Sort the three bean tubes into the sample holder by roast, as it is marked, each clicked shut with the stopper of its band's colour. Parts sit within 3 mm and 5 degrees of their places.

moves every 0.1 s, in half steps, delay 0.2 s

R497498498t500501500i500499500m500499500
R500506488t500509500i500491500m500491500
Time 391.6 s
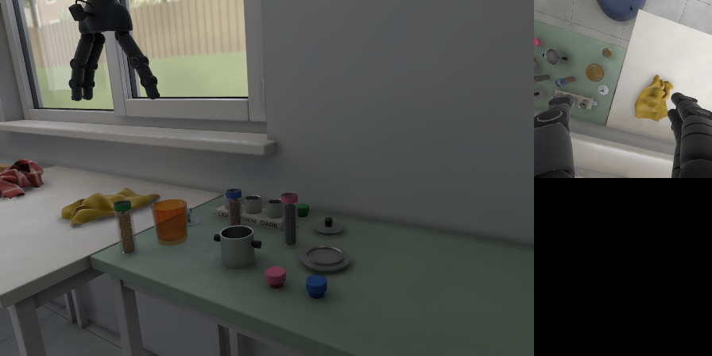C515 R420505449501600500405501532152t500408677i515590678m485590678e483391362

R504518474500498500500t500512500i500488500m500488500
R510532457t500511499i500489499m500489499
R515546441500496500500t500508499i500490499m500490499
R519556432t500507500i500489500m500489500
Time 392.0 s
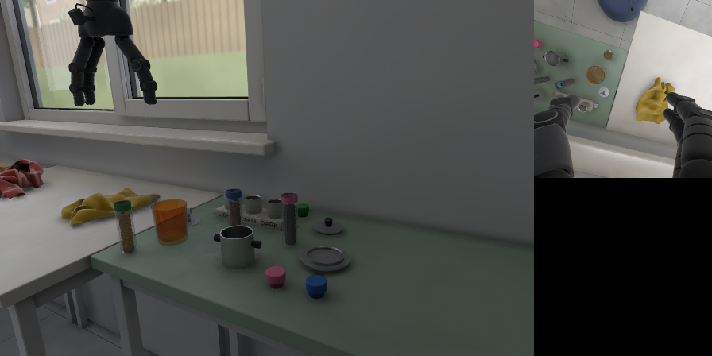C515 R422509444501600500405501531135t500420677i515578678m485578678e488392360

R520558430500496500500t500506500i500488500m500488500e553524483
R518562433500494500500t500506500i500488500m500488500e548526487
R514568440t500507500i500488500m500488500e544536494
R510576454499496502500t500508500i500488500m500488500e536544503
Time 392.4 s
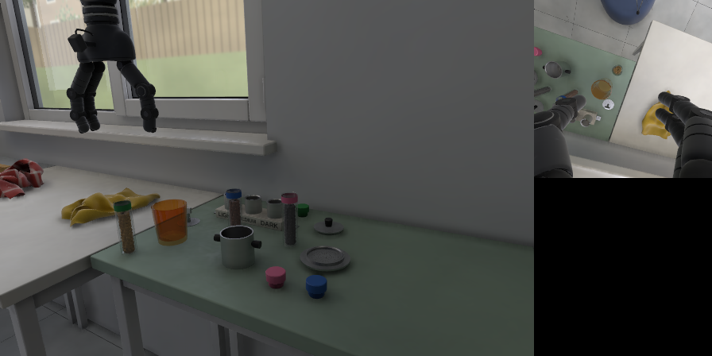C515 R427523429501600500404501528113t500428677i515564678m485564678e500397357

R508580468499496502500t500508500i500488500m500488500e526548511
R504566482500496500500t500509500i500488500m500488500
R499550490t500509500i500488500m500488500
R498528496t500510500i500495500m500495500
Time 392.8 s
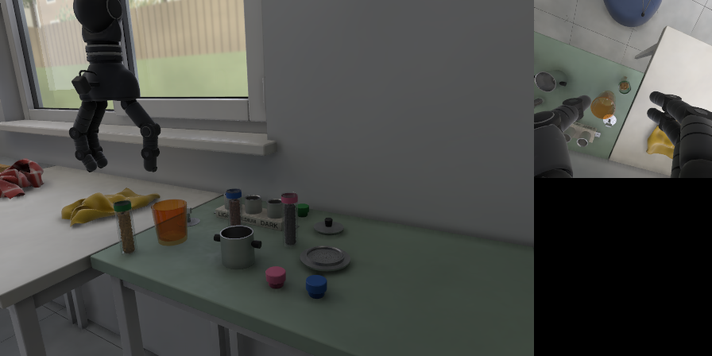C515 R429540421500600500403500525089t500438677i515550678m485550678e505406359

R498508499t500510500i500495500m500495500
Rt500510500
Rt500500499i500499500m500499500
Rt500508499i500492499m500492499
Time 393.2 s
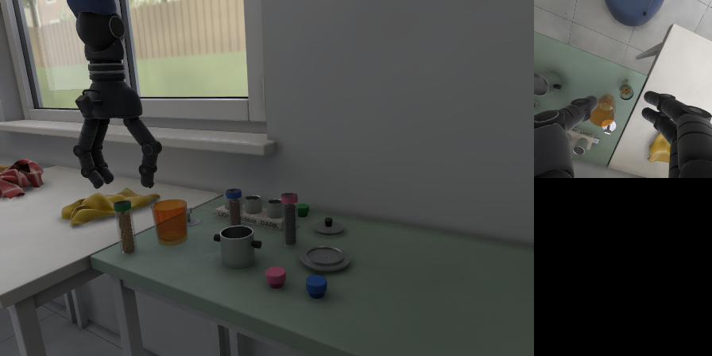C515 R429544421500600500403500524070t500450677i515543678m485543678e505409360

Rt500504500i500499500m500499500
R497498498t500505500
R495496497t500505500i500498500m500498500
Rt500502500i500502500m500502500
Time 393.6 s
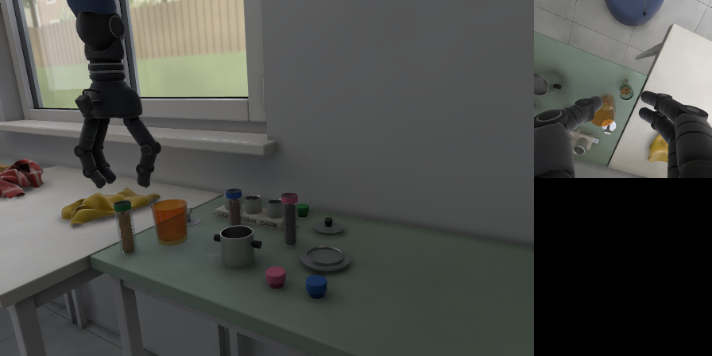C515 R429544421500600500403500524062t500455676i515540678m485540678e505409360

hold
hold
hold
R495522497t500505500i500495500m500495500
R493546496500498500500t500511500i500488500m500488500
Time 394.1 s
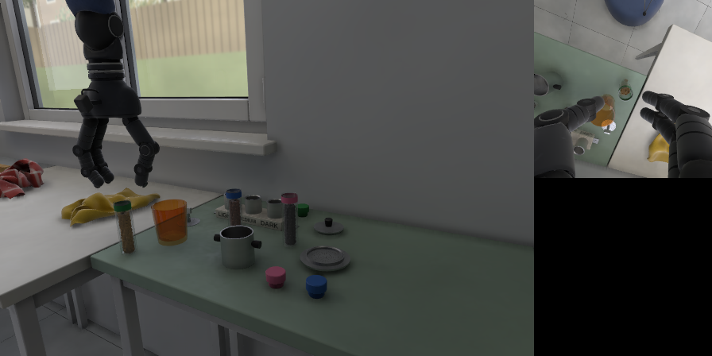C515 R429544421500600500403500524061t500458676i515541678m485541678e505409360

R495556497t500512500e497538520
R498552499t500511500i500488500m500488500e497532517
R498546496t500511500i500488500m500488500
R497536498t500511500i500488500m500488500
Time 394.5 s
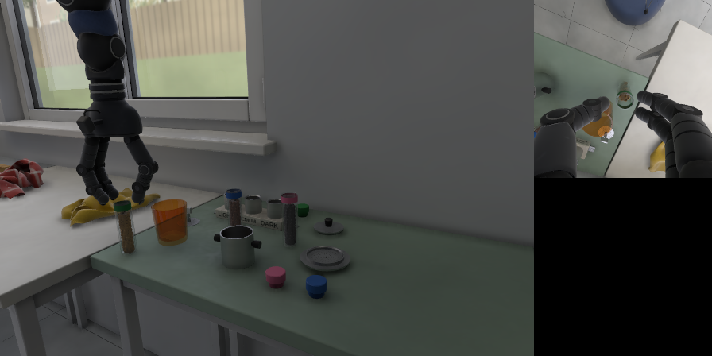C515 R428555420500600499403500524037t500470676i515530678m485530678e504416364

R498518499t500503499i500498499m500498499
Rt500512496i500491497m500492497
Rt500523490i500483493m500483493
Rt500530486i500476491m500477491
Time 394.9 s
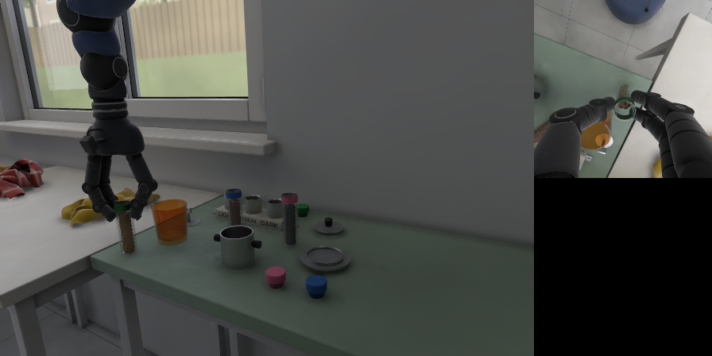C515 R428560420500600500403500524023t500477676i515522677m485522677e505419365

Rt500528486
Rt500528486i500475490m500476491
R498494499
R497476498
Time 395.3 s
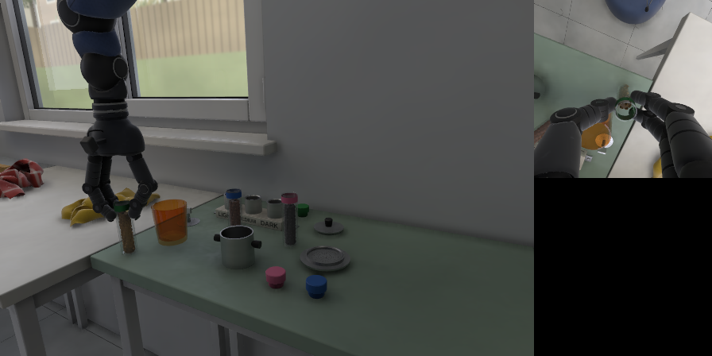C515 R428561420500600500403500524019t500479675i515521677m485521677e505419365

R497454498
R498428499500496500500e501456479
R499410502500490500500e498442473
R508404510500488500500e499444471
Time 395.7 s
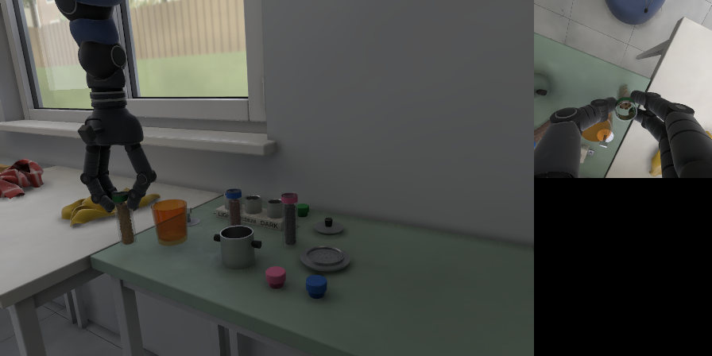C515 R428551420500600500403500522019t500479675i515521677m485521677e505413362

R521410523498488499500e501452472
R537428542500488500500e501466479
R554450557500488500500e501480487
R564476564498488499500e499494497
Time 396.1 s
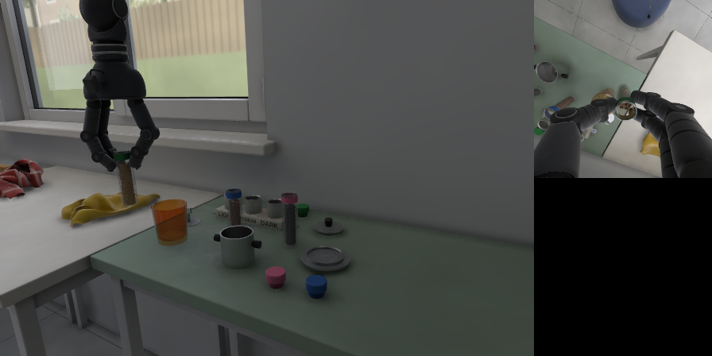C515 R433533426500600500401500513019t500479675i515521677m485521677e506401355

R566492567501488498500
R565500569501488498500
R566504567501488498500
R566504567501488498500
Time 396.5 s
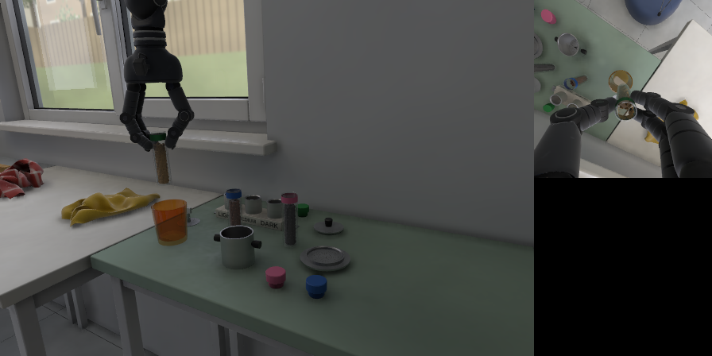C515 R448530441499600499400499503019t500479675i515521677m485521677e505402356

R566504567503488499500e498536522
R567506570504488498500e496542526
R566508567502488497500e486538529
R561512561501488498500e490550531
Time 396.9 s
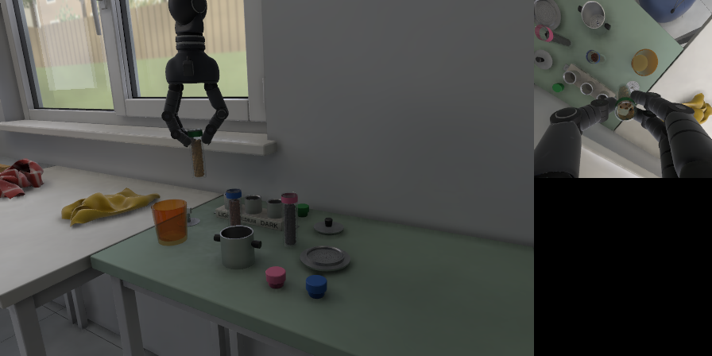C515 R464532457499600500400499494019t500479675i515521677m485521677e504408360

R552518556503490499500e491552530
R534530533502492497500e490542524
R514532516502494497500e493534519
R501518503e498522511
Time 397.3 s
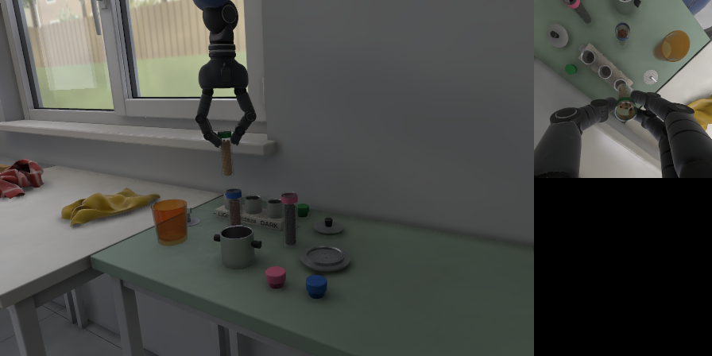C515 R476537468499600499401499486019t500479675i515521677m485521677e502416365

Re499512506
hold
R497498498
hold
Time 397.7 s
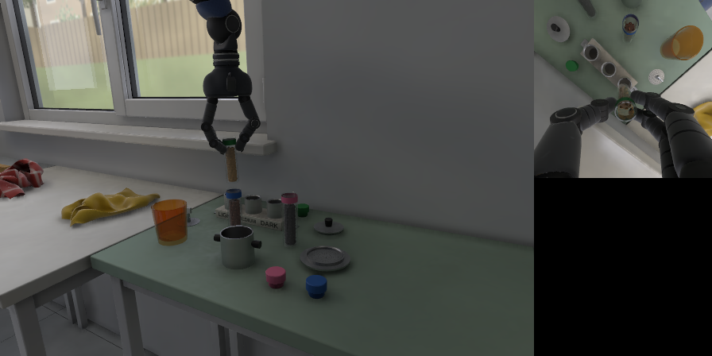C515 R476539469500600500401500485019t500479675i515521677m485521677e502418366

hold
R498508496
R497518493501500503500
R497522493500500504500
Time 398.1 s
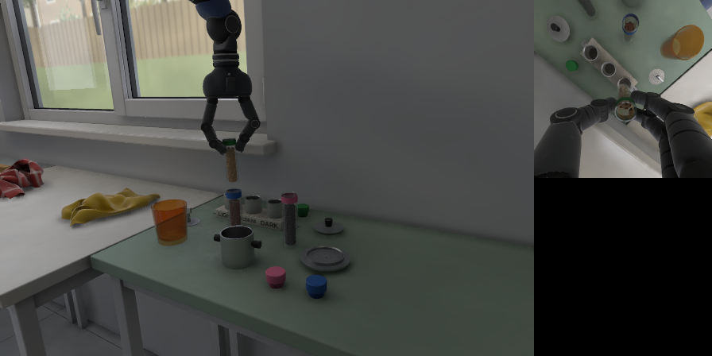C515 R476540469500600500401500485019t500479675i515521677m485521677e503419366

R497522493500500504500
R498526496
R498530496
R498534499e494524513
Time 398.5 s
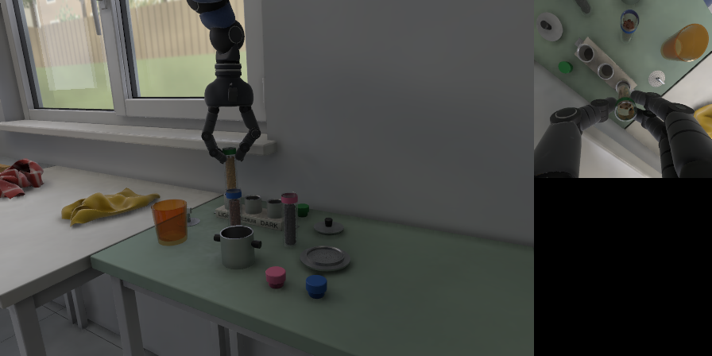C515 R476546468497600500401497485019t500479675i515521677m485521677e505423366

R498534499e494526513
R497528498e501532510
R497520498e505534508
R498508499
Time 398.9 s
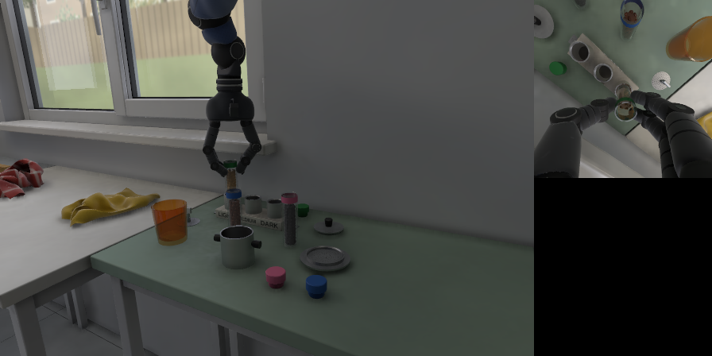C515 R476554468497600499401497485019t500479675i515521677m485521677e505428367

hold
hold
Rt500521491i500481493m500482493
R498500499t500507497i500493498m500494498
R498498499t500499500i500501500m500501500
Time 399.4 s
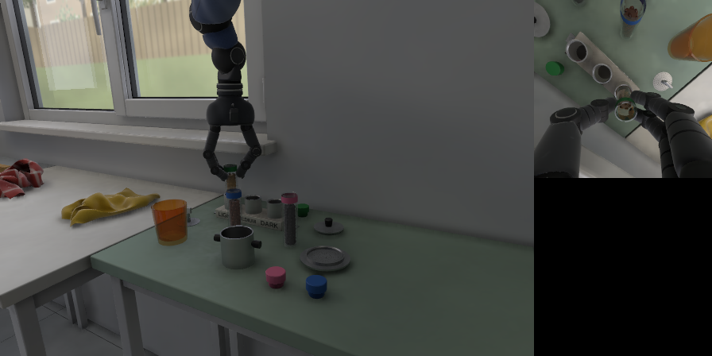C515 R476555468497600500401497485019t500479675i515521677m485521677e506429368

R498496499t500498500i500502500m500502500
R498492499t500498500i500503500m500503500
R498484496t500497500i500504500m500504500
R498468496t500486500i500513500m500514500
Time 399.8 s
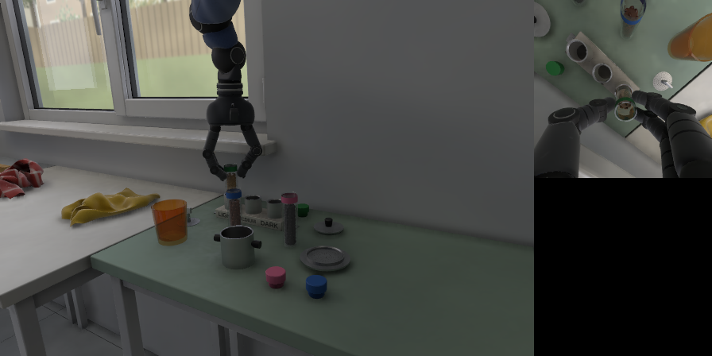C515 R476555468497600500401497485025t500476675i515524678m485523678e506429367

R498454496t500482501i500517500m500517500
R499438487500496500500i500513500
R501434472498492499500m500507500
R504454444499490497500
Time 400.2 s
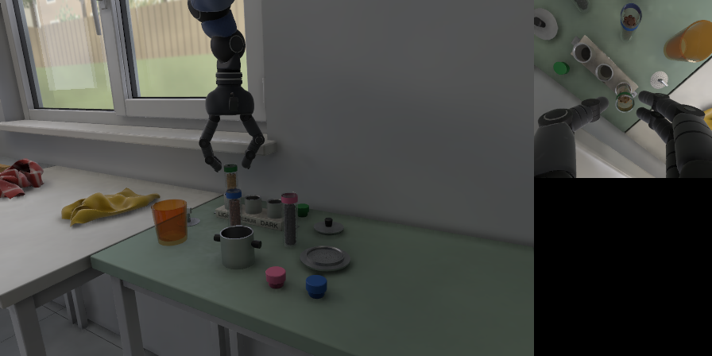C515 R476546467497600500401497483056t500460676i515539678m485539678e507424365

R507482417499488497500e550472451
R510496408500486500500t500499500e554478447
R510498408498486499500
R507506413498486499500
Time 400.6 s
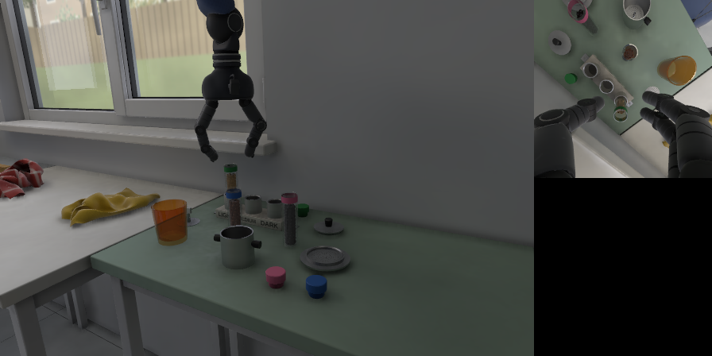C515 R478540453499600500403499476060t500458676i515541678m485541678e514417357

R504514425498486499500
R502524452498490499500
R499528478498494499500
R497518493
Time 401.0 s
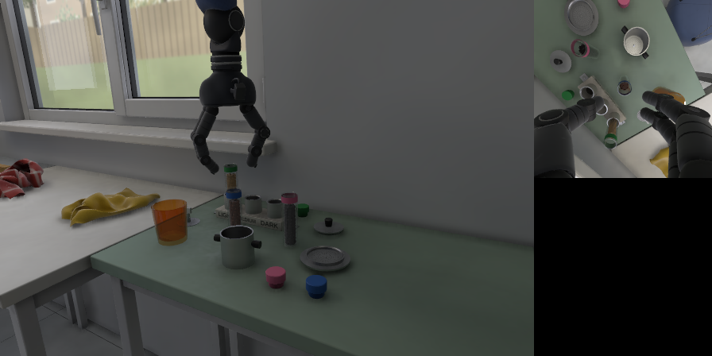C515 R480543435500600501406500465061t500457676i515541678m485541678e527415344

R498504499
hold
hold
hold
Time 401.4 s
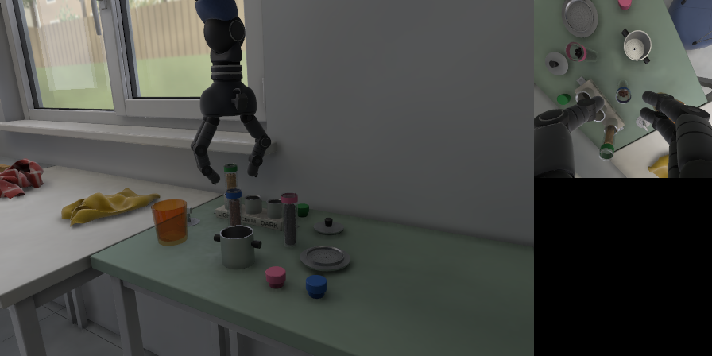C515 R480546434500600500407500464061t500457676i515541678m485541678e527416345

R498498499
R498506499t500508500i500492500m500492500
R501522498t500512500i500489500m500488500e500514507
R503536499t500512500i500489500m500488500e501522510
R500546500t500512500i500489500m500488500e507538511
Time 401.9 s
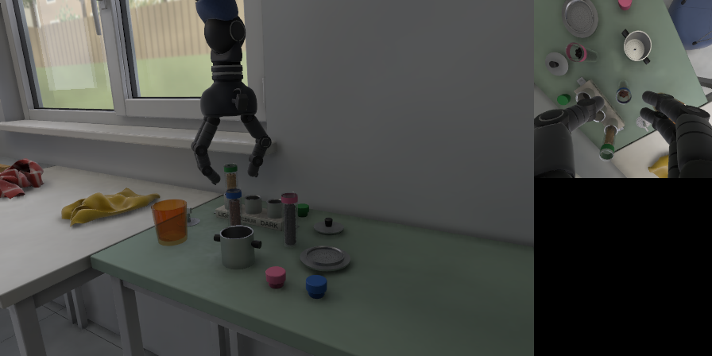C515 R481548434500600500407500464054t500461676i515538678m485537678e527417345

R498548499t500512500i500489500m500488500e515556510
R498542499t500511500i500489500m500488500e517558506
R498528496t500503499i500498499m500498499
R498510496t500513494i500491496m500491496
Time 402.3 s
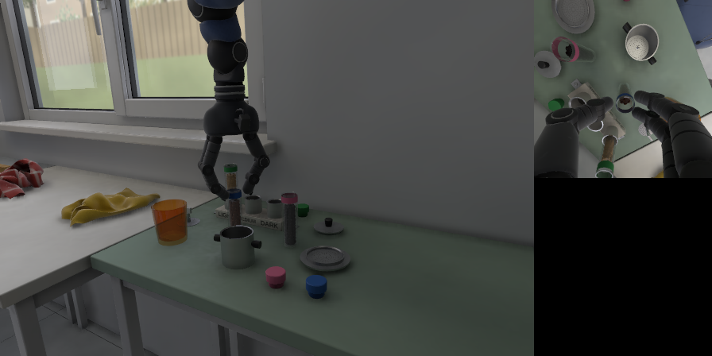C515 R481558435500600500407500464024t500476677i515524678m485523678e529427347

Rt500524488i500482493m500482492
Rt500530485i500477491m500478491
Rt500528486
Rm500478492
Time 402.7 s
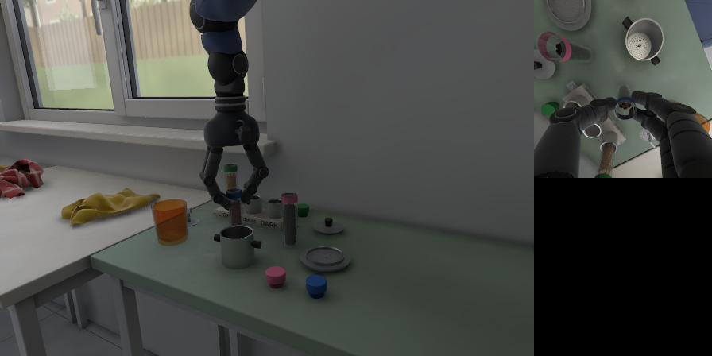C515 R481561434500600500407500464020t500479675i515522677m485520677e530428348

hold
R498486499m500478491
R498464499501498498500
R501442513501492498500
R507430535500480500500
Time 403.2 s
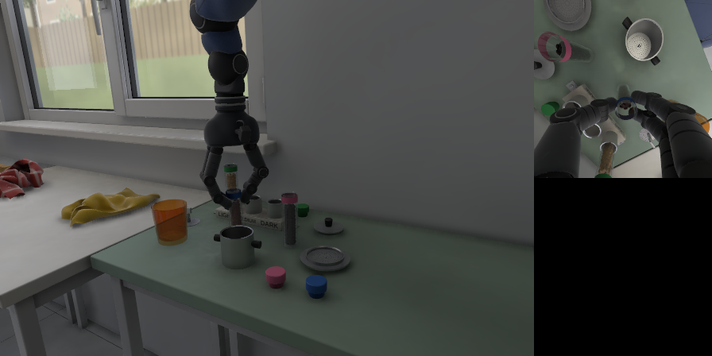C515 R481559434500600500407500464019t500480675i515522677m485520677e530427347

R512430560500472500500e463466522
R516440576500470500500e450470535
R519450583501472498500e445480543
R519456583501472498500e440488547
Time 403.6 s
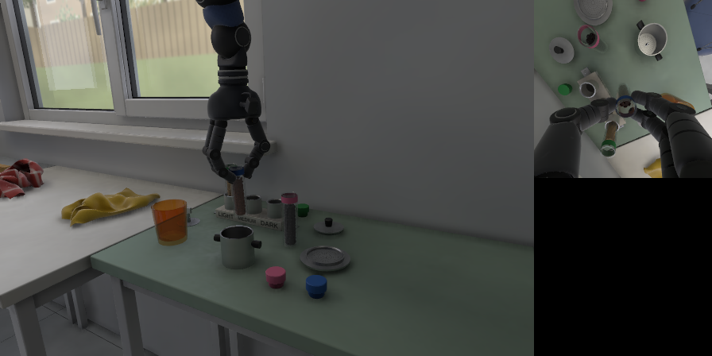C515 R483545444500600500414500449019t500480675i515522677m485520677e522419351

R514476565501476498500
R507508535501482498500
R501520513503490499500
R501512503503496499500
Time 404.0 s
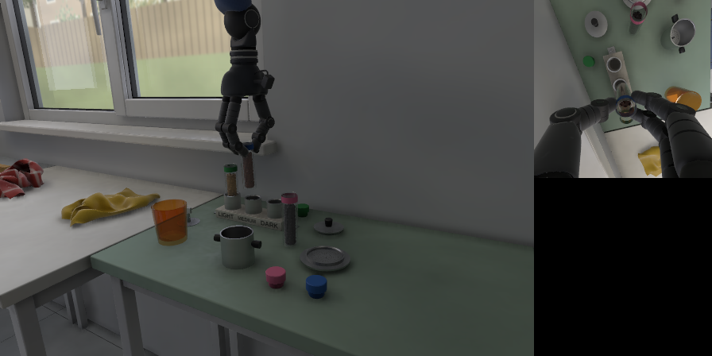C515 R487539459500600499424499435019t500480675i515522677m485520677e513417357

hold
hold
hold
R503500495496500502500
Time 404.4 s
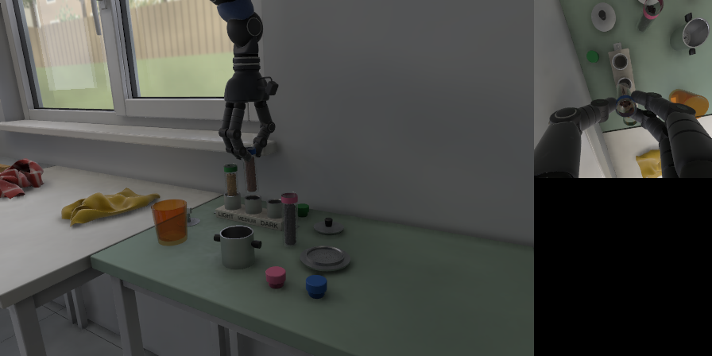C515 R488542461500600500428500431019t500480675i515522677m485520677e513418359

R507506493495500504500
R506520494496500502500
R500532496e503540514
R497536498e511554512
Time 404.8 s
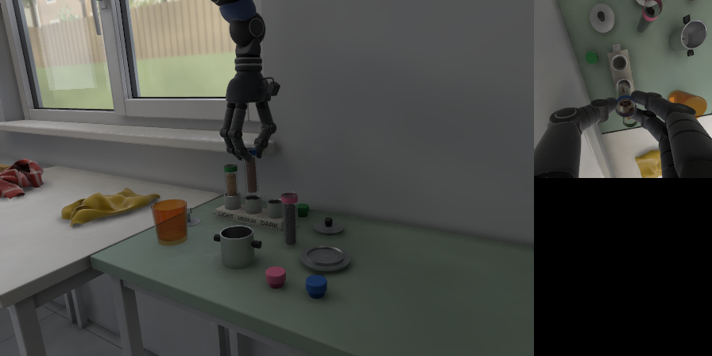C515 R489543461498600498428497431019t500480675i515522677m485520677e513420360

R498534499
R498528499
R496520500
R497510498
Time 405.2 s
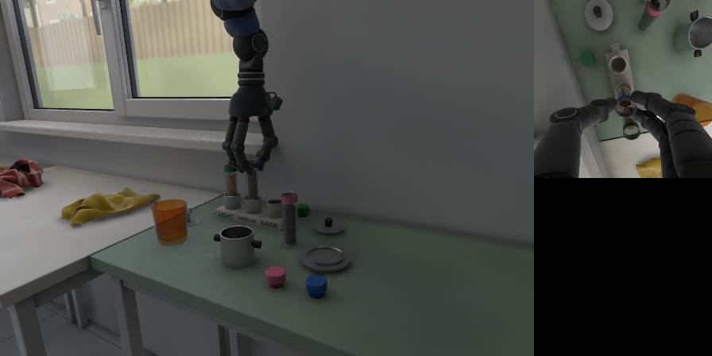C515 R489552460497600497428496431019t500480675i515522677m485520677e515428361

R498500499
Rt500526488i500477491m500477491
hold
Rt500520492i500482494m500483494
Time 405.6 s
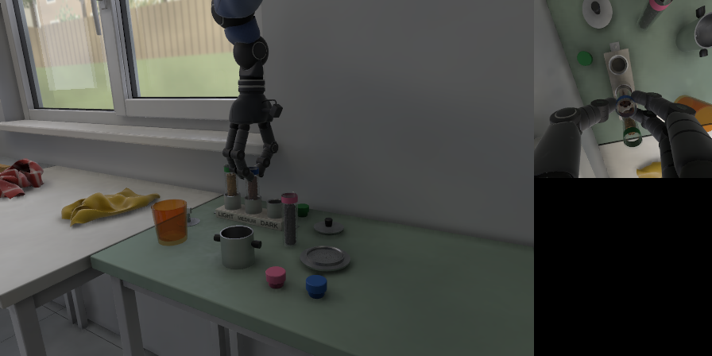C515 R489554460498600497428496431019t500480675i515522677m485520677e515429361

Rt500507497i500494498m500494498
R498498499t500499500i500501500m500501500
R498496499t500498500i500502500m500502500
Rt500497500i500503500m500503500
R497488498t500496500i500503500m500504500
R497478498t500486501i500513501m500515501
R496462500t500482502i500516501m500518501
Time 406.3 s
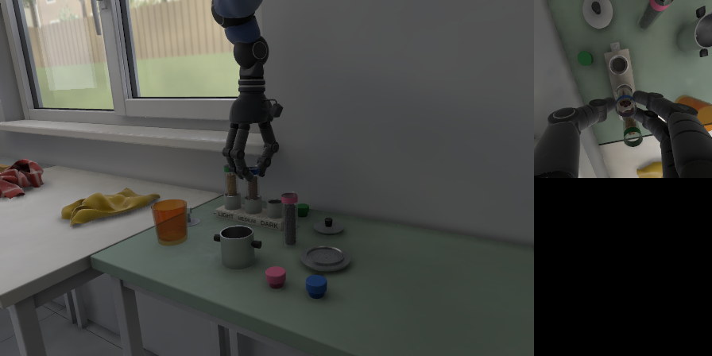C515 R489553460498600497428496431026t500476675i515526677m485524677e515429361

R499448494t500485501i500513500m500514500
R510440476i500506500m500507500
R523442455t500497500
R538464432501498498500e549472444
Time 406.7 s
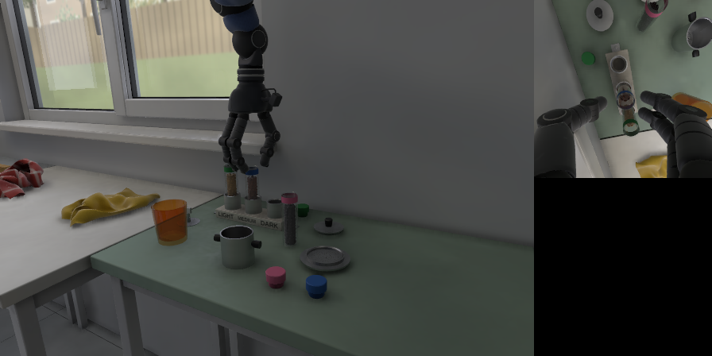C515 R489546460498600497428497431056t500460676i515539678m485539678e515425359

R546488415e561480432
R550500409501498498500
R548502412501498498500
R545508413501498498500
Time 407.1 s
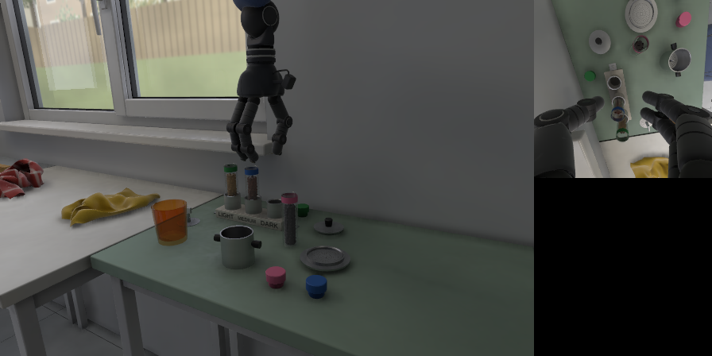C515 R499539444499600499429499430061t500458676i515541678m485541678e531417342

R540514421
R525526449498498499500
R511532479498498499500
R501522494
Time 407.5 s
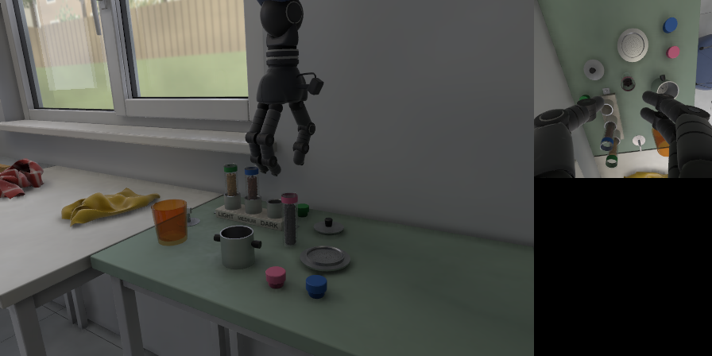C515 R509542426500600501430501429061t500457676i515541678m485541678e542419328

hold
hold
hold
hold
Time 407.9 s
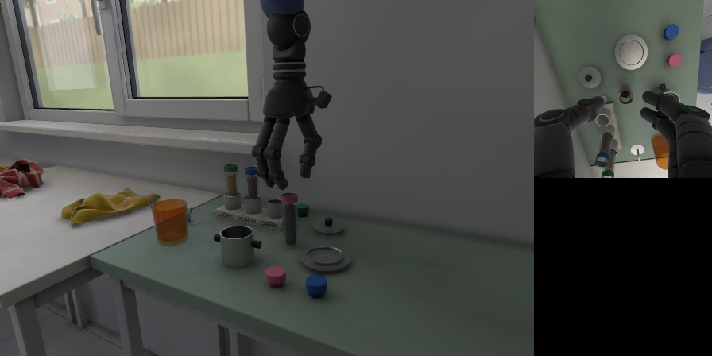C515 R510546425500600500430500428061t500457676i515541678m485541678e543421328

hold
R496512500t500508500i500492500m500492500e497506508
R494528499500498500500t500512500i500488500m500488500
R494540499t500512500i500488500m500488500e506536509
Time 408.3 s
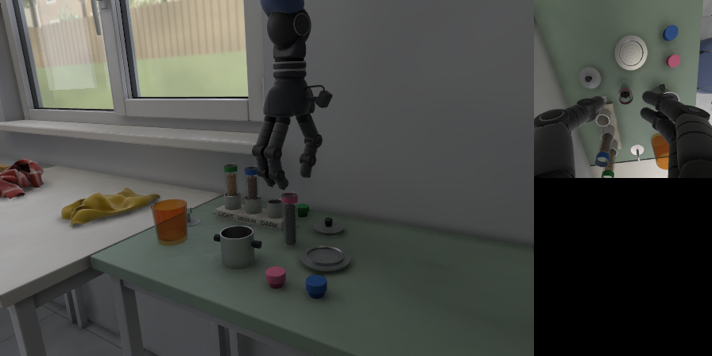C515 R510546425500600500430500428061t500458676i515541678m485541678e543421328

R497546498t500512500i500488500m500488500e516558505
R498544496t500512500i500488500m500488500e515558507
R499536497t500511500i500488500m500488500e507538507
R498518499t500507498i500495499m500494499e501518506
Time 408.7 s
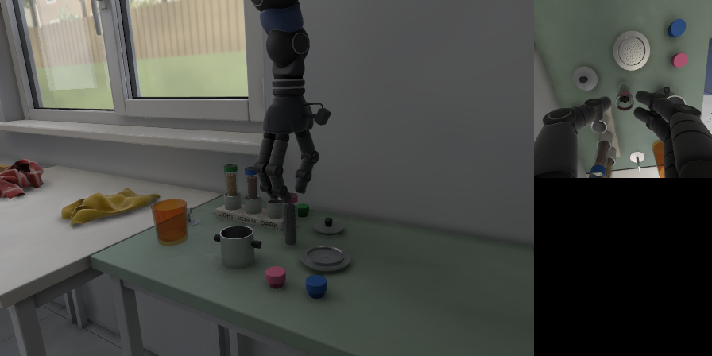C515 R509556424500600500431500428031t500473677i515526678m485527678e545430330

Rt500516493i500490496m500488495
Rt500526487i500482492m500480491
Rt500529485i500479491m500477490
Rt500530486i500477491m500474490
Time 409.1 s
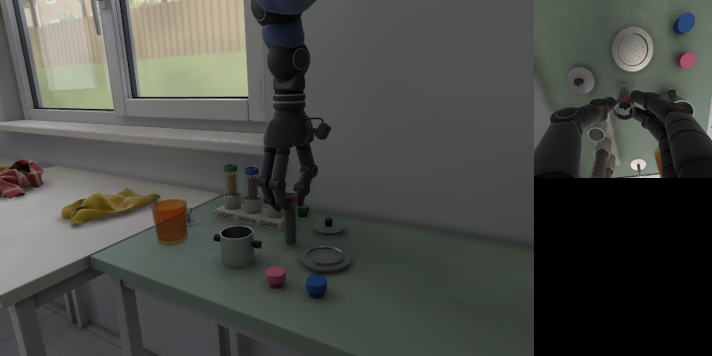C515 R509560424500600500431500428020t500478676i515521678m485522678e545431330

Rt500529486
R498494499
R498474499i500478491
R495452504t500527487i500479492m500476490
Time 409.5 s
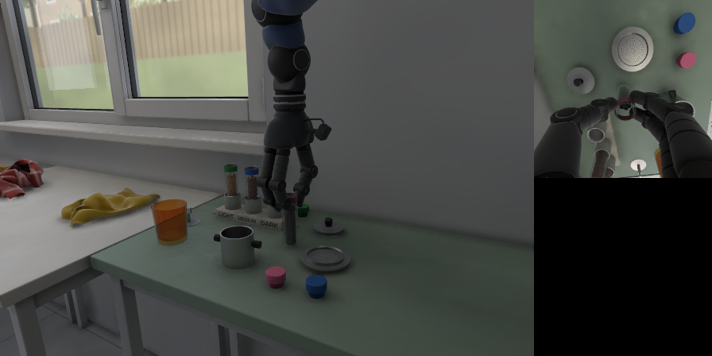C515 R509560424500600500431500428019t500479675i515520677m485522678e545431330

R488434528501498498500t500522491i500484494m500480493
R481430554500496500500t500520492i500485495m500481493
R474436576t500523490i500482493m500479492e447472559
R472450586500498500500t500521491i500485494m500481493
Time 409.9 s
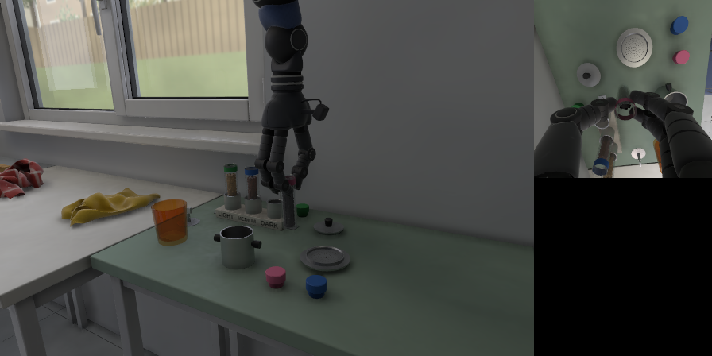C515 R508548431500600501432500427020t500479676i515520677m485522678e541426333

R472456586501496498500
R475464578t500522491i500484494m500480493
R482492552501498498500t500525489i500481493m500477491
R489520526t500521491i500485494m500481493
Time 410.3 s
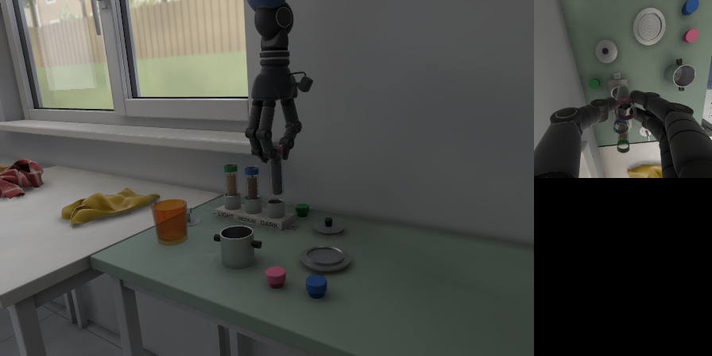C515 R502538450500600500433500425020t500479676i515520677m485522678e528422347

R495520508t500524490i500482494m500479492
Rt500521491i500485494m500481493
hold
hold
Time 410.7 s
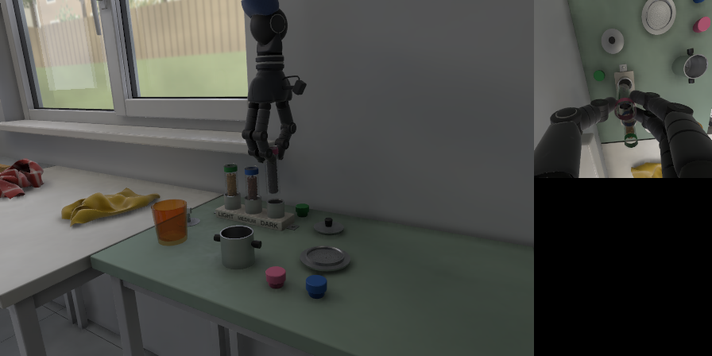C515 R501542454500600500434500425019t500479676i515520677m485522678e525424350

hold
R498498499
hold
R499498497
R499496497
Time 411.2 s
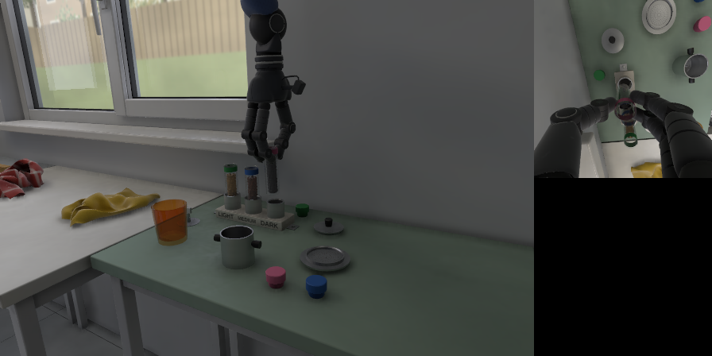C515 R501542454500600500434501425020t500479676i515520677m485522678e525424350

hold
hold
hold
R500502496499500502500
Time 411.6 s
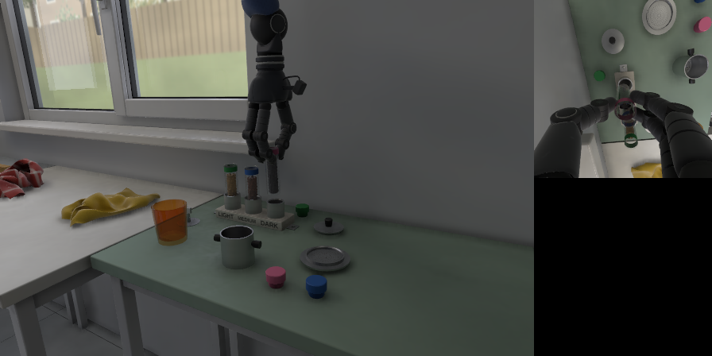C515 R501542453500600500434501425020t500479676i515520677m485522678e525424350

R503506492
R504508490498500503500
R504508490
R501518494
R497528498
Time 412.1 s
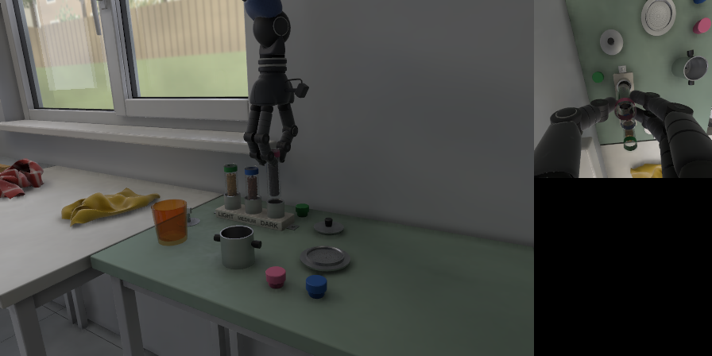C515 R502544452499600499434498425020t500479676i515520677m485522678e527425350

R497534501e492520516
R498534499e494518513
R498528496500500500500t500522491i500484494m500479492e499524509
R498520496t500520492i500485495m500481493
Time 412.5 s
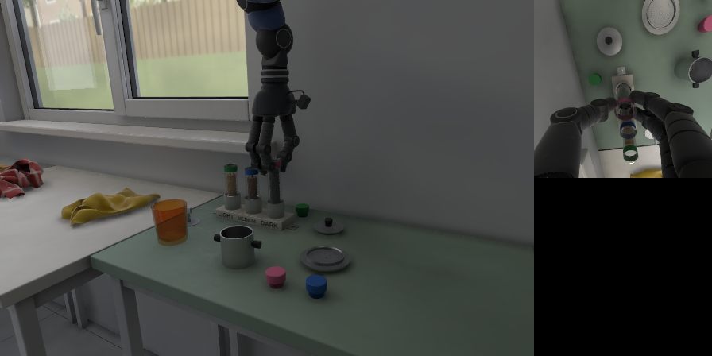C515 R502550452498600499434498425020t500479676i515520677m485522678e527428351

R498508499
Rt500522491i500484494m500479492
Rt500525489i500481493m500477491
R497502498t500528487i500479492m500475490
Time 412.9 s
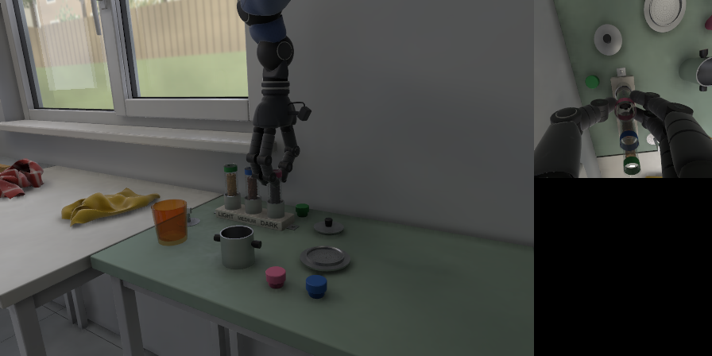C515 R502555452498600499434498425020t500479676i515520677m485522678e527431351

Rt500522490i500483493m500480492
R497500498t500508497i500494498m500493498
R498498499t500499500i500501500m500501500
Rt500498500i500502500m500502500
R497496498t500497500i500503500m500503500
R497490498t500496500i500504500m500504500
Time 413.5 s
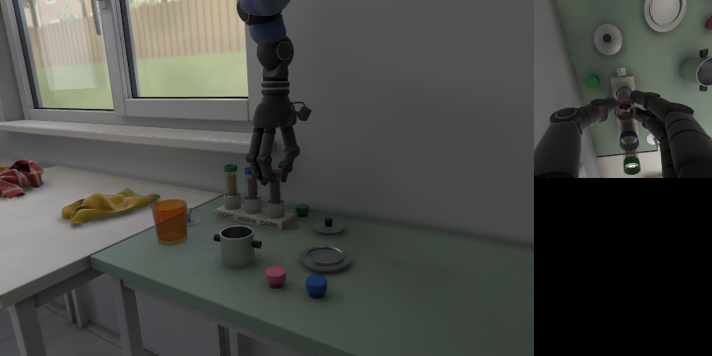C515 R502555452498600499434498425022t500477676i515522678m485524678e527431351

R497480498t500486500i500514500m500512500
R497462498t500482500i500518500m500516500
R497448498t500486501m500513500
R498442499500510500500
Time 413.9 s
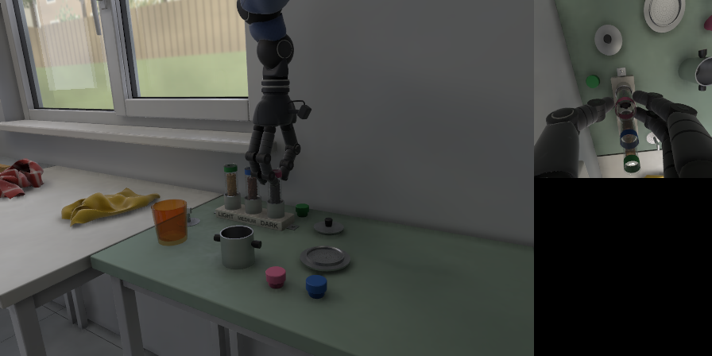C515 R502552452498600499434498425040t500468676i515530678m485532678e527429350

R500442500500520500500i500503500
R500446500503526499500t500499500
R502448501503532499500
R510450506503534499500e499488497
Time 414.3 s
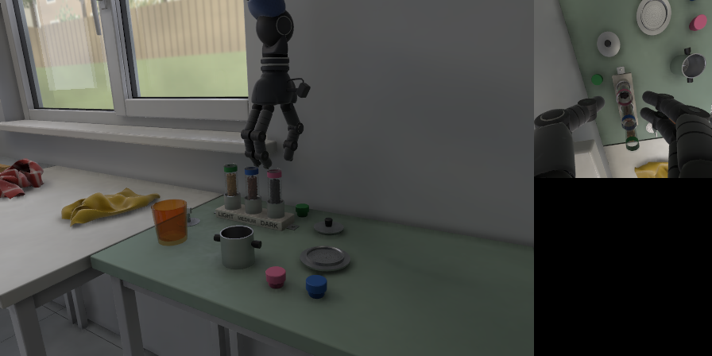C515 R503540452498600500427498432061t500458677i515541678m485541678e528424347

R517456511503534499500e497492501
R527474517502534501500e497506505
R534498521502534501500e498522511
R536516522503534499500e499528513
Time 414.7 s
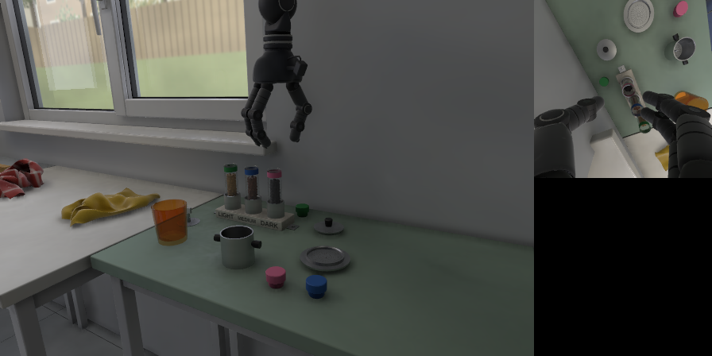C515 R506531454499600503412500453061t500457677i515541678m485542678e529422346

R531526519504534498500
R525532516504534498500
R523538512504534500500
R517540511504534500500
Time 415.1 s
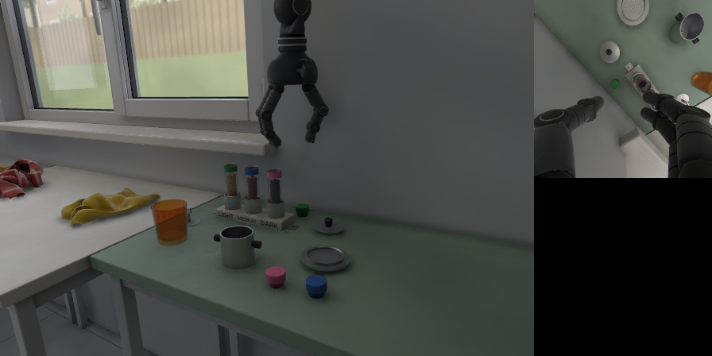C515 R514535459500600505402501479061t500457677i515541678m485542678e529428348

R512542507503534499500
R508544505504532498500
R505548503504532498500
R503546502504534500500
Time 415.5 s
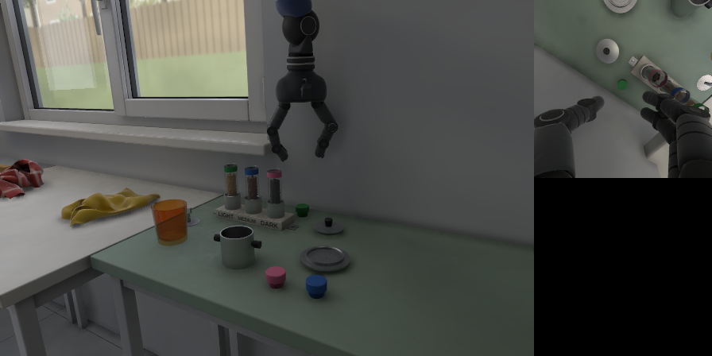C515 R518545461501600507400501505061t500457677i515541678m485542678e531436349

R502548501504534500500e503538507
R500546500504534498500
R497544498504532498500
R497542498504530500500
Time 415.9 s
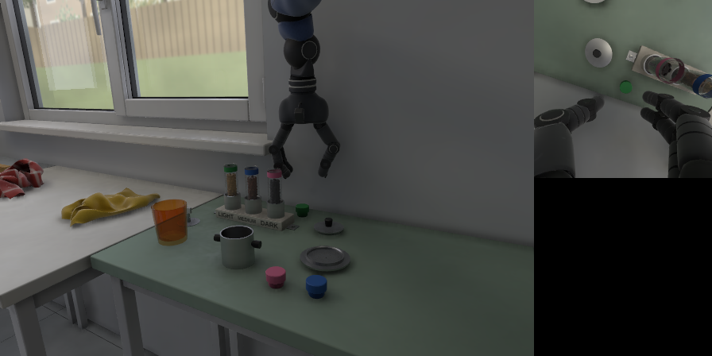C515 R519557462504600509405501531061t500457677i515541678m485542678e532444350

R497536498504526500500
R497520498503516499500
R498504499500504500500
hold
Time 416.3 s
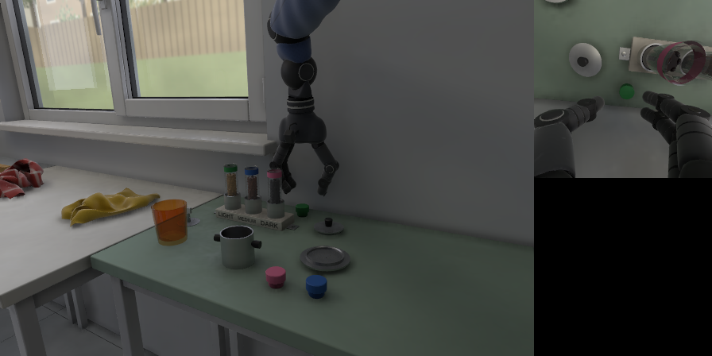C515 R519566462506599510414500551061t500457677i515541678m485542678e533450350

hold
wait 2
R497496498
R497494498
hold
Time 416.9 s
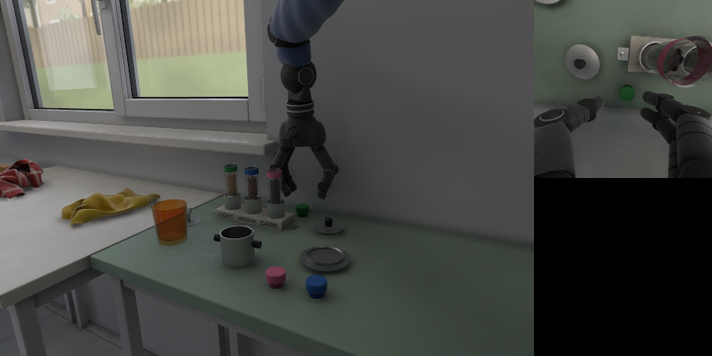C515 R519566462506599510414500551061t500457677i515541678m485542678e533450350

hold
hold
R494520501501500498500t500509500i500492501m500492500
R491542504t500512500i500489501m500488500
R492548502t500512500i500488500m500488500
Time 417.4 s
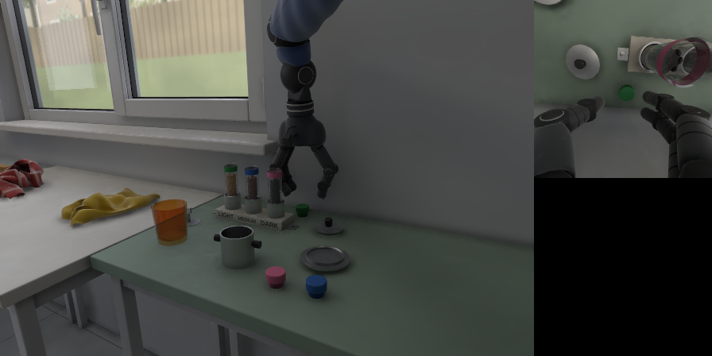C515 R519566462506599510414500551061t500457677i515541678m485542678e533450350

R497540501t500513500i500487500m500488500
R499522497t500512500i500487500m500488500
Rt500511500i500488500m500488500
Rt500507497i500494498m500494498
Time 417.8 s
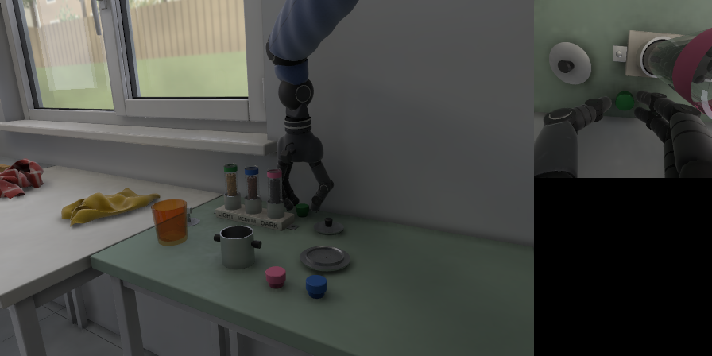C515 R518577463506599510414500551031t500473677i515527678m485527678e532456352

R498496499t500518492i500486494m500488495
Rt500525487i500481491m500483492
Rt500520491i500484494m500486495
R497492498t500522491i500481493m500484494e494498506
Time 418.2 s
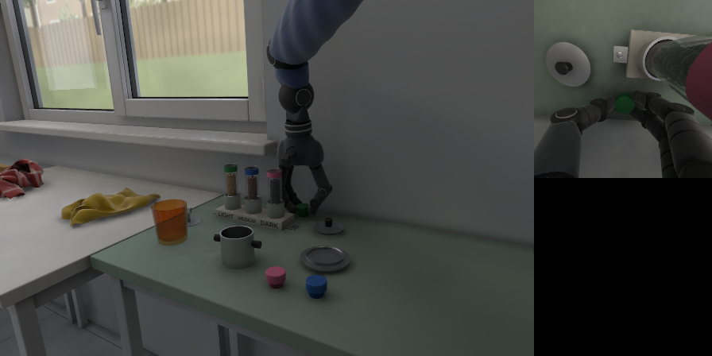C515 R518577463506599511414500551022t500478676i515523678m485522678e532456352

R497472498e495488504
R498450499500496500500e497478501
R498426499500484500500e500466496
R493408500500472500500e500452493
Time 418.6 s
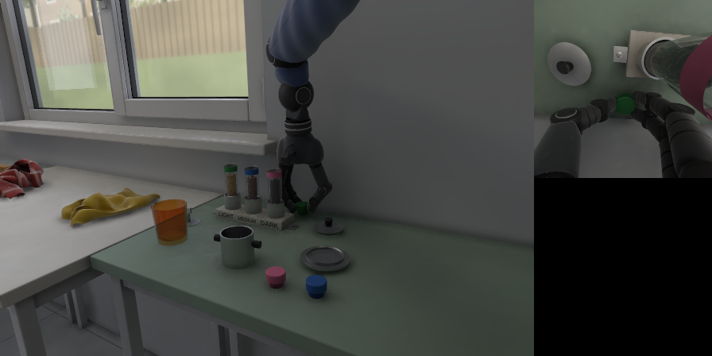C515 R518575463506599511414500551021t500479676i515523678m485522677e532454351

R483402501500466500500t500523490i500480492m500482493e495448497
R472404504500466500500t500526488i500477491m500480492e487446501
R451414507498466499500t500529486i500475490m500478491e480456509
R434426511498466499500t500530485i500474489m500477490e472464518
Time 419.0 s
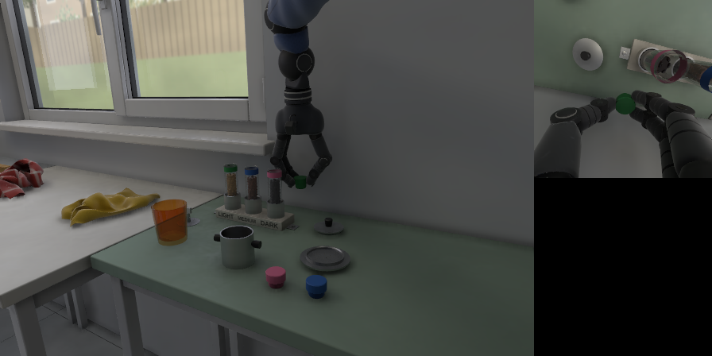C515 R516554463504599512405500531021t500479676i515523678m485522677e532440348

R419444516500466500500e466468524
R411458515500466500500t500528487i500475490m500478492
R406464515500466500500t500523491i500480493m500483494
R404470513500466500500t500521491i500481493m500484494
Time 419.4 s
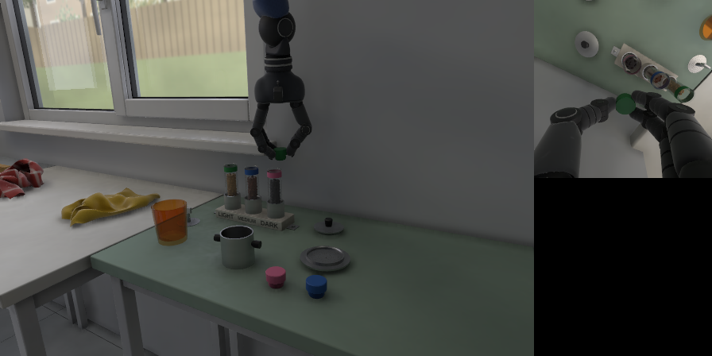C515 R501540466501599513400500505020t500479675i515523678m485521677e526431352

R406478515500466500500
R416486514500468500500
R442508511499474502500e469502528
R472524504499484502500
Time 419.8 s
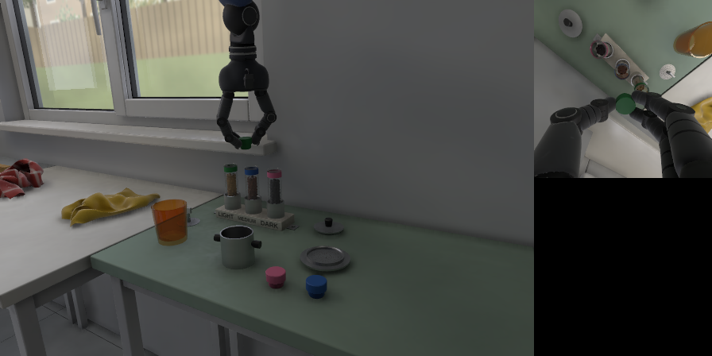C515 R481535470498599513402501479021t500479676i515523678m485522677e518428358

R491520499500492500500t500524489i500478492m500481493
Ri500479492m500482493
Rt500521491i500481493m500484494
hold
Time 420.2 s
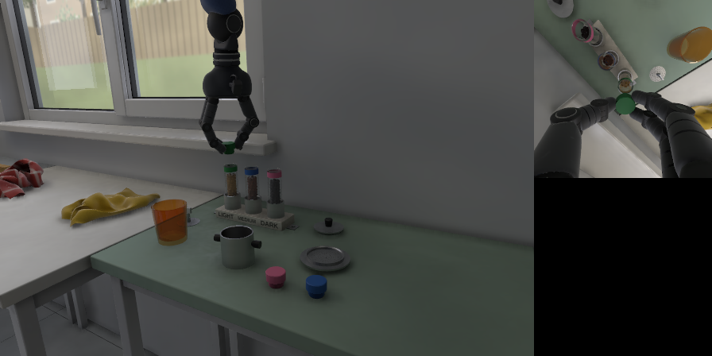C515 R475539471496599511405500468021t500479676i515523678m485521677e516429360

R497498498
R500504493499500502500
R503512488498500503500
R504516486499500506500
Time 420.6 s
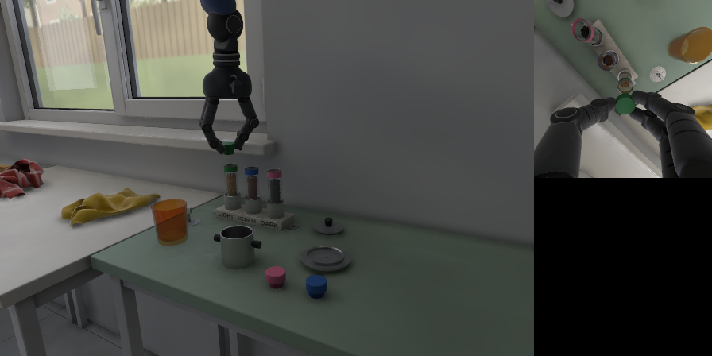C515 R475539470496599512405500468021t500479676i515523678m485522677e517429360

R502516485
R499516490499500502500
R498516496
R498514499
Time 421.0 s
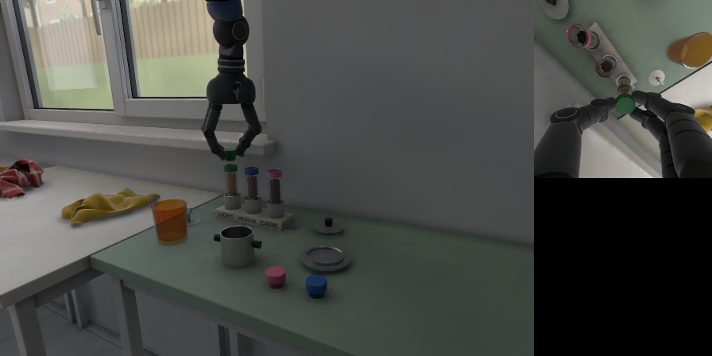C515 R476543468493599510405497468021t500479676i515523678m485522677e520432358

R498514499
R498514499
R497516498
R497516498
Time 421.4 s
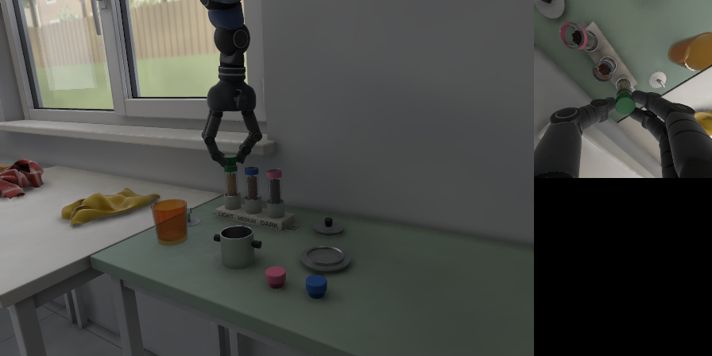C515 R476547468493599510405496468021t500479676i515523678m485522677e520435359

R499522497t500524490i500478492m500481493
R499522497t500527488i500476491m500479492
Rt500530485i500475490m500476491
R499508497
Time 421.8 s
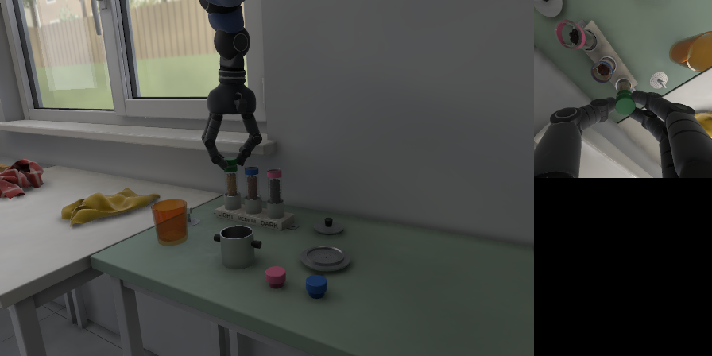C515 R476548468493599511405496468020t500479675i515523678m485521677e520436359

R499498497
R498490499
R497482498
R498482496t500528487i500476491m500478491
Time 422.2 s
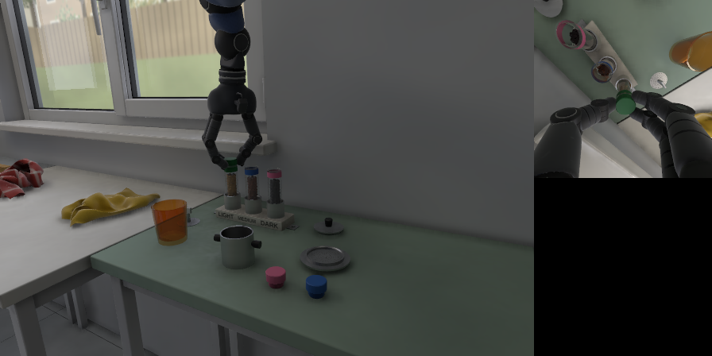C515 R476548468493599510405496468020t500479675i515523678m485522677e520435359

R498488496t500523490i500480493m500482493
Rt500521491i500482494m500483494
hold
hold
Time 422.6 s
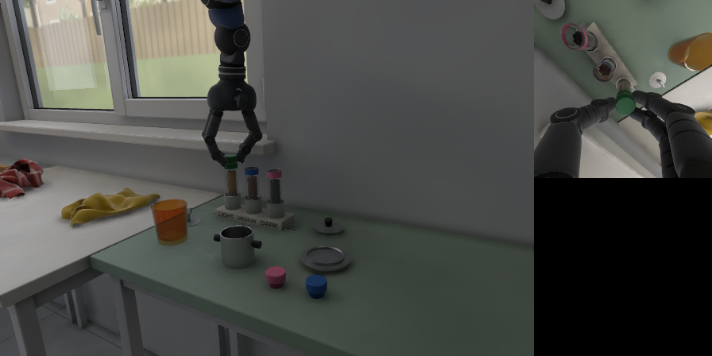C515 R476545467493599510405496468020t500479675i515523678m485522677e520434359

R497506498
R497512498
R498508499
hold
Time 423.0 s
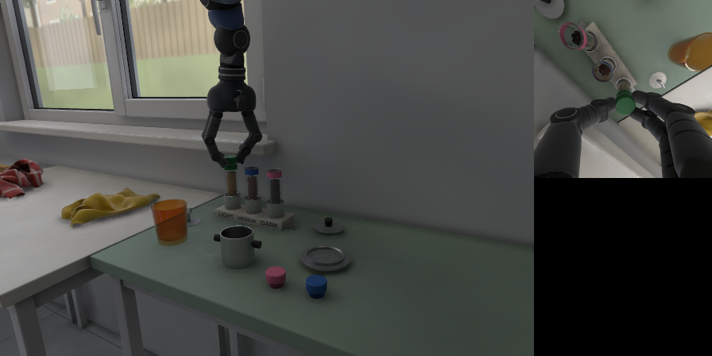C515 R476547467493599510405496468021t500479676i515523678m485522677e520435359

hold
Rt500516494i500486496m500487496
R498496499t500506498i500495499m500496499
R498494499t500499500i500501500m500501500
R497492498t500498500i500502500m500502500
R497488498t500497500i500503500m500503500
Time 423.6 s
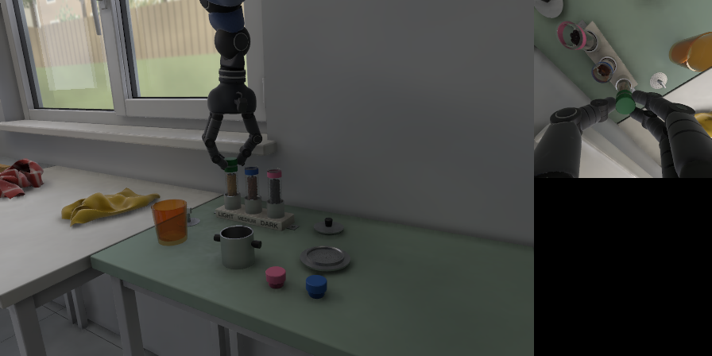C515 R476547468493599510405496468022t500478676i515524678m485522678e520435359

R497480498t500497500i500504500m500504500e492492505
R497462498t500487500i500512500m500512500e492482502
R500450493t500483500i500515500m500516500e495474497
R510462461498500499500e519480477
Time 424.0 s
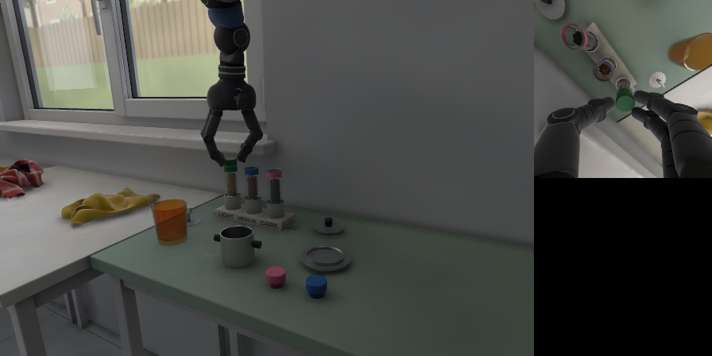C515 R476544467493599510405496468030t500474676i515528678m485526678e520434359

R519482427497498498500t500492500
R526500410497498498500
R528514402497498498500
R527522404494498499500
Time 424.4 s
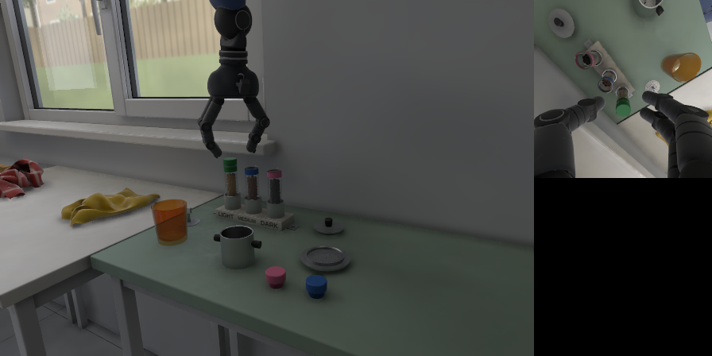C515 R480538457494599509405497468060t500458676i515541678m485541678e525428352

R527520404e548504445
R525520403494500499500e549504441
R526518401495498497500
R528520402
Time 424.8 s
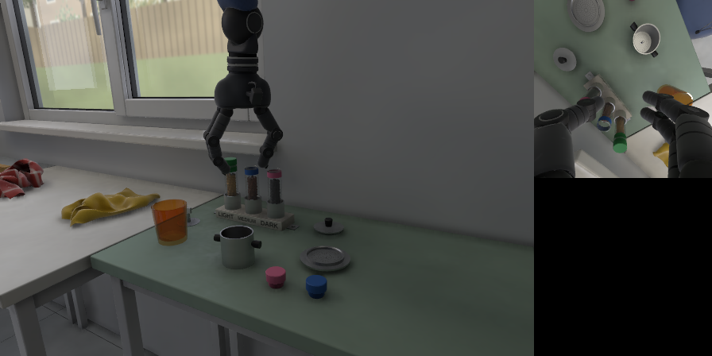C515 R487543433496600506406498467061t500457676i515542678m485541678e541429335

R528520402496498500500
R528520402494498499500e542514437
R527520404495500497500e536508438
R526520405495500497500
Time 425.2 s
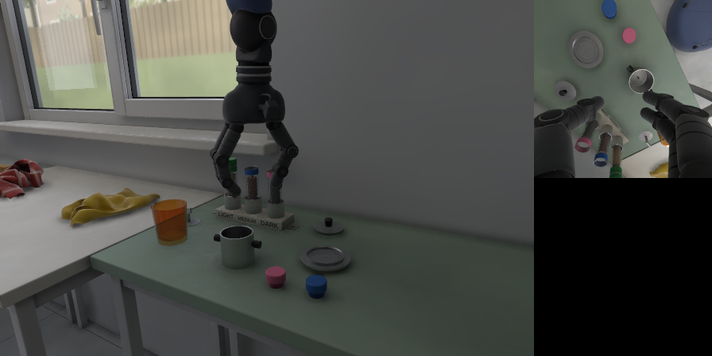C515 R494548411497600504406499465061t500457676i515542678m485541678e552432319

R527526408495498497500
R522546424495498497500
R514562443
R507558469496498500500e511530490
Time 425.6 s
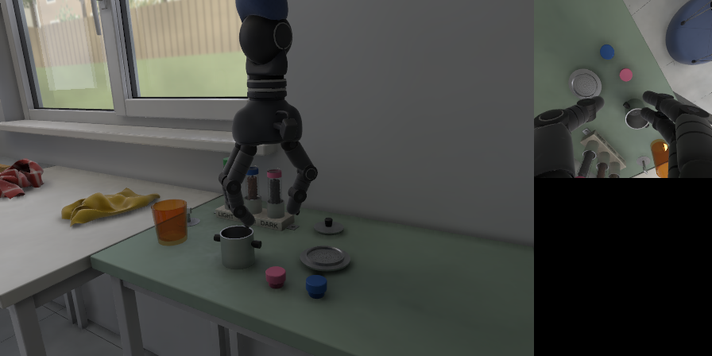C515 R500556391500600502406500465061t500457676i515542678m485541678e559436306

R503544488e502520504
R498522496498500499500
hold
hold
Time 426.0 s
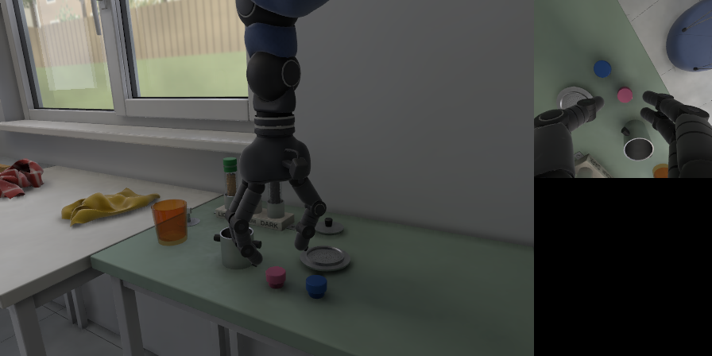C515 R502566387500600499407499464061t500457676i515542678m485541678e560440305

R499516494501500498500t500504500i500495499m500496500
R500536493t500512500i500487499m500488500
R499544494i500488500m500488500
R499540497t500512500i500488500m500488500
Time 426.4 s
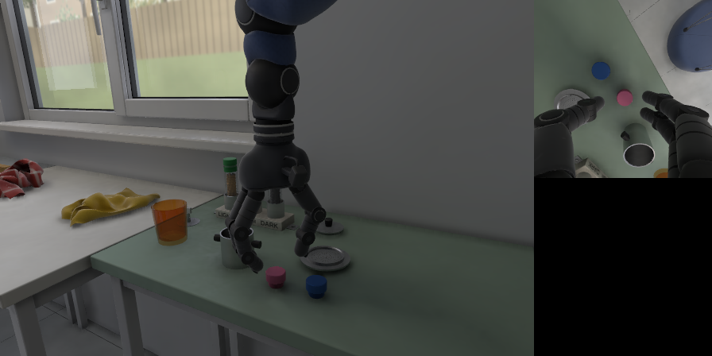C515 R502571386500600500407500464053t500462676i515537678m485537678e560443306

R498522499t500511500i500489500m500488500
R497504498t500511500i500488500m500488500
Rt500502499i500498499m500497499
Rt500513495i500492497m500490496
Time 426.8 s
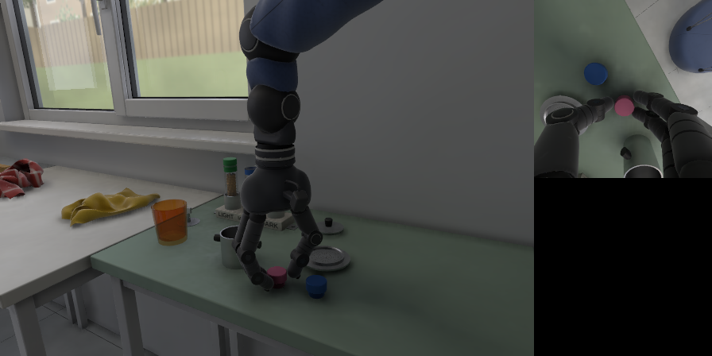C515 R502577386500600500407500464025t500475677i515522678m485524679e560446307

Rt500524489i500484493m500481492
Rt500529486i500479492m500476490
R498494499t500525489i500483493m500477491
R498474499t500520492i500486495m500479493e504486490
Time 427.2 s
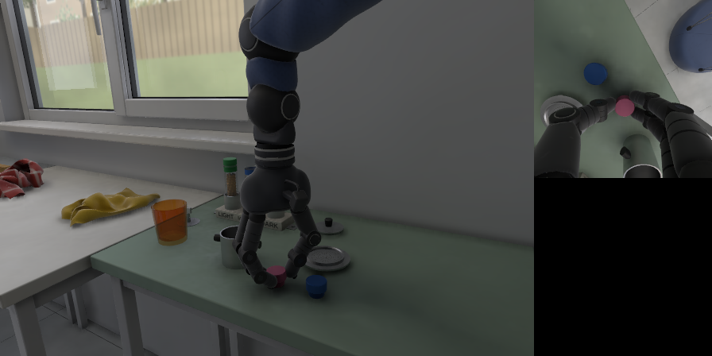C515 R502576386500600500407500464020t500478675i515519676m485524678e560446307

R497450501t500519492m500480493e499472490
R495426511500494500500i500487495e498466492
R496414528500488500500t500521492i500486495m500479493e491460504
R497420554500486500500t500524490i500483494m500477491
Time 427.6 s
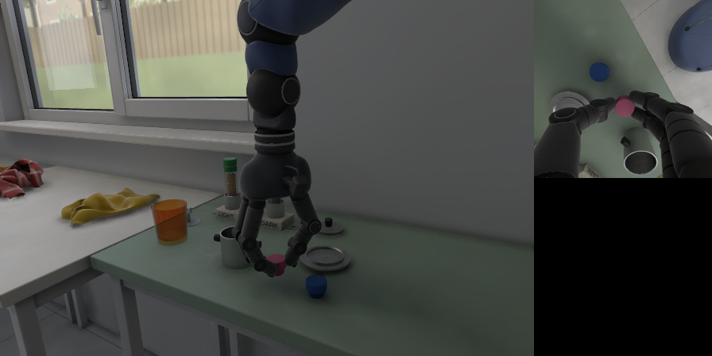C515 R502567387500600500407500462020t500478675i515519676m485524678e560441305

R495438577500486500500t500527488i500481493m500474490
R495448591498486499500t500526488m500475490
R496456594498486499500t500521491i500486494m500479492e460474567
R494458593501486498500t500519492i500487495m500480493e456474567
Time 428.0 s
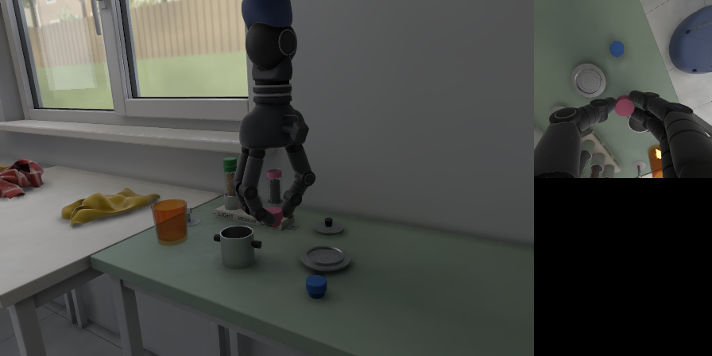C515 R501552403500600500412500452020t500478675i515519677m485523678e554433315

R494458593503488499500e455478564
R496458594503488499500t500522491i500484494m500478492
R496458594501486498500t500519492i500487495m500480493
R495460596501486498500t500522491i500484494m500478492
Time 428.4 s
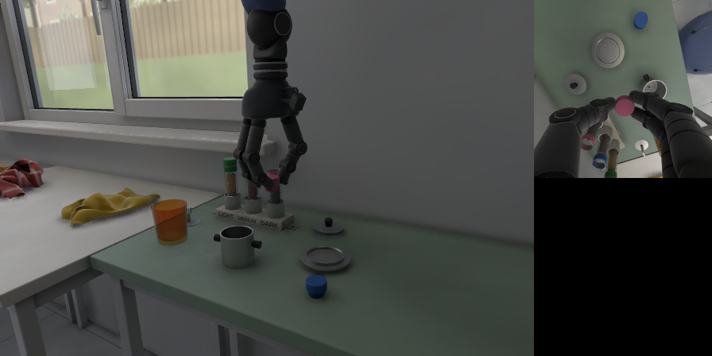C515 R501544424500600500417500444020t500478675i515519677m485523678e544427329

R495460596503486499500t500525489i500482493m500475491
R494464593503486499500t500528487i500480492m500473489e440490566
R494474581502488497500e439492563
R496498556502490497500e457506546
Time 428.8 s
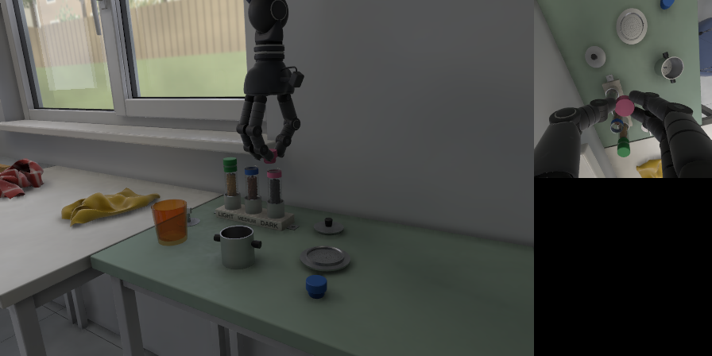C515 R500536446499600500424499435020t500478675i515519677m485523678e531423344

R499522525503494499500
R500520507503498499500
Rt500526488i500482492m500475490
Rt500521491i500486494m500479492
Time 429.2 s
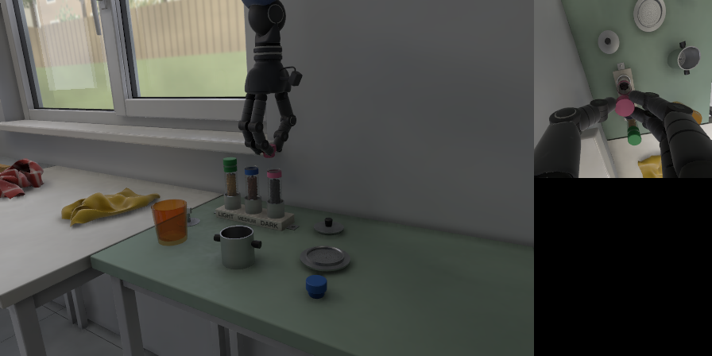C515 R500538454500600500427500431020t500478675i515518677m485523678e526424350

Rt500519492i500487495m500480492
hold
hold
R505506492499500502500
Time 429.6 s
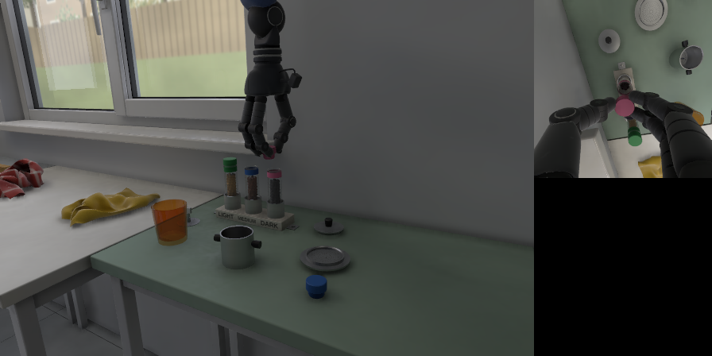C515 R500538454500600501427501431020t500478675i515519677m485523678e526425350

R510512485498500503500
R511514483495500504500
R508514486495500504500
R503514492
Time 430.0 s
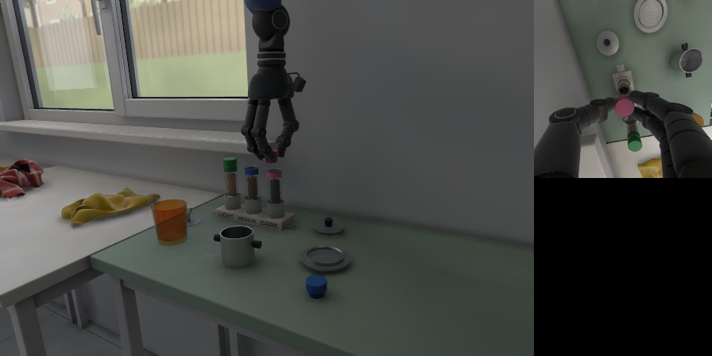C515 R501541452498600499427498431020t500478675i515519677m485523678e527426349

R499514497
R497514498500500500500
R497516498
R498516499
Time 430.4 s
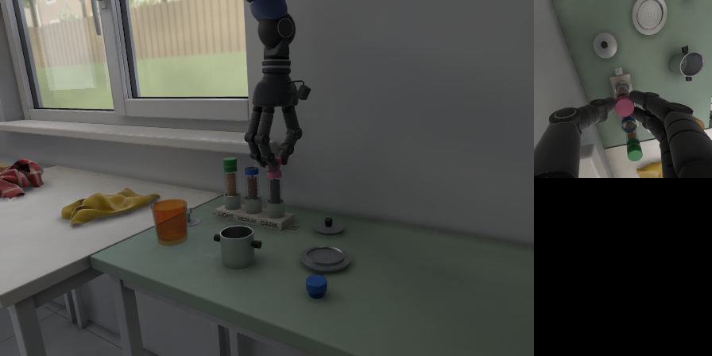C515 R503545451497600497427496431020t500478675i515519677m485523678e528429349

R498514499
R497516498t500521492i500486495m500479493
R497522498t500524490i500483494m500477491
Rt500528487i500481492m500476491
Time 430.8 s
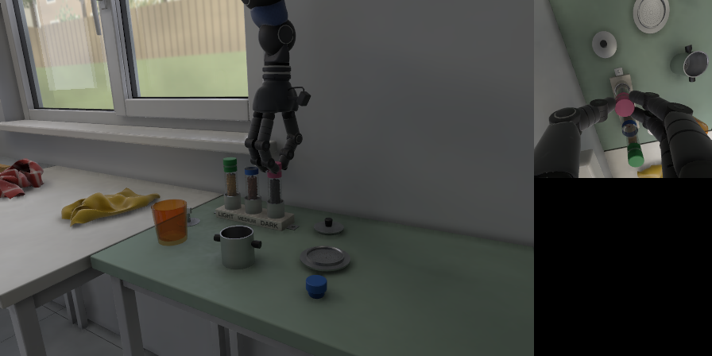C515 R502547451497600498427496431020t500478675i515518676m485523678e528431350

Rt500529486i500480492m500475490
R498508496
R498498496
R497488498
R497482498
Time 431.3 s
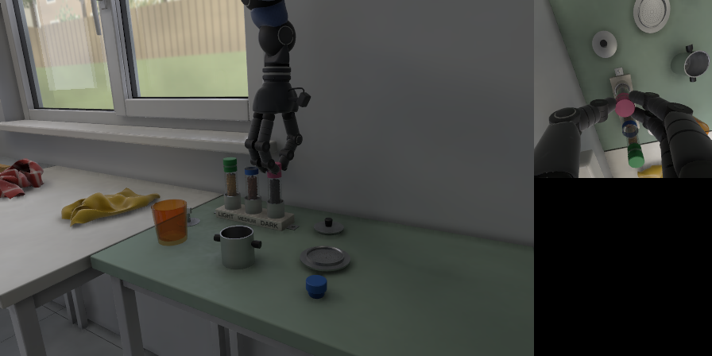C515 R503547451497600498427496431019t500479675i515518676m485523678e528431350

R498482496t500526488i500481493m500476491
Rt500521491i500486494m500480493
R497494498t500519492i500487495m500482494
hold
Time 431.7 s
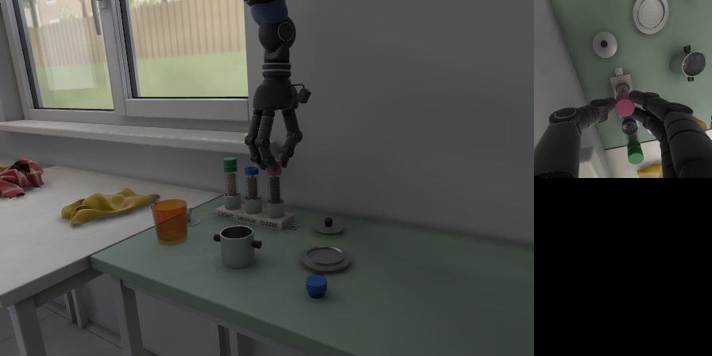C515 R503545451497600498427496431020t500479675i515519677m485524678e529430349

R498498499
R498504499
R497508498e495506508
R497506498
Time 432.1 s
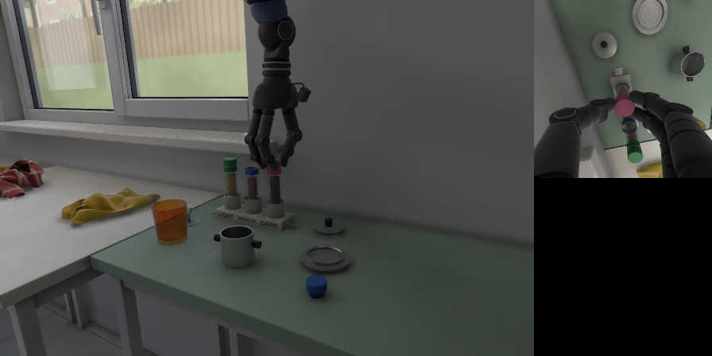C515 R503545451497600497427496431020t500478675i515519677m485524678e528430349

hold
hold
hold
Rt500510497i500493498m500490497
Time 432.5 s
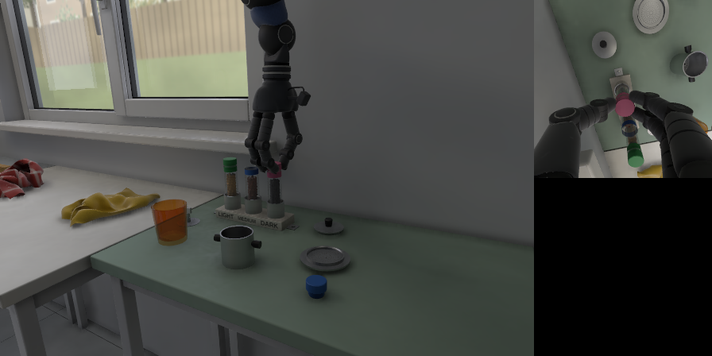C515 R503547451497600497427496431020t500478675i515519677m485524678e528430350

R498494499t500500499i500499500m500499500
Rt500499500i500501500m500501500
R497492498t500498500i500503500m500503500
R497488498t500497500i500504500m500504500
R497480498t500492500i500511500m500508499
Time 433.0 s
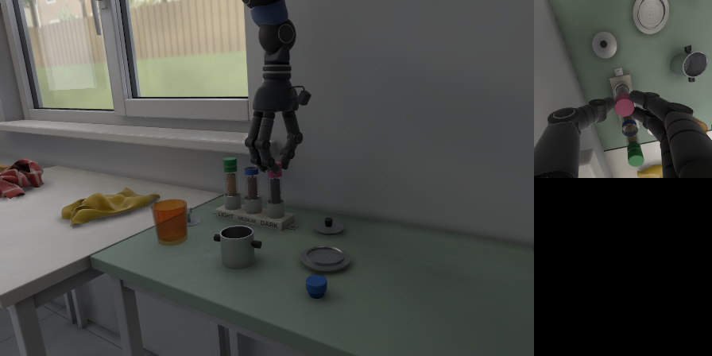C515 R503547451497600497427496431023t500476675i515520677m485525678e528430350

R497464498t500483501i500519501m500515500
R498454492m500513500
R504466463
R511486429t500496500
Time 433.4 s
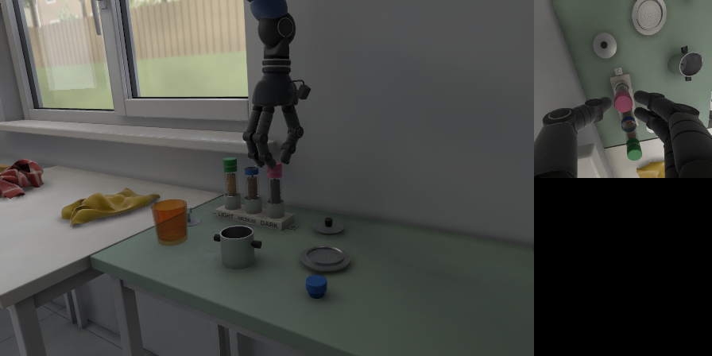C515 R503541451497600498427496431048t500464676i515534678m485536678e529426348

R518510410501502498500i500502500e557504434
R518524407e555510435
R517530405e556520433
R516530406498502499500e552518431
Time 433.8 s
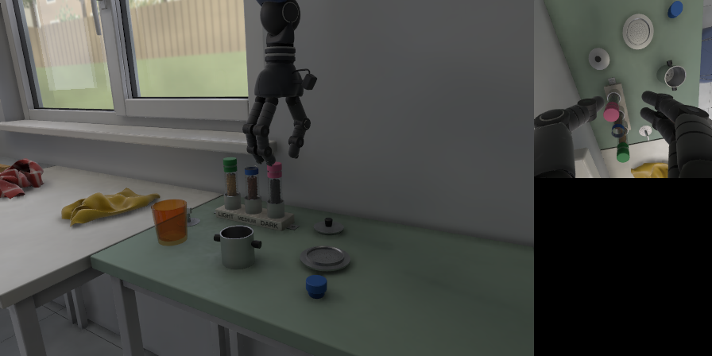C515 R506541435498600499427498432061t500458676i515541678m485541678e541425333

R514530405
R514528405500502500500
R517530405
R519530406e540522428
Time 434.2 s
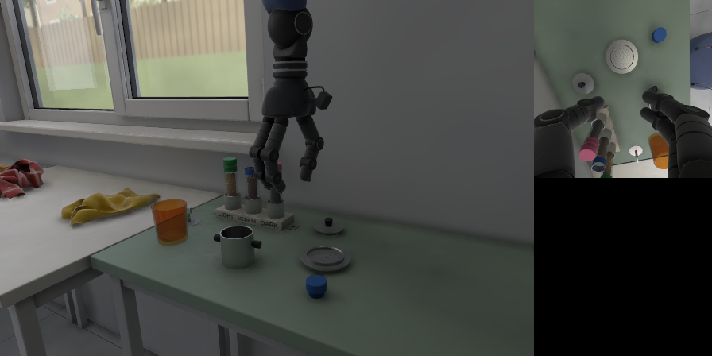C515 R510548414499600499426498433061t500457676i515541678m485541678e552429316

R518530407498502499500
R515528408
R515534412
R513540423501502498500
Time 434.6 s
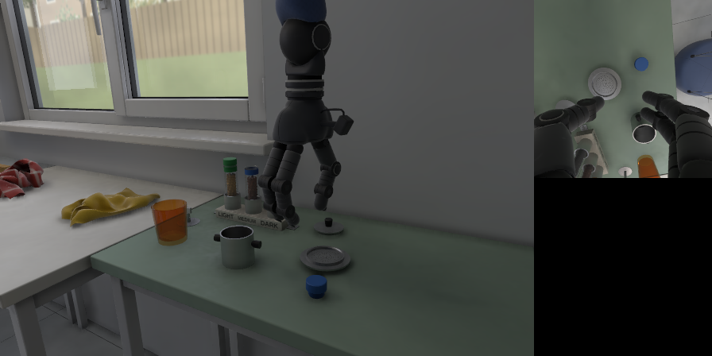C515 R514555393499600500425499434061t500457676i515541678m485541678e561434299

R506540452e515520465
R501536479e505512492
R499520494e501512503
Re502512501
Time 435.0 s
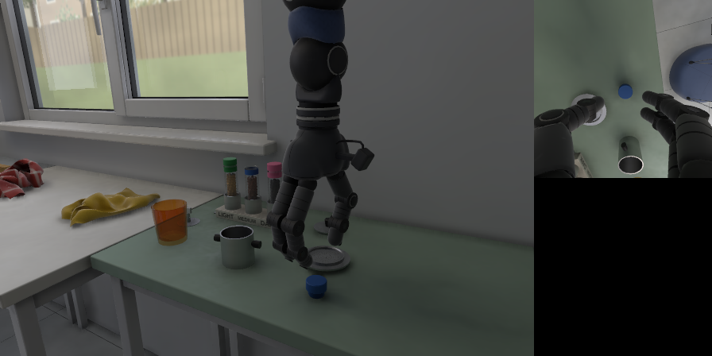C515 R517564379500600501425500434061t500457676i515541678m485541678e565439291

hold
hold
R497520501t500504500i500496500m500496500
R496542502t500512500i500488500m500488500
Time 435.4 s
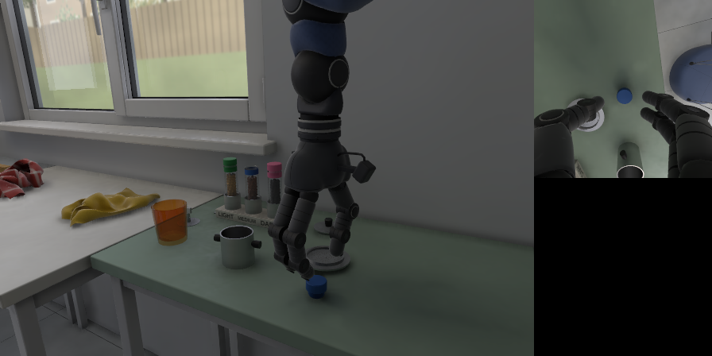C515 R517566379500600500425500434061t500457676i515541678m485541678e565440291

R497548501t500512500i500488500m500488500
R498538499t500512500i500488500m500488500
R499520497t500512500i500488500m500488500
R498504499t500512500i500488500m500488500
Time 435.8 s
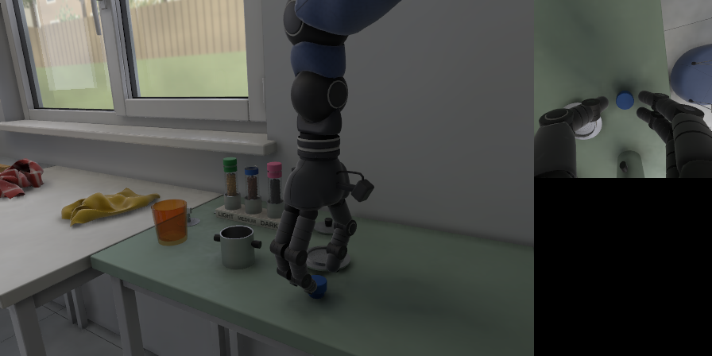C515 R517575379500600499425499434040t500468677i515531678m485531678e565445294

Rt500504499i500497499m500497499e498498503
R497496498t500513495i500491496m500490496
Rt500524488i500482492m500482492
Rt500530485i500476490m500476490
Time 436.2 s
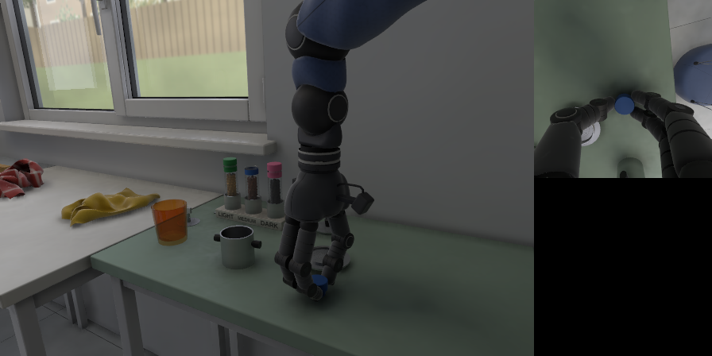C515 R517577379500600500425500434024t500476677i515523678m485523678e565444294

R498494499
R498474499t500529486i500476490m500476490
R495452504
R487438525
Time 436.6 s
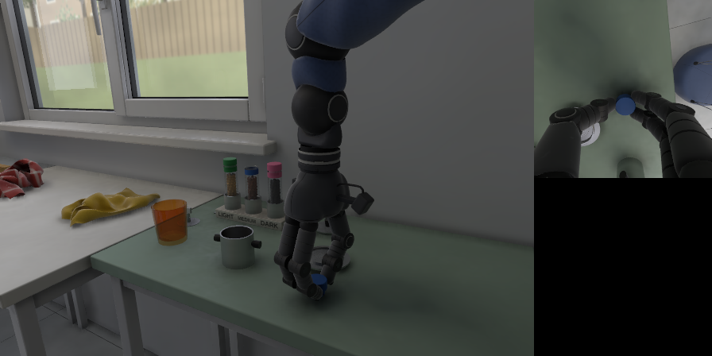C515 R517576379500600500425500434021t500479675i515522677m485522677e565444293

R478434550498498499500
R473440570498496499500e471466565
R467452583500496500500e465468575
R465456587500496500500e462472576
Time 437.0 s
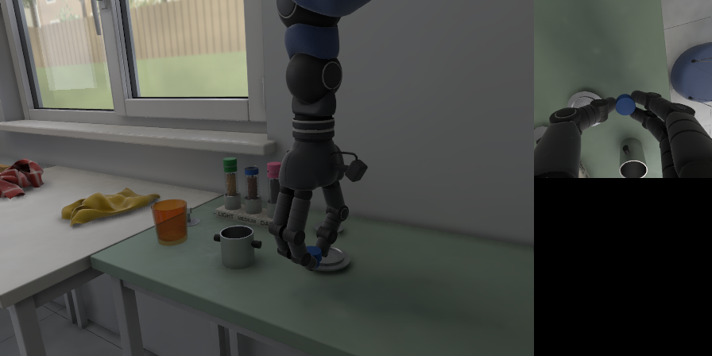C515 R514563387500600500425500433021t500479675i515522677m485522677e561437301

R466454585500496500500e462476573
R467452583501496498500e460480572
R467454583501496498500e457480570
R467456583501496498500e453478567
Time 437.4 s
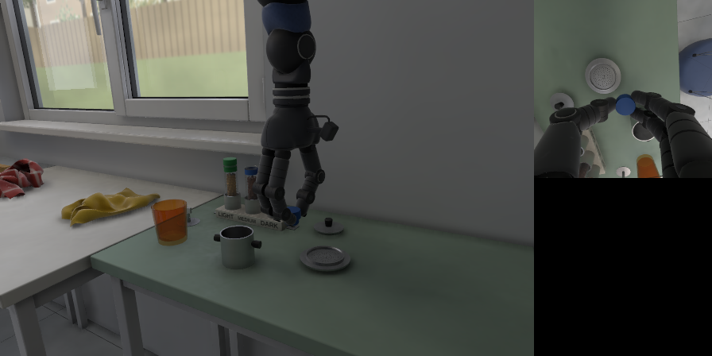C515 R507553407500600499427500431021t500479675i515522677m485522677e552430317

R465454587503496499500
R465454587
R467456583500496500500
R466454585
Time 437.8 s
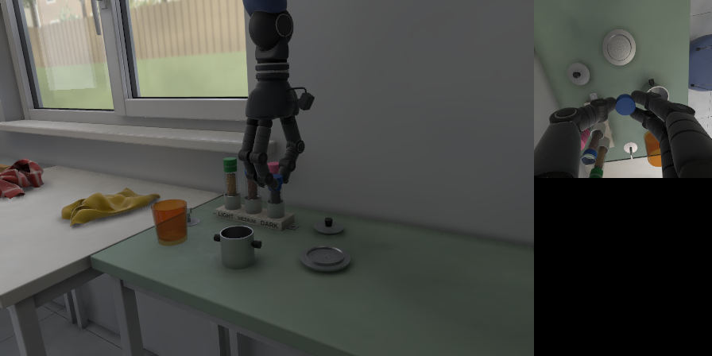C515 R500544426500600500429500429021t500479675i515522677m485522677e541425332

R464456584501496498500e437484567
R463456585503496499500e423464567
R466460585503496499500e417462566
R469484577e428492563
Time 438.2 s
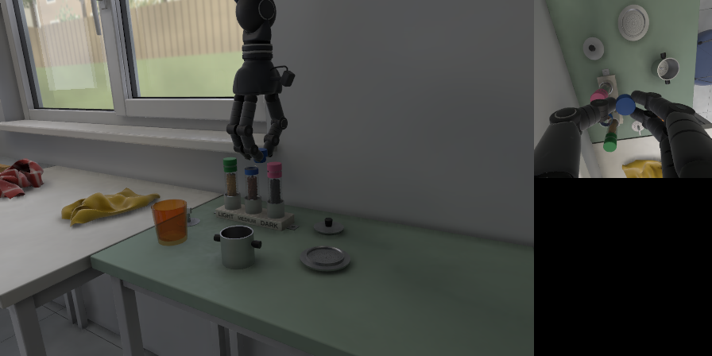C515 R493535445500600499432499427021t500479675i515522677m485522677e526419348

R473514566503496499500
R485534540
R496538514
R498524499501500498500
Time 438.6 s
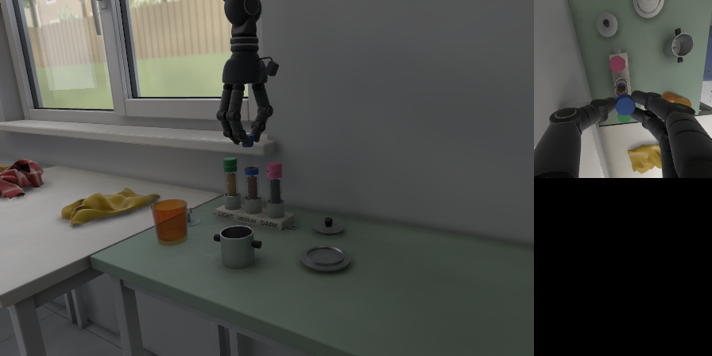C515 R487534462500600499434499425021t500479675i515522677m485522677e513420359

hold
hold
hold
R503506495499500502500
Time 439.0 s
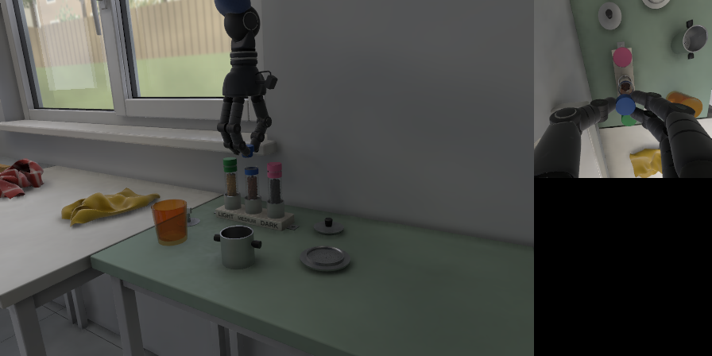C515 R487539462500600500434500425021t500479675i515522677m485522677e513422360

R509514489498500503500
R508518486497500505500
R506516487
R503516492499500502500
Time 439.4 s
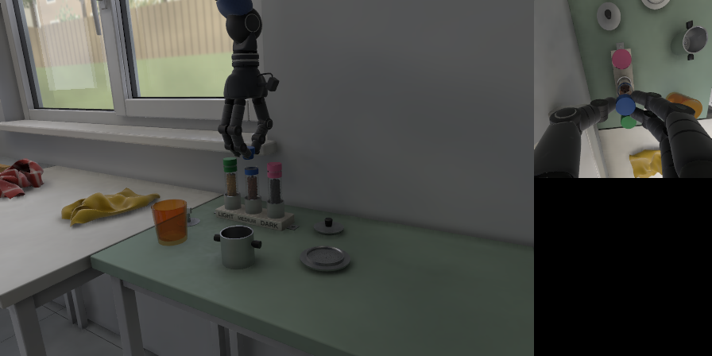C515 R488541461499600499434498425021t500479675i515522677m485522677e515424359

R499514497
R498514499
R498514499
R499516497
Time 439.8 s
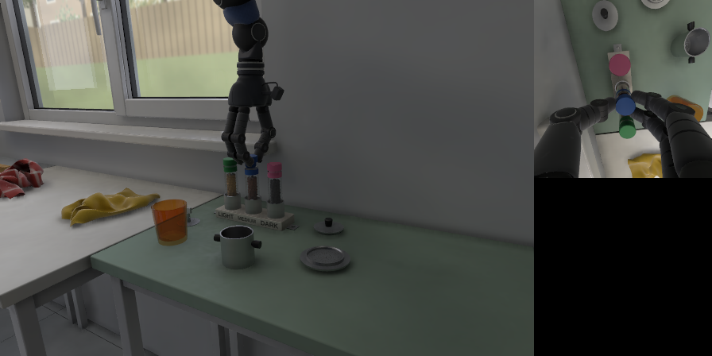C515 R489545460497600498434496425021t500479675i515522677m485522677e516426359

R498516496
R497518498t500528487i500475490
R497524498
Ri500476491m500476491
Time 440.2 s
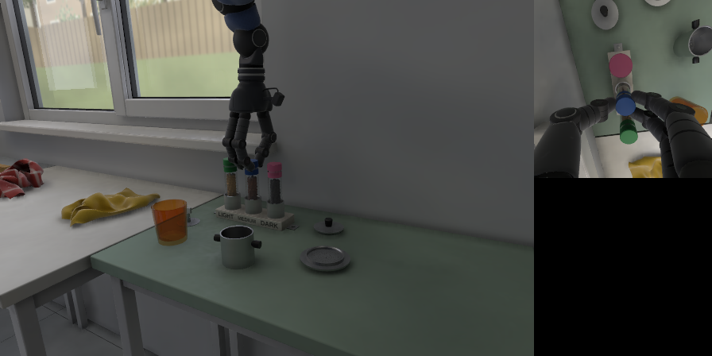C515 R489548460497600498434496425020t500479675i515522677m485522677e517428360

R498520496
R498510496
R498500496
R497492498
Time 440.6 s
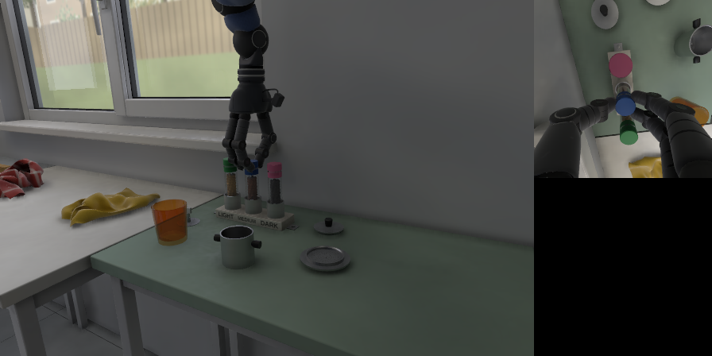C515 R489548460497600498434496425020t500479675i515522677m485522677e516428360

R497484498
R496484495
hold
R497494498
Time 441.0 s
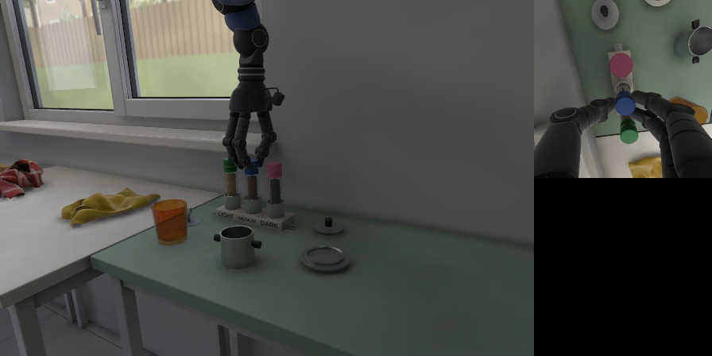C515 R489546460497600498434496425020t500479675i515522677m485522677e517427359

hold
R498498499
R498504499
R497508498
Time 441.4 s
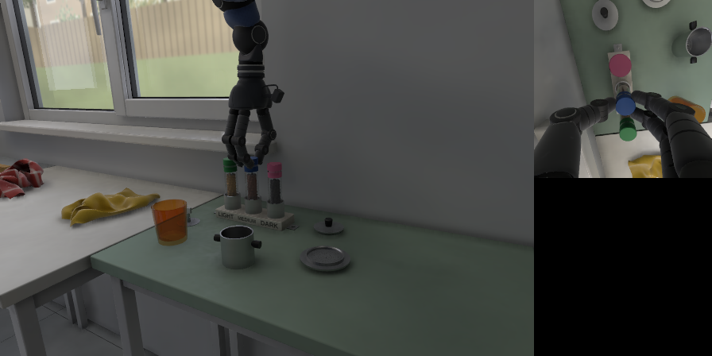C515 R489546460497600498434496425020t500479675i515522677m485522677e517427359

R497506498
hold
hold
Rt500522490i500481493m500482493
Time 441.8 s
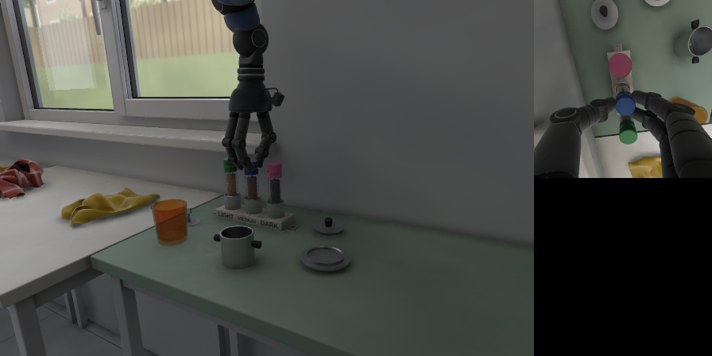C515 R489548460497600498434496425021t500479675i515522677m485522677e517428359

R498494499t500508497i500494498m500494498
Rt500499500i500501500m500501500
R497492498t500498500i500502500m500502500
R497488498t500497500i500503500m500503500e492496505
R497478498t500497500i500504500m500504500
R497460498t500486500i500513500m500513500
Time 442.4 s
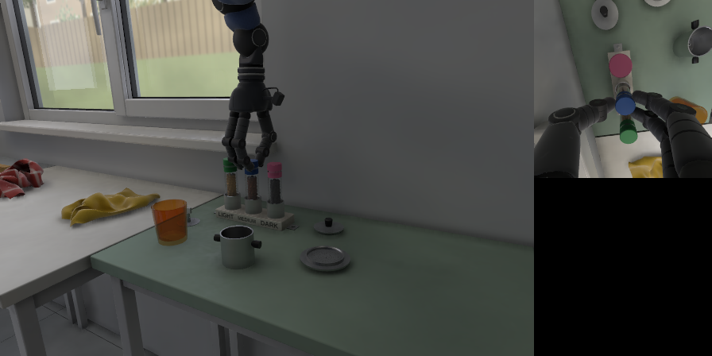C515 R489547460497600498434496425025t500477675i515524678m485524678e517428359

R498440499t500483501i500515500m500516500
R495418492
R487406483t500493501
R478406467m500502500e498448477
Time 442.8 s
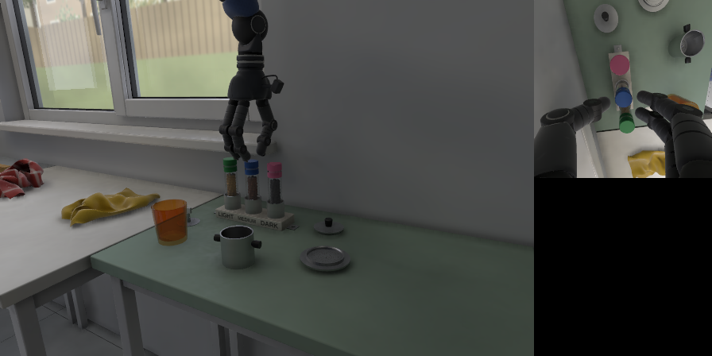C515 R489537460497600498434496425053t500462676i515537678m485538678e516420356

R469418455e503450473
R472438459t500499500e499454476
R478460467e488456485
R487480483
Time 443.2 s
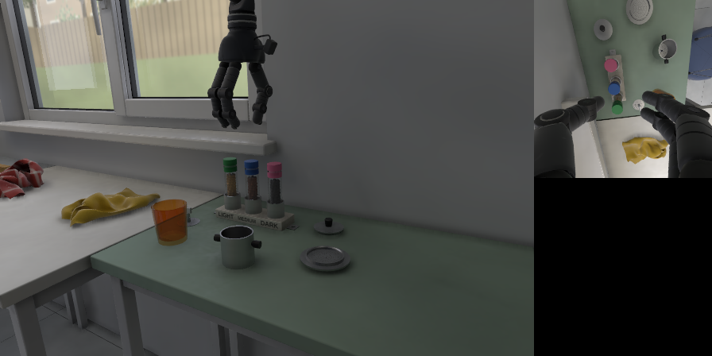C515 R484518452497600499434497425061t500458677i515541678m485541678e518407349

hold
hold
hold
hold
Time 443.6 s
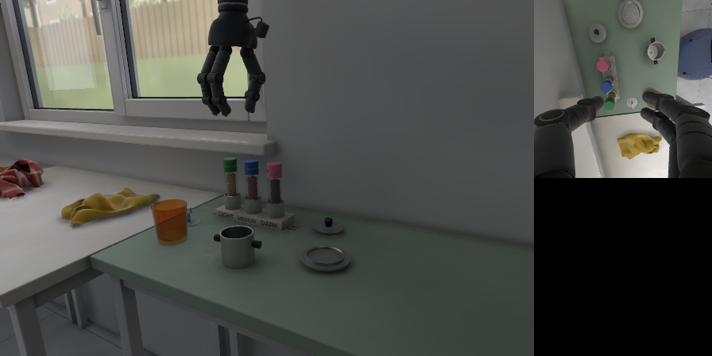C515 R483515449497600498434497425061t500457677i515541678m485541678e517404348

R495496497
R495496497
hold
hold
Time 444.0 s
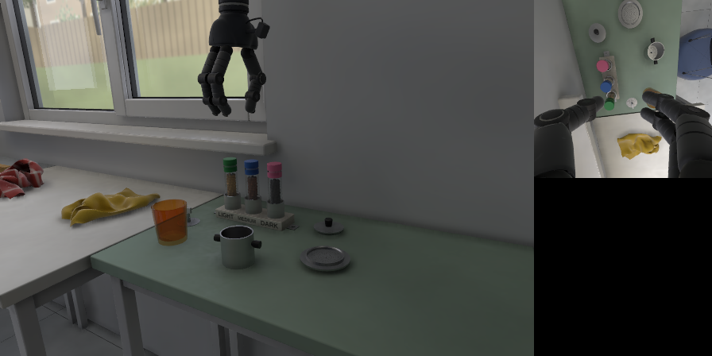C515 R482515449497600498434496425061t500457677i515541678m485541678e517404347

hold
hold
hold
hold
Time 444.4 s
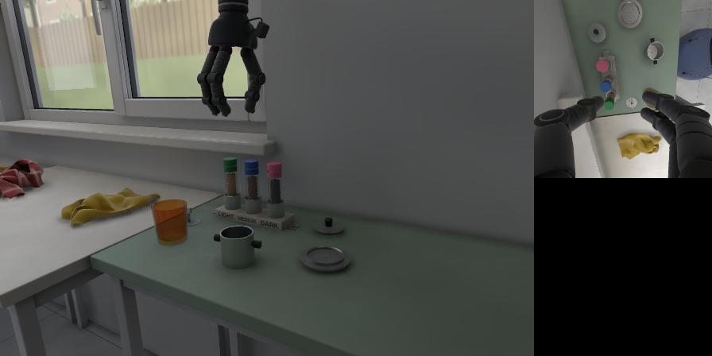C515 R482515449497600498434496425061t500457677i515541678m485541678e517404347

hold
hold
hold
hold
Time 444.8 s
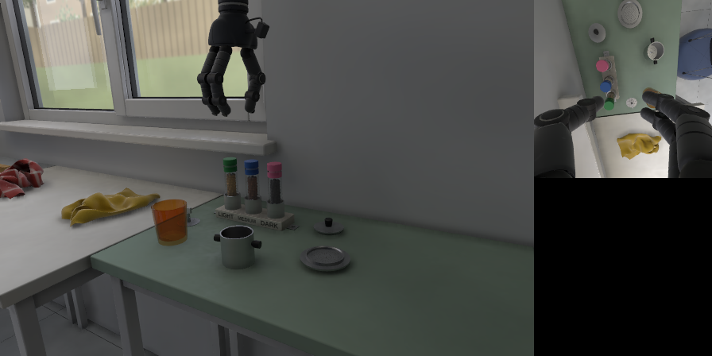C515 R482515449497600498434496425061t500457677i515541678m485541678e517404347

done
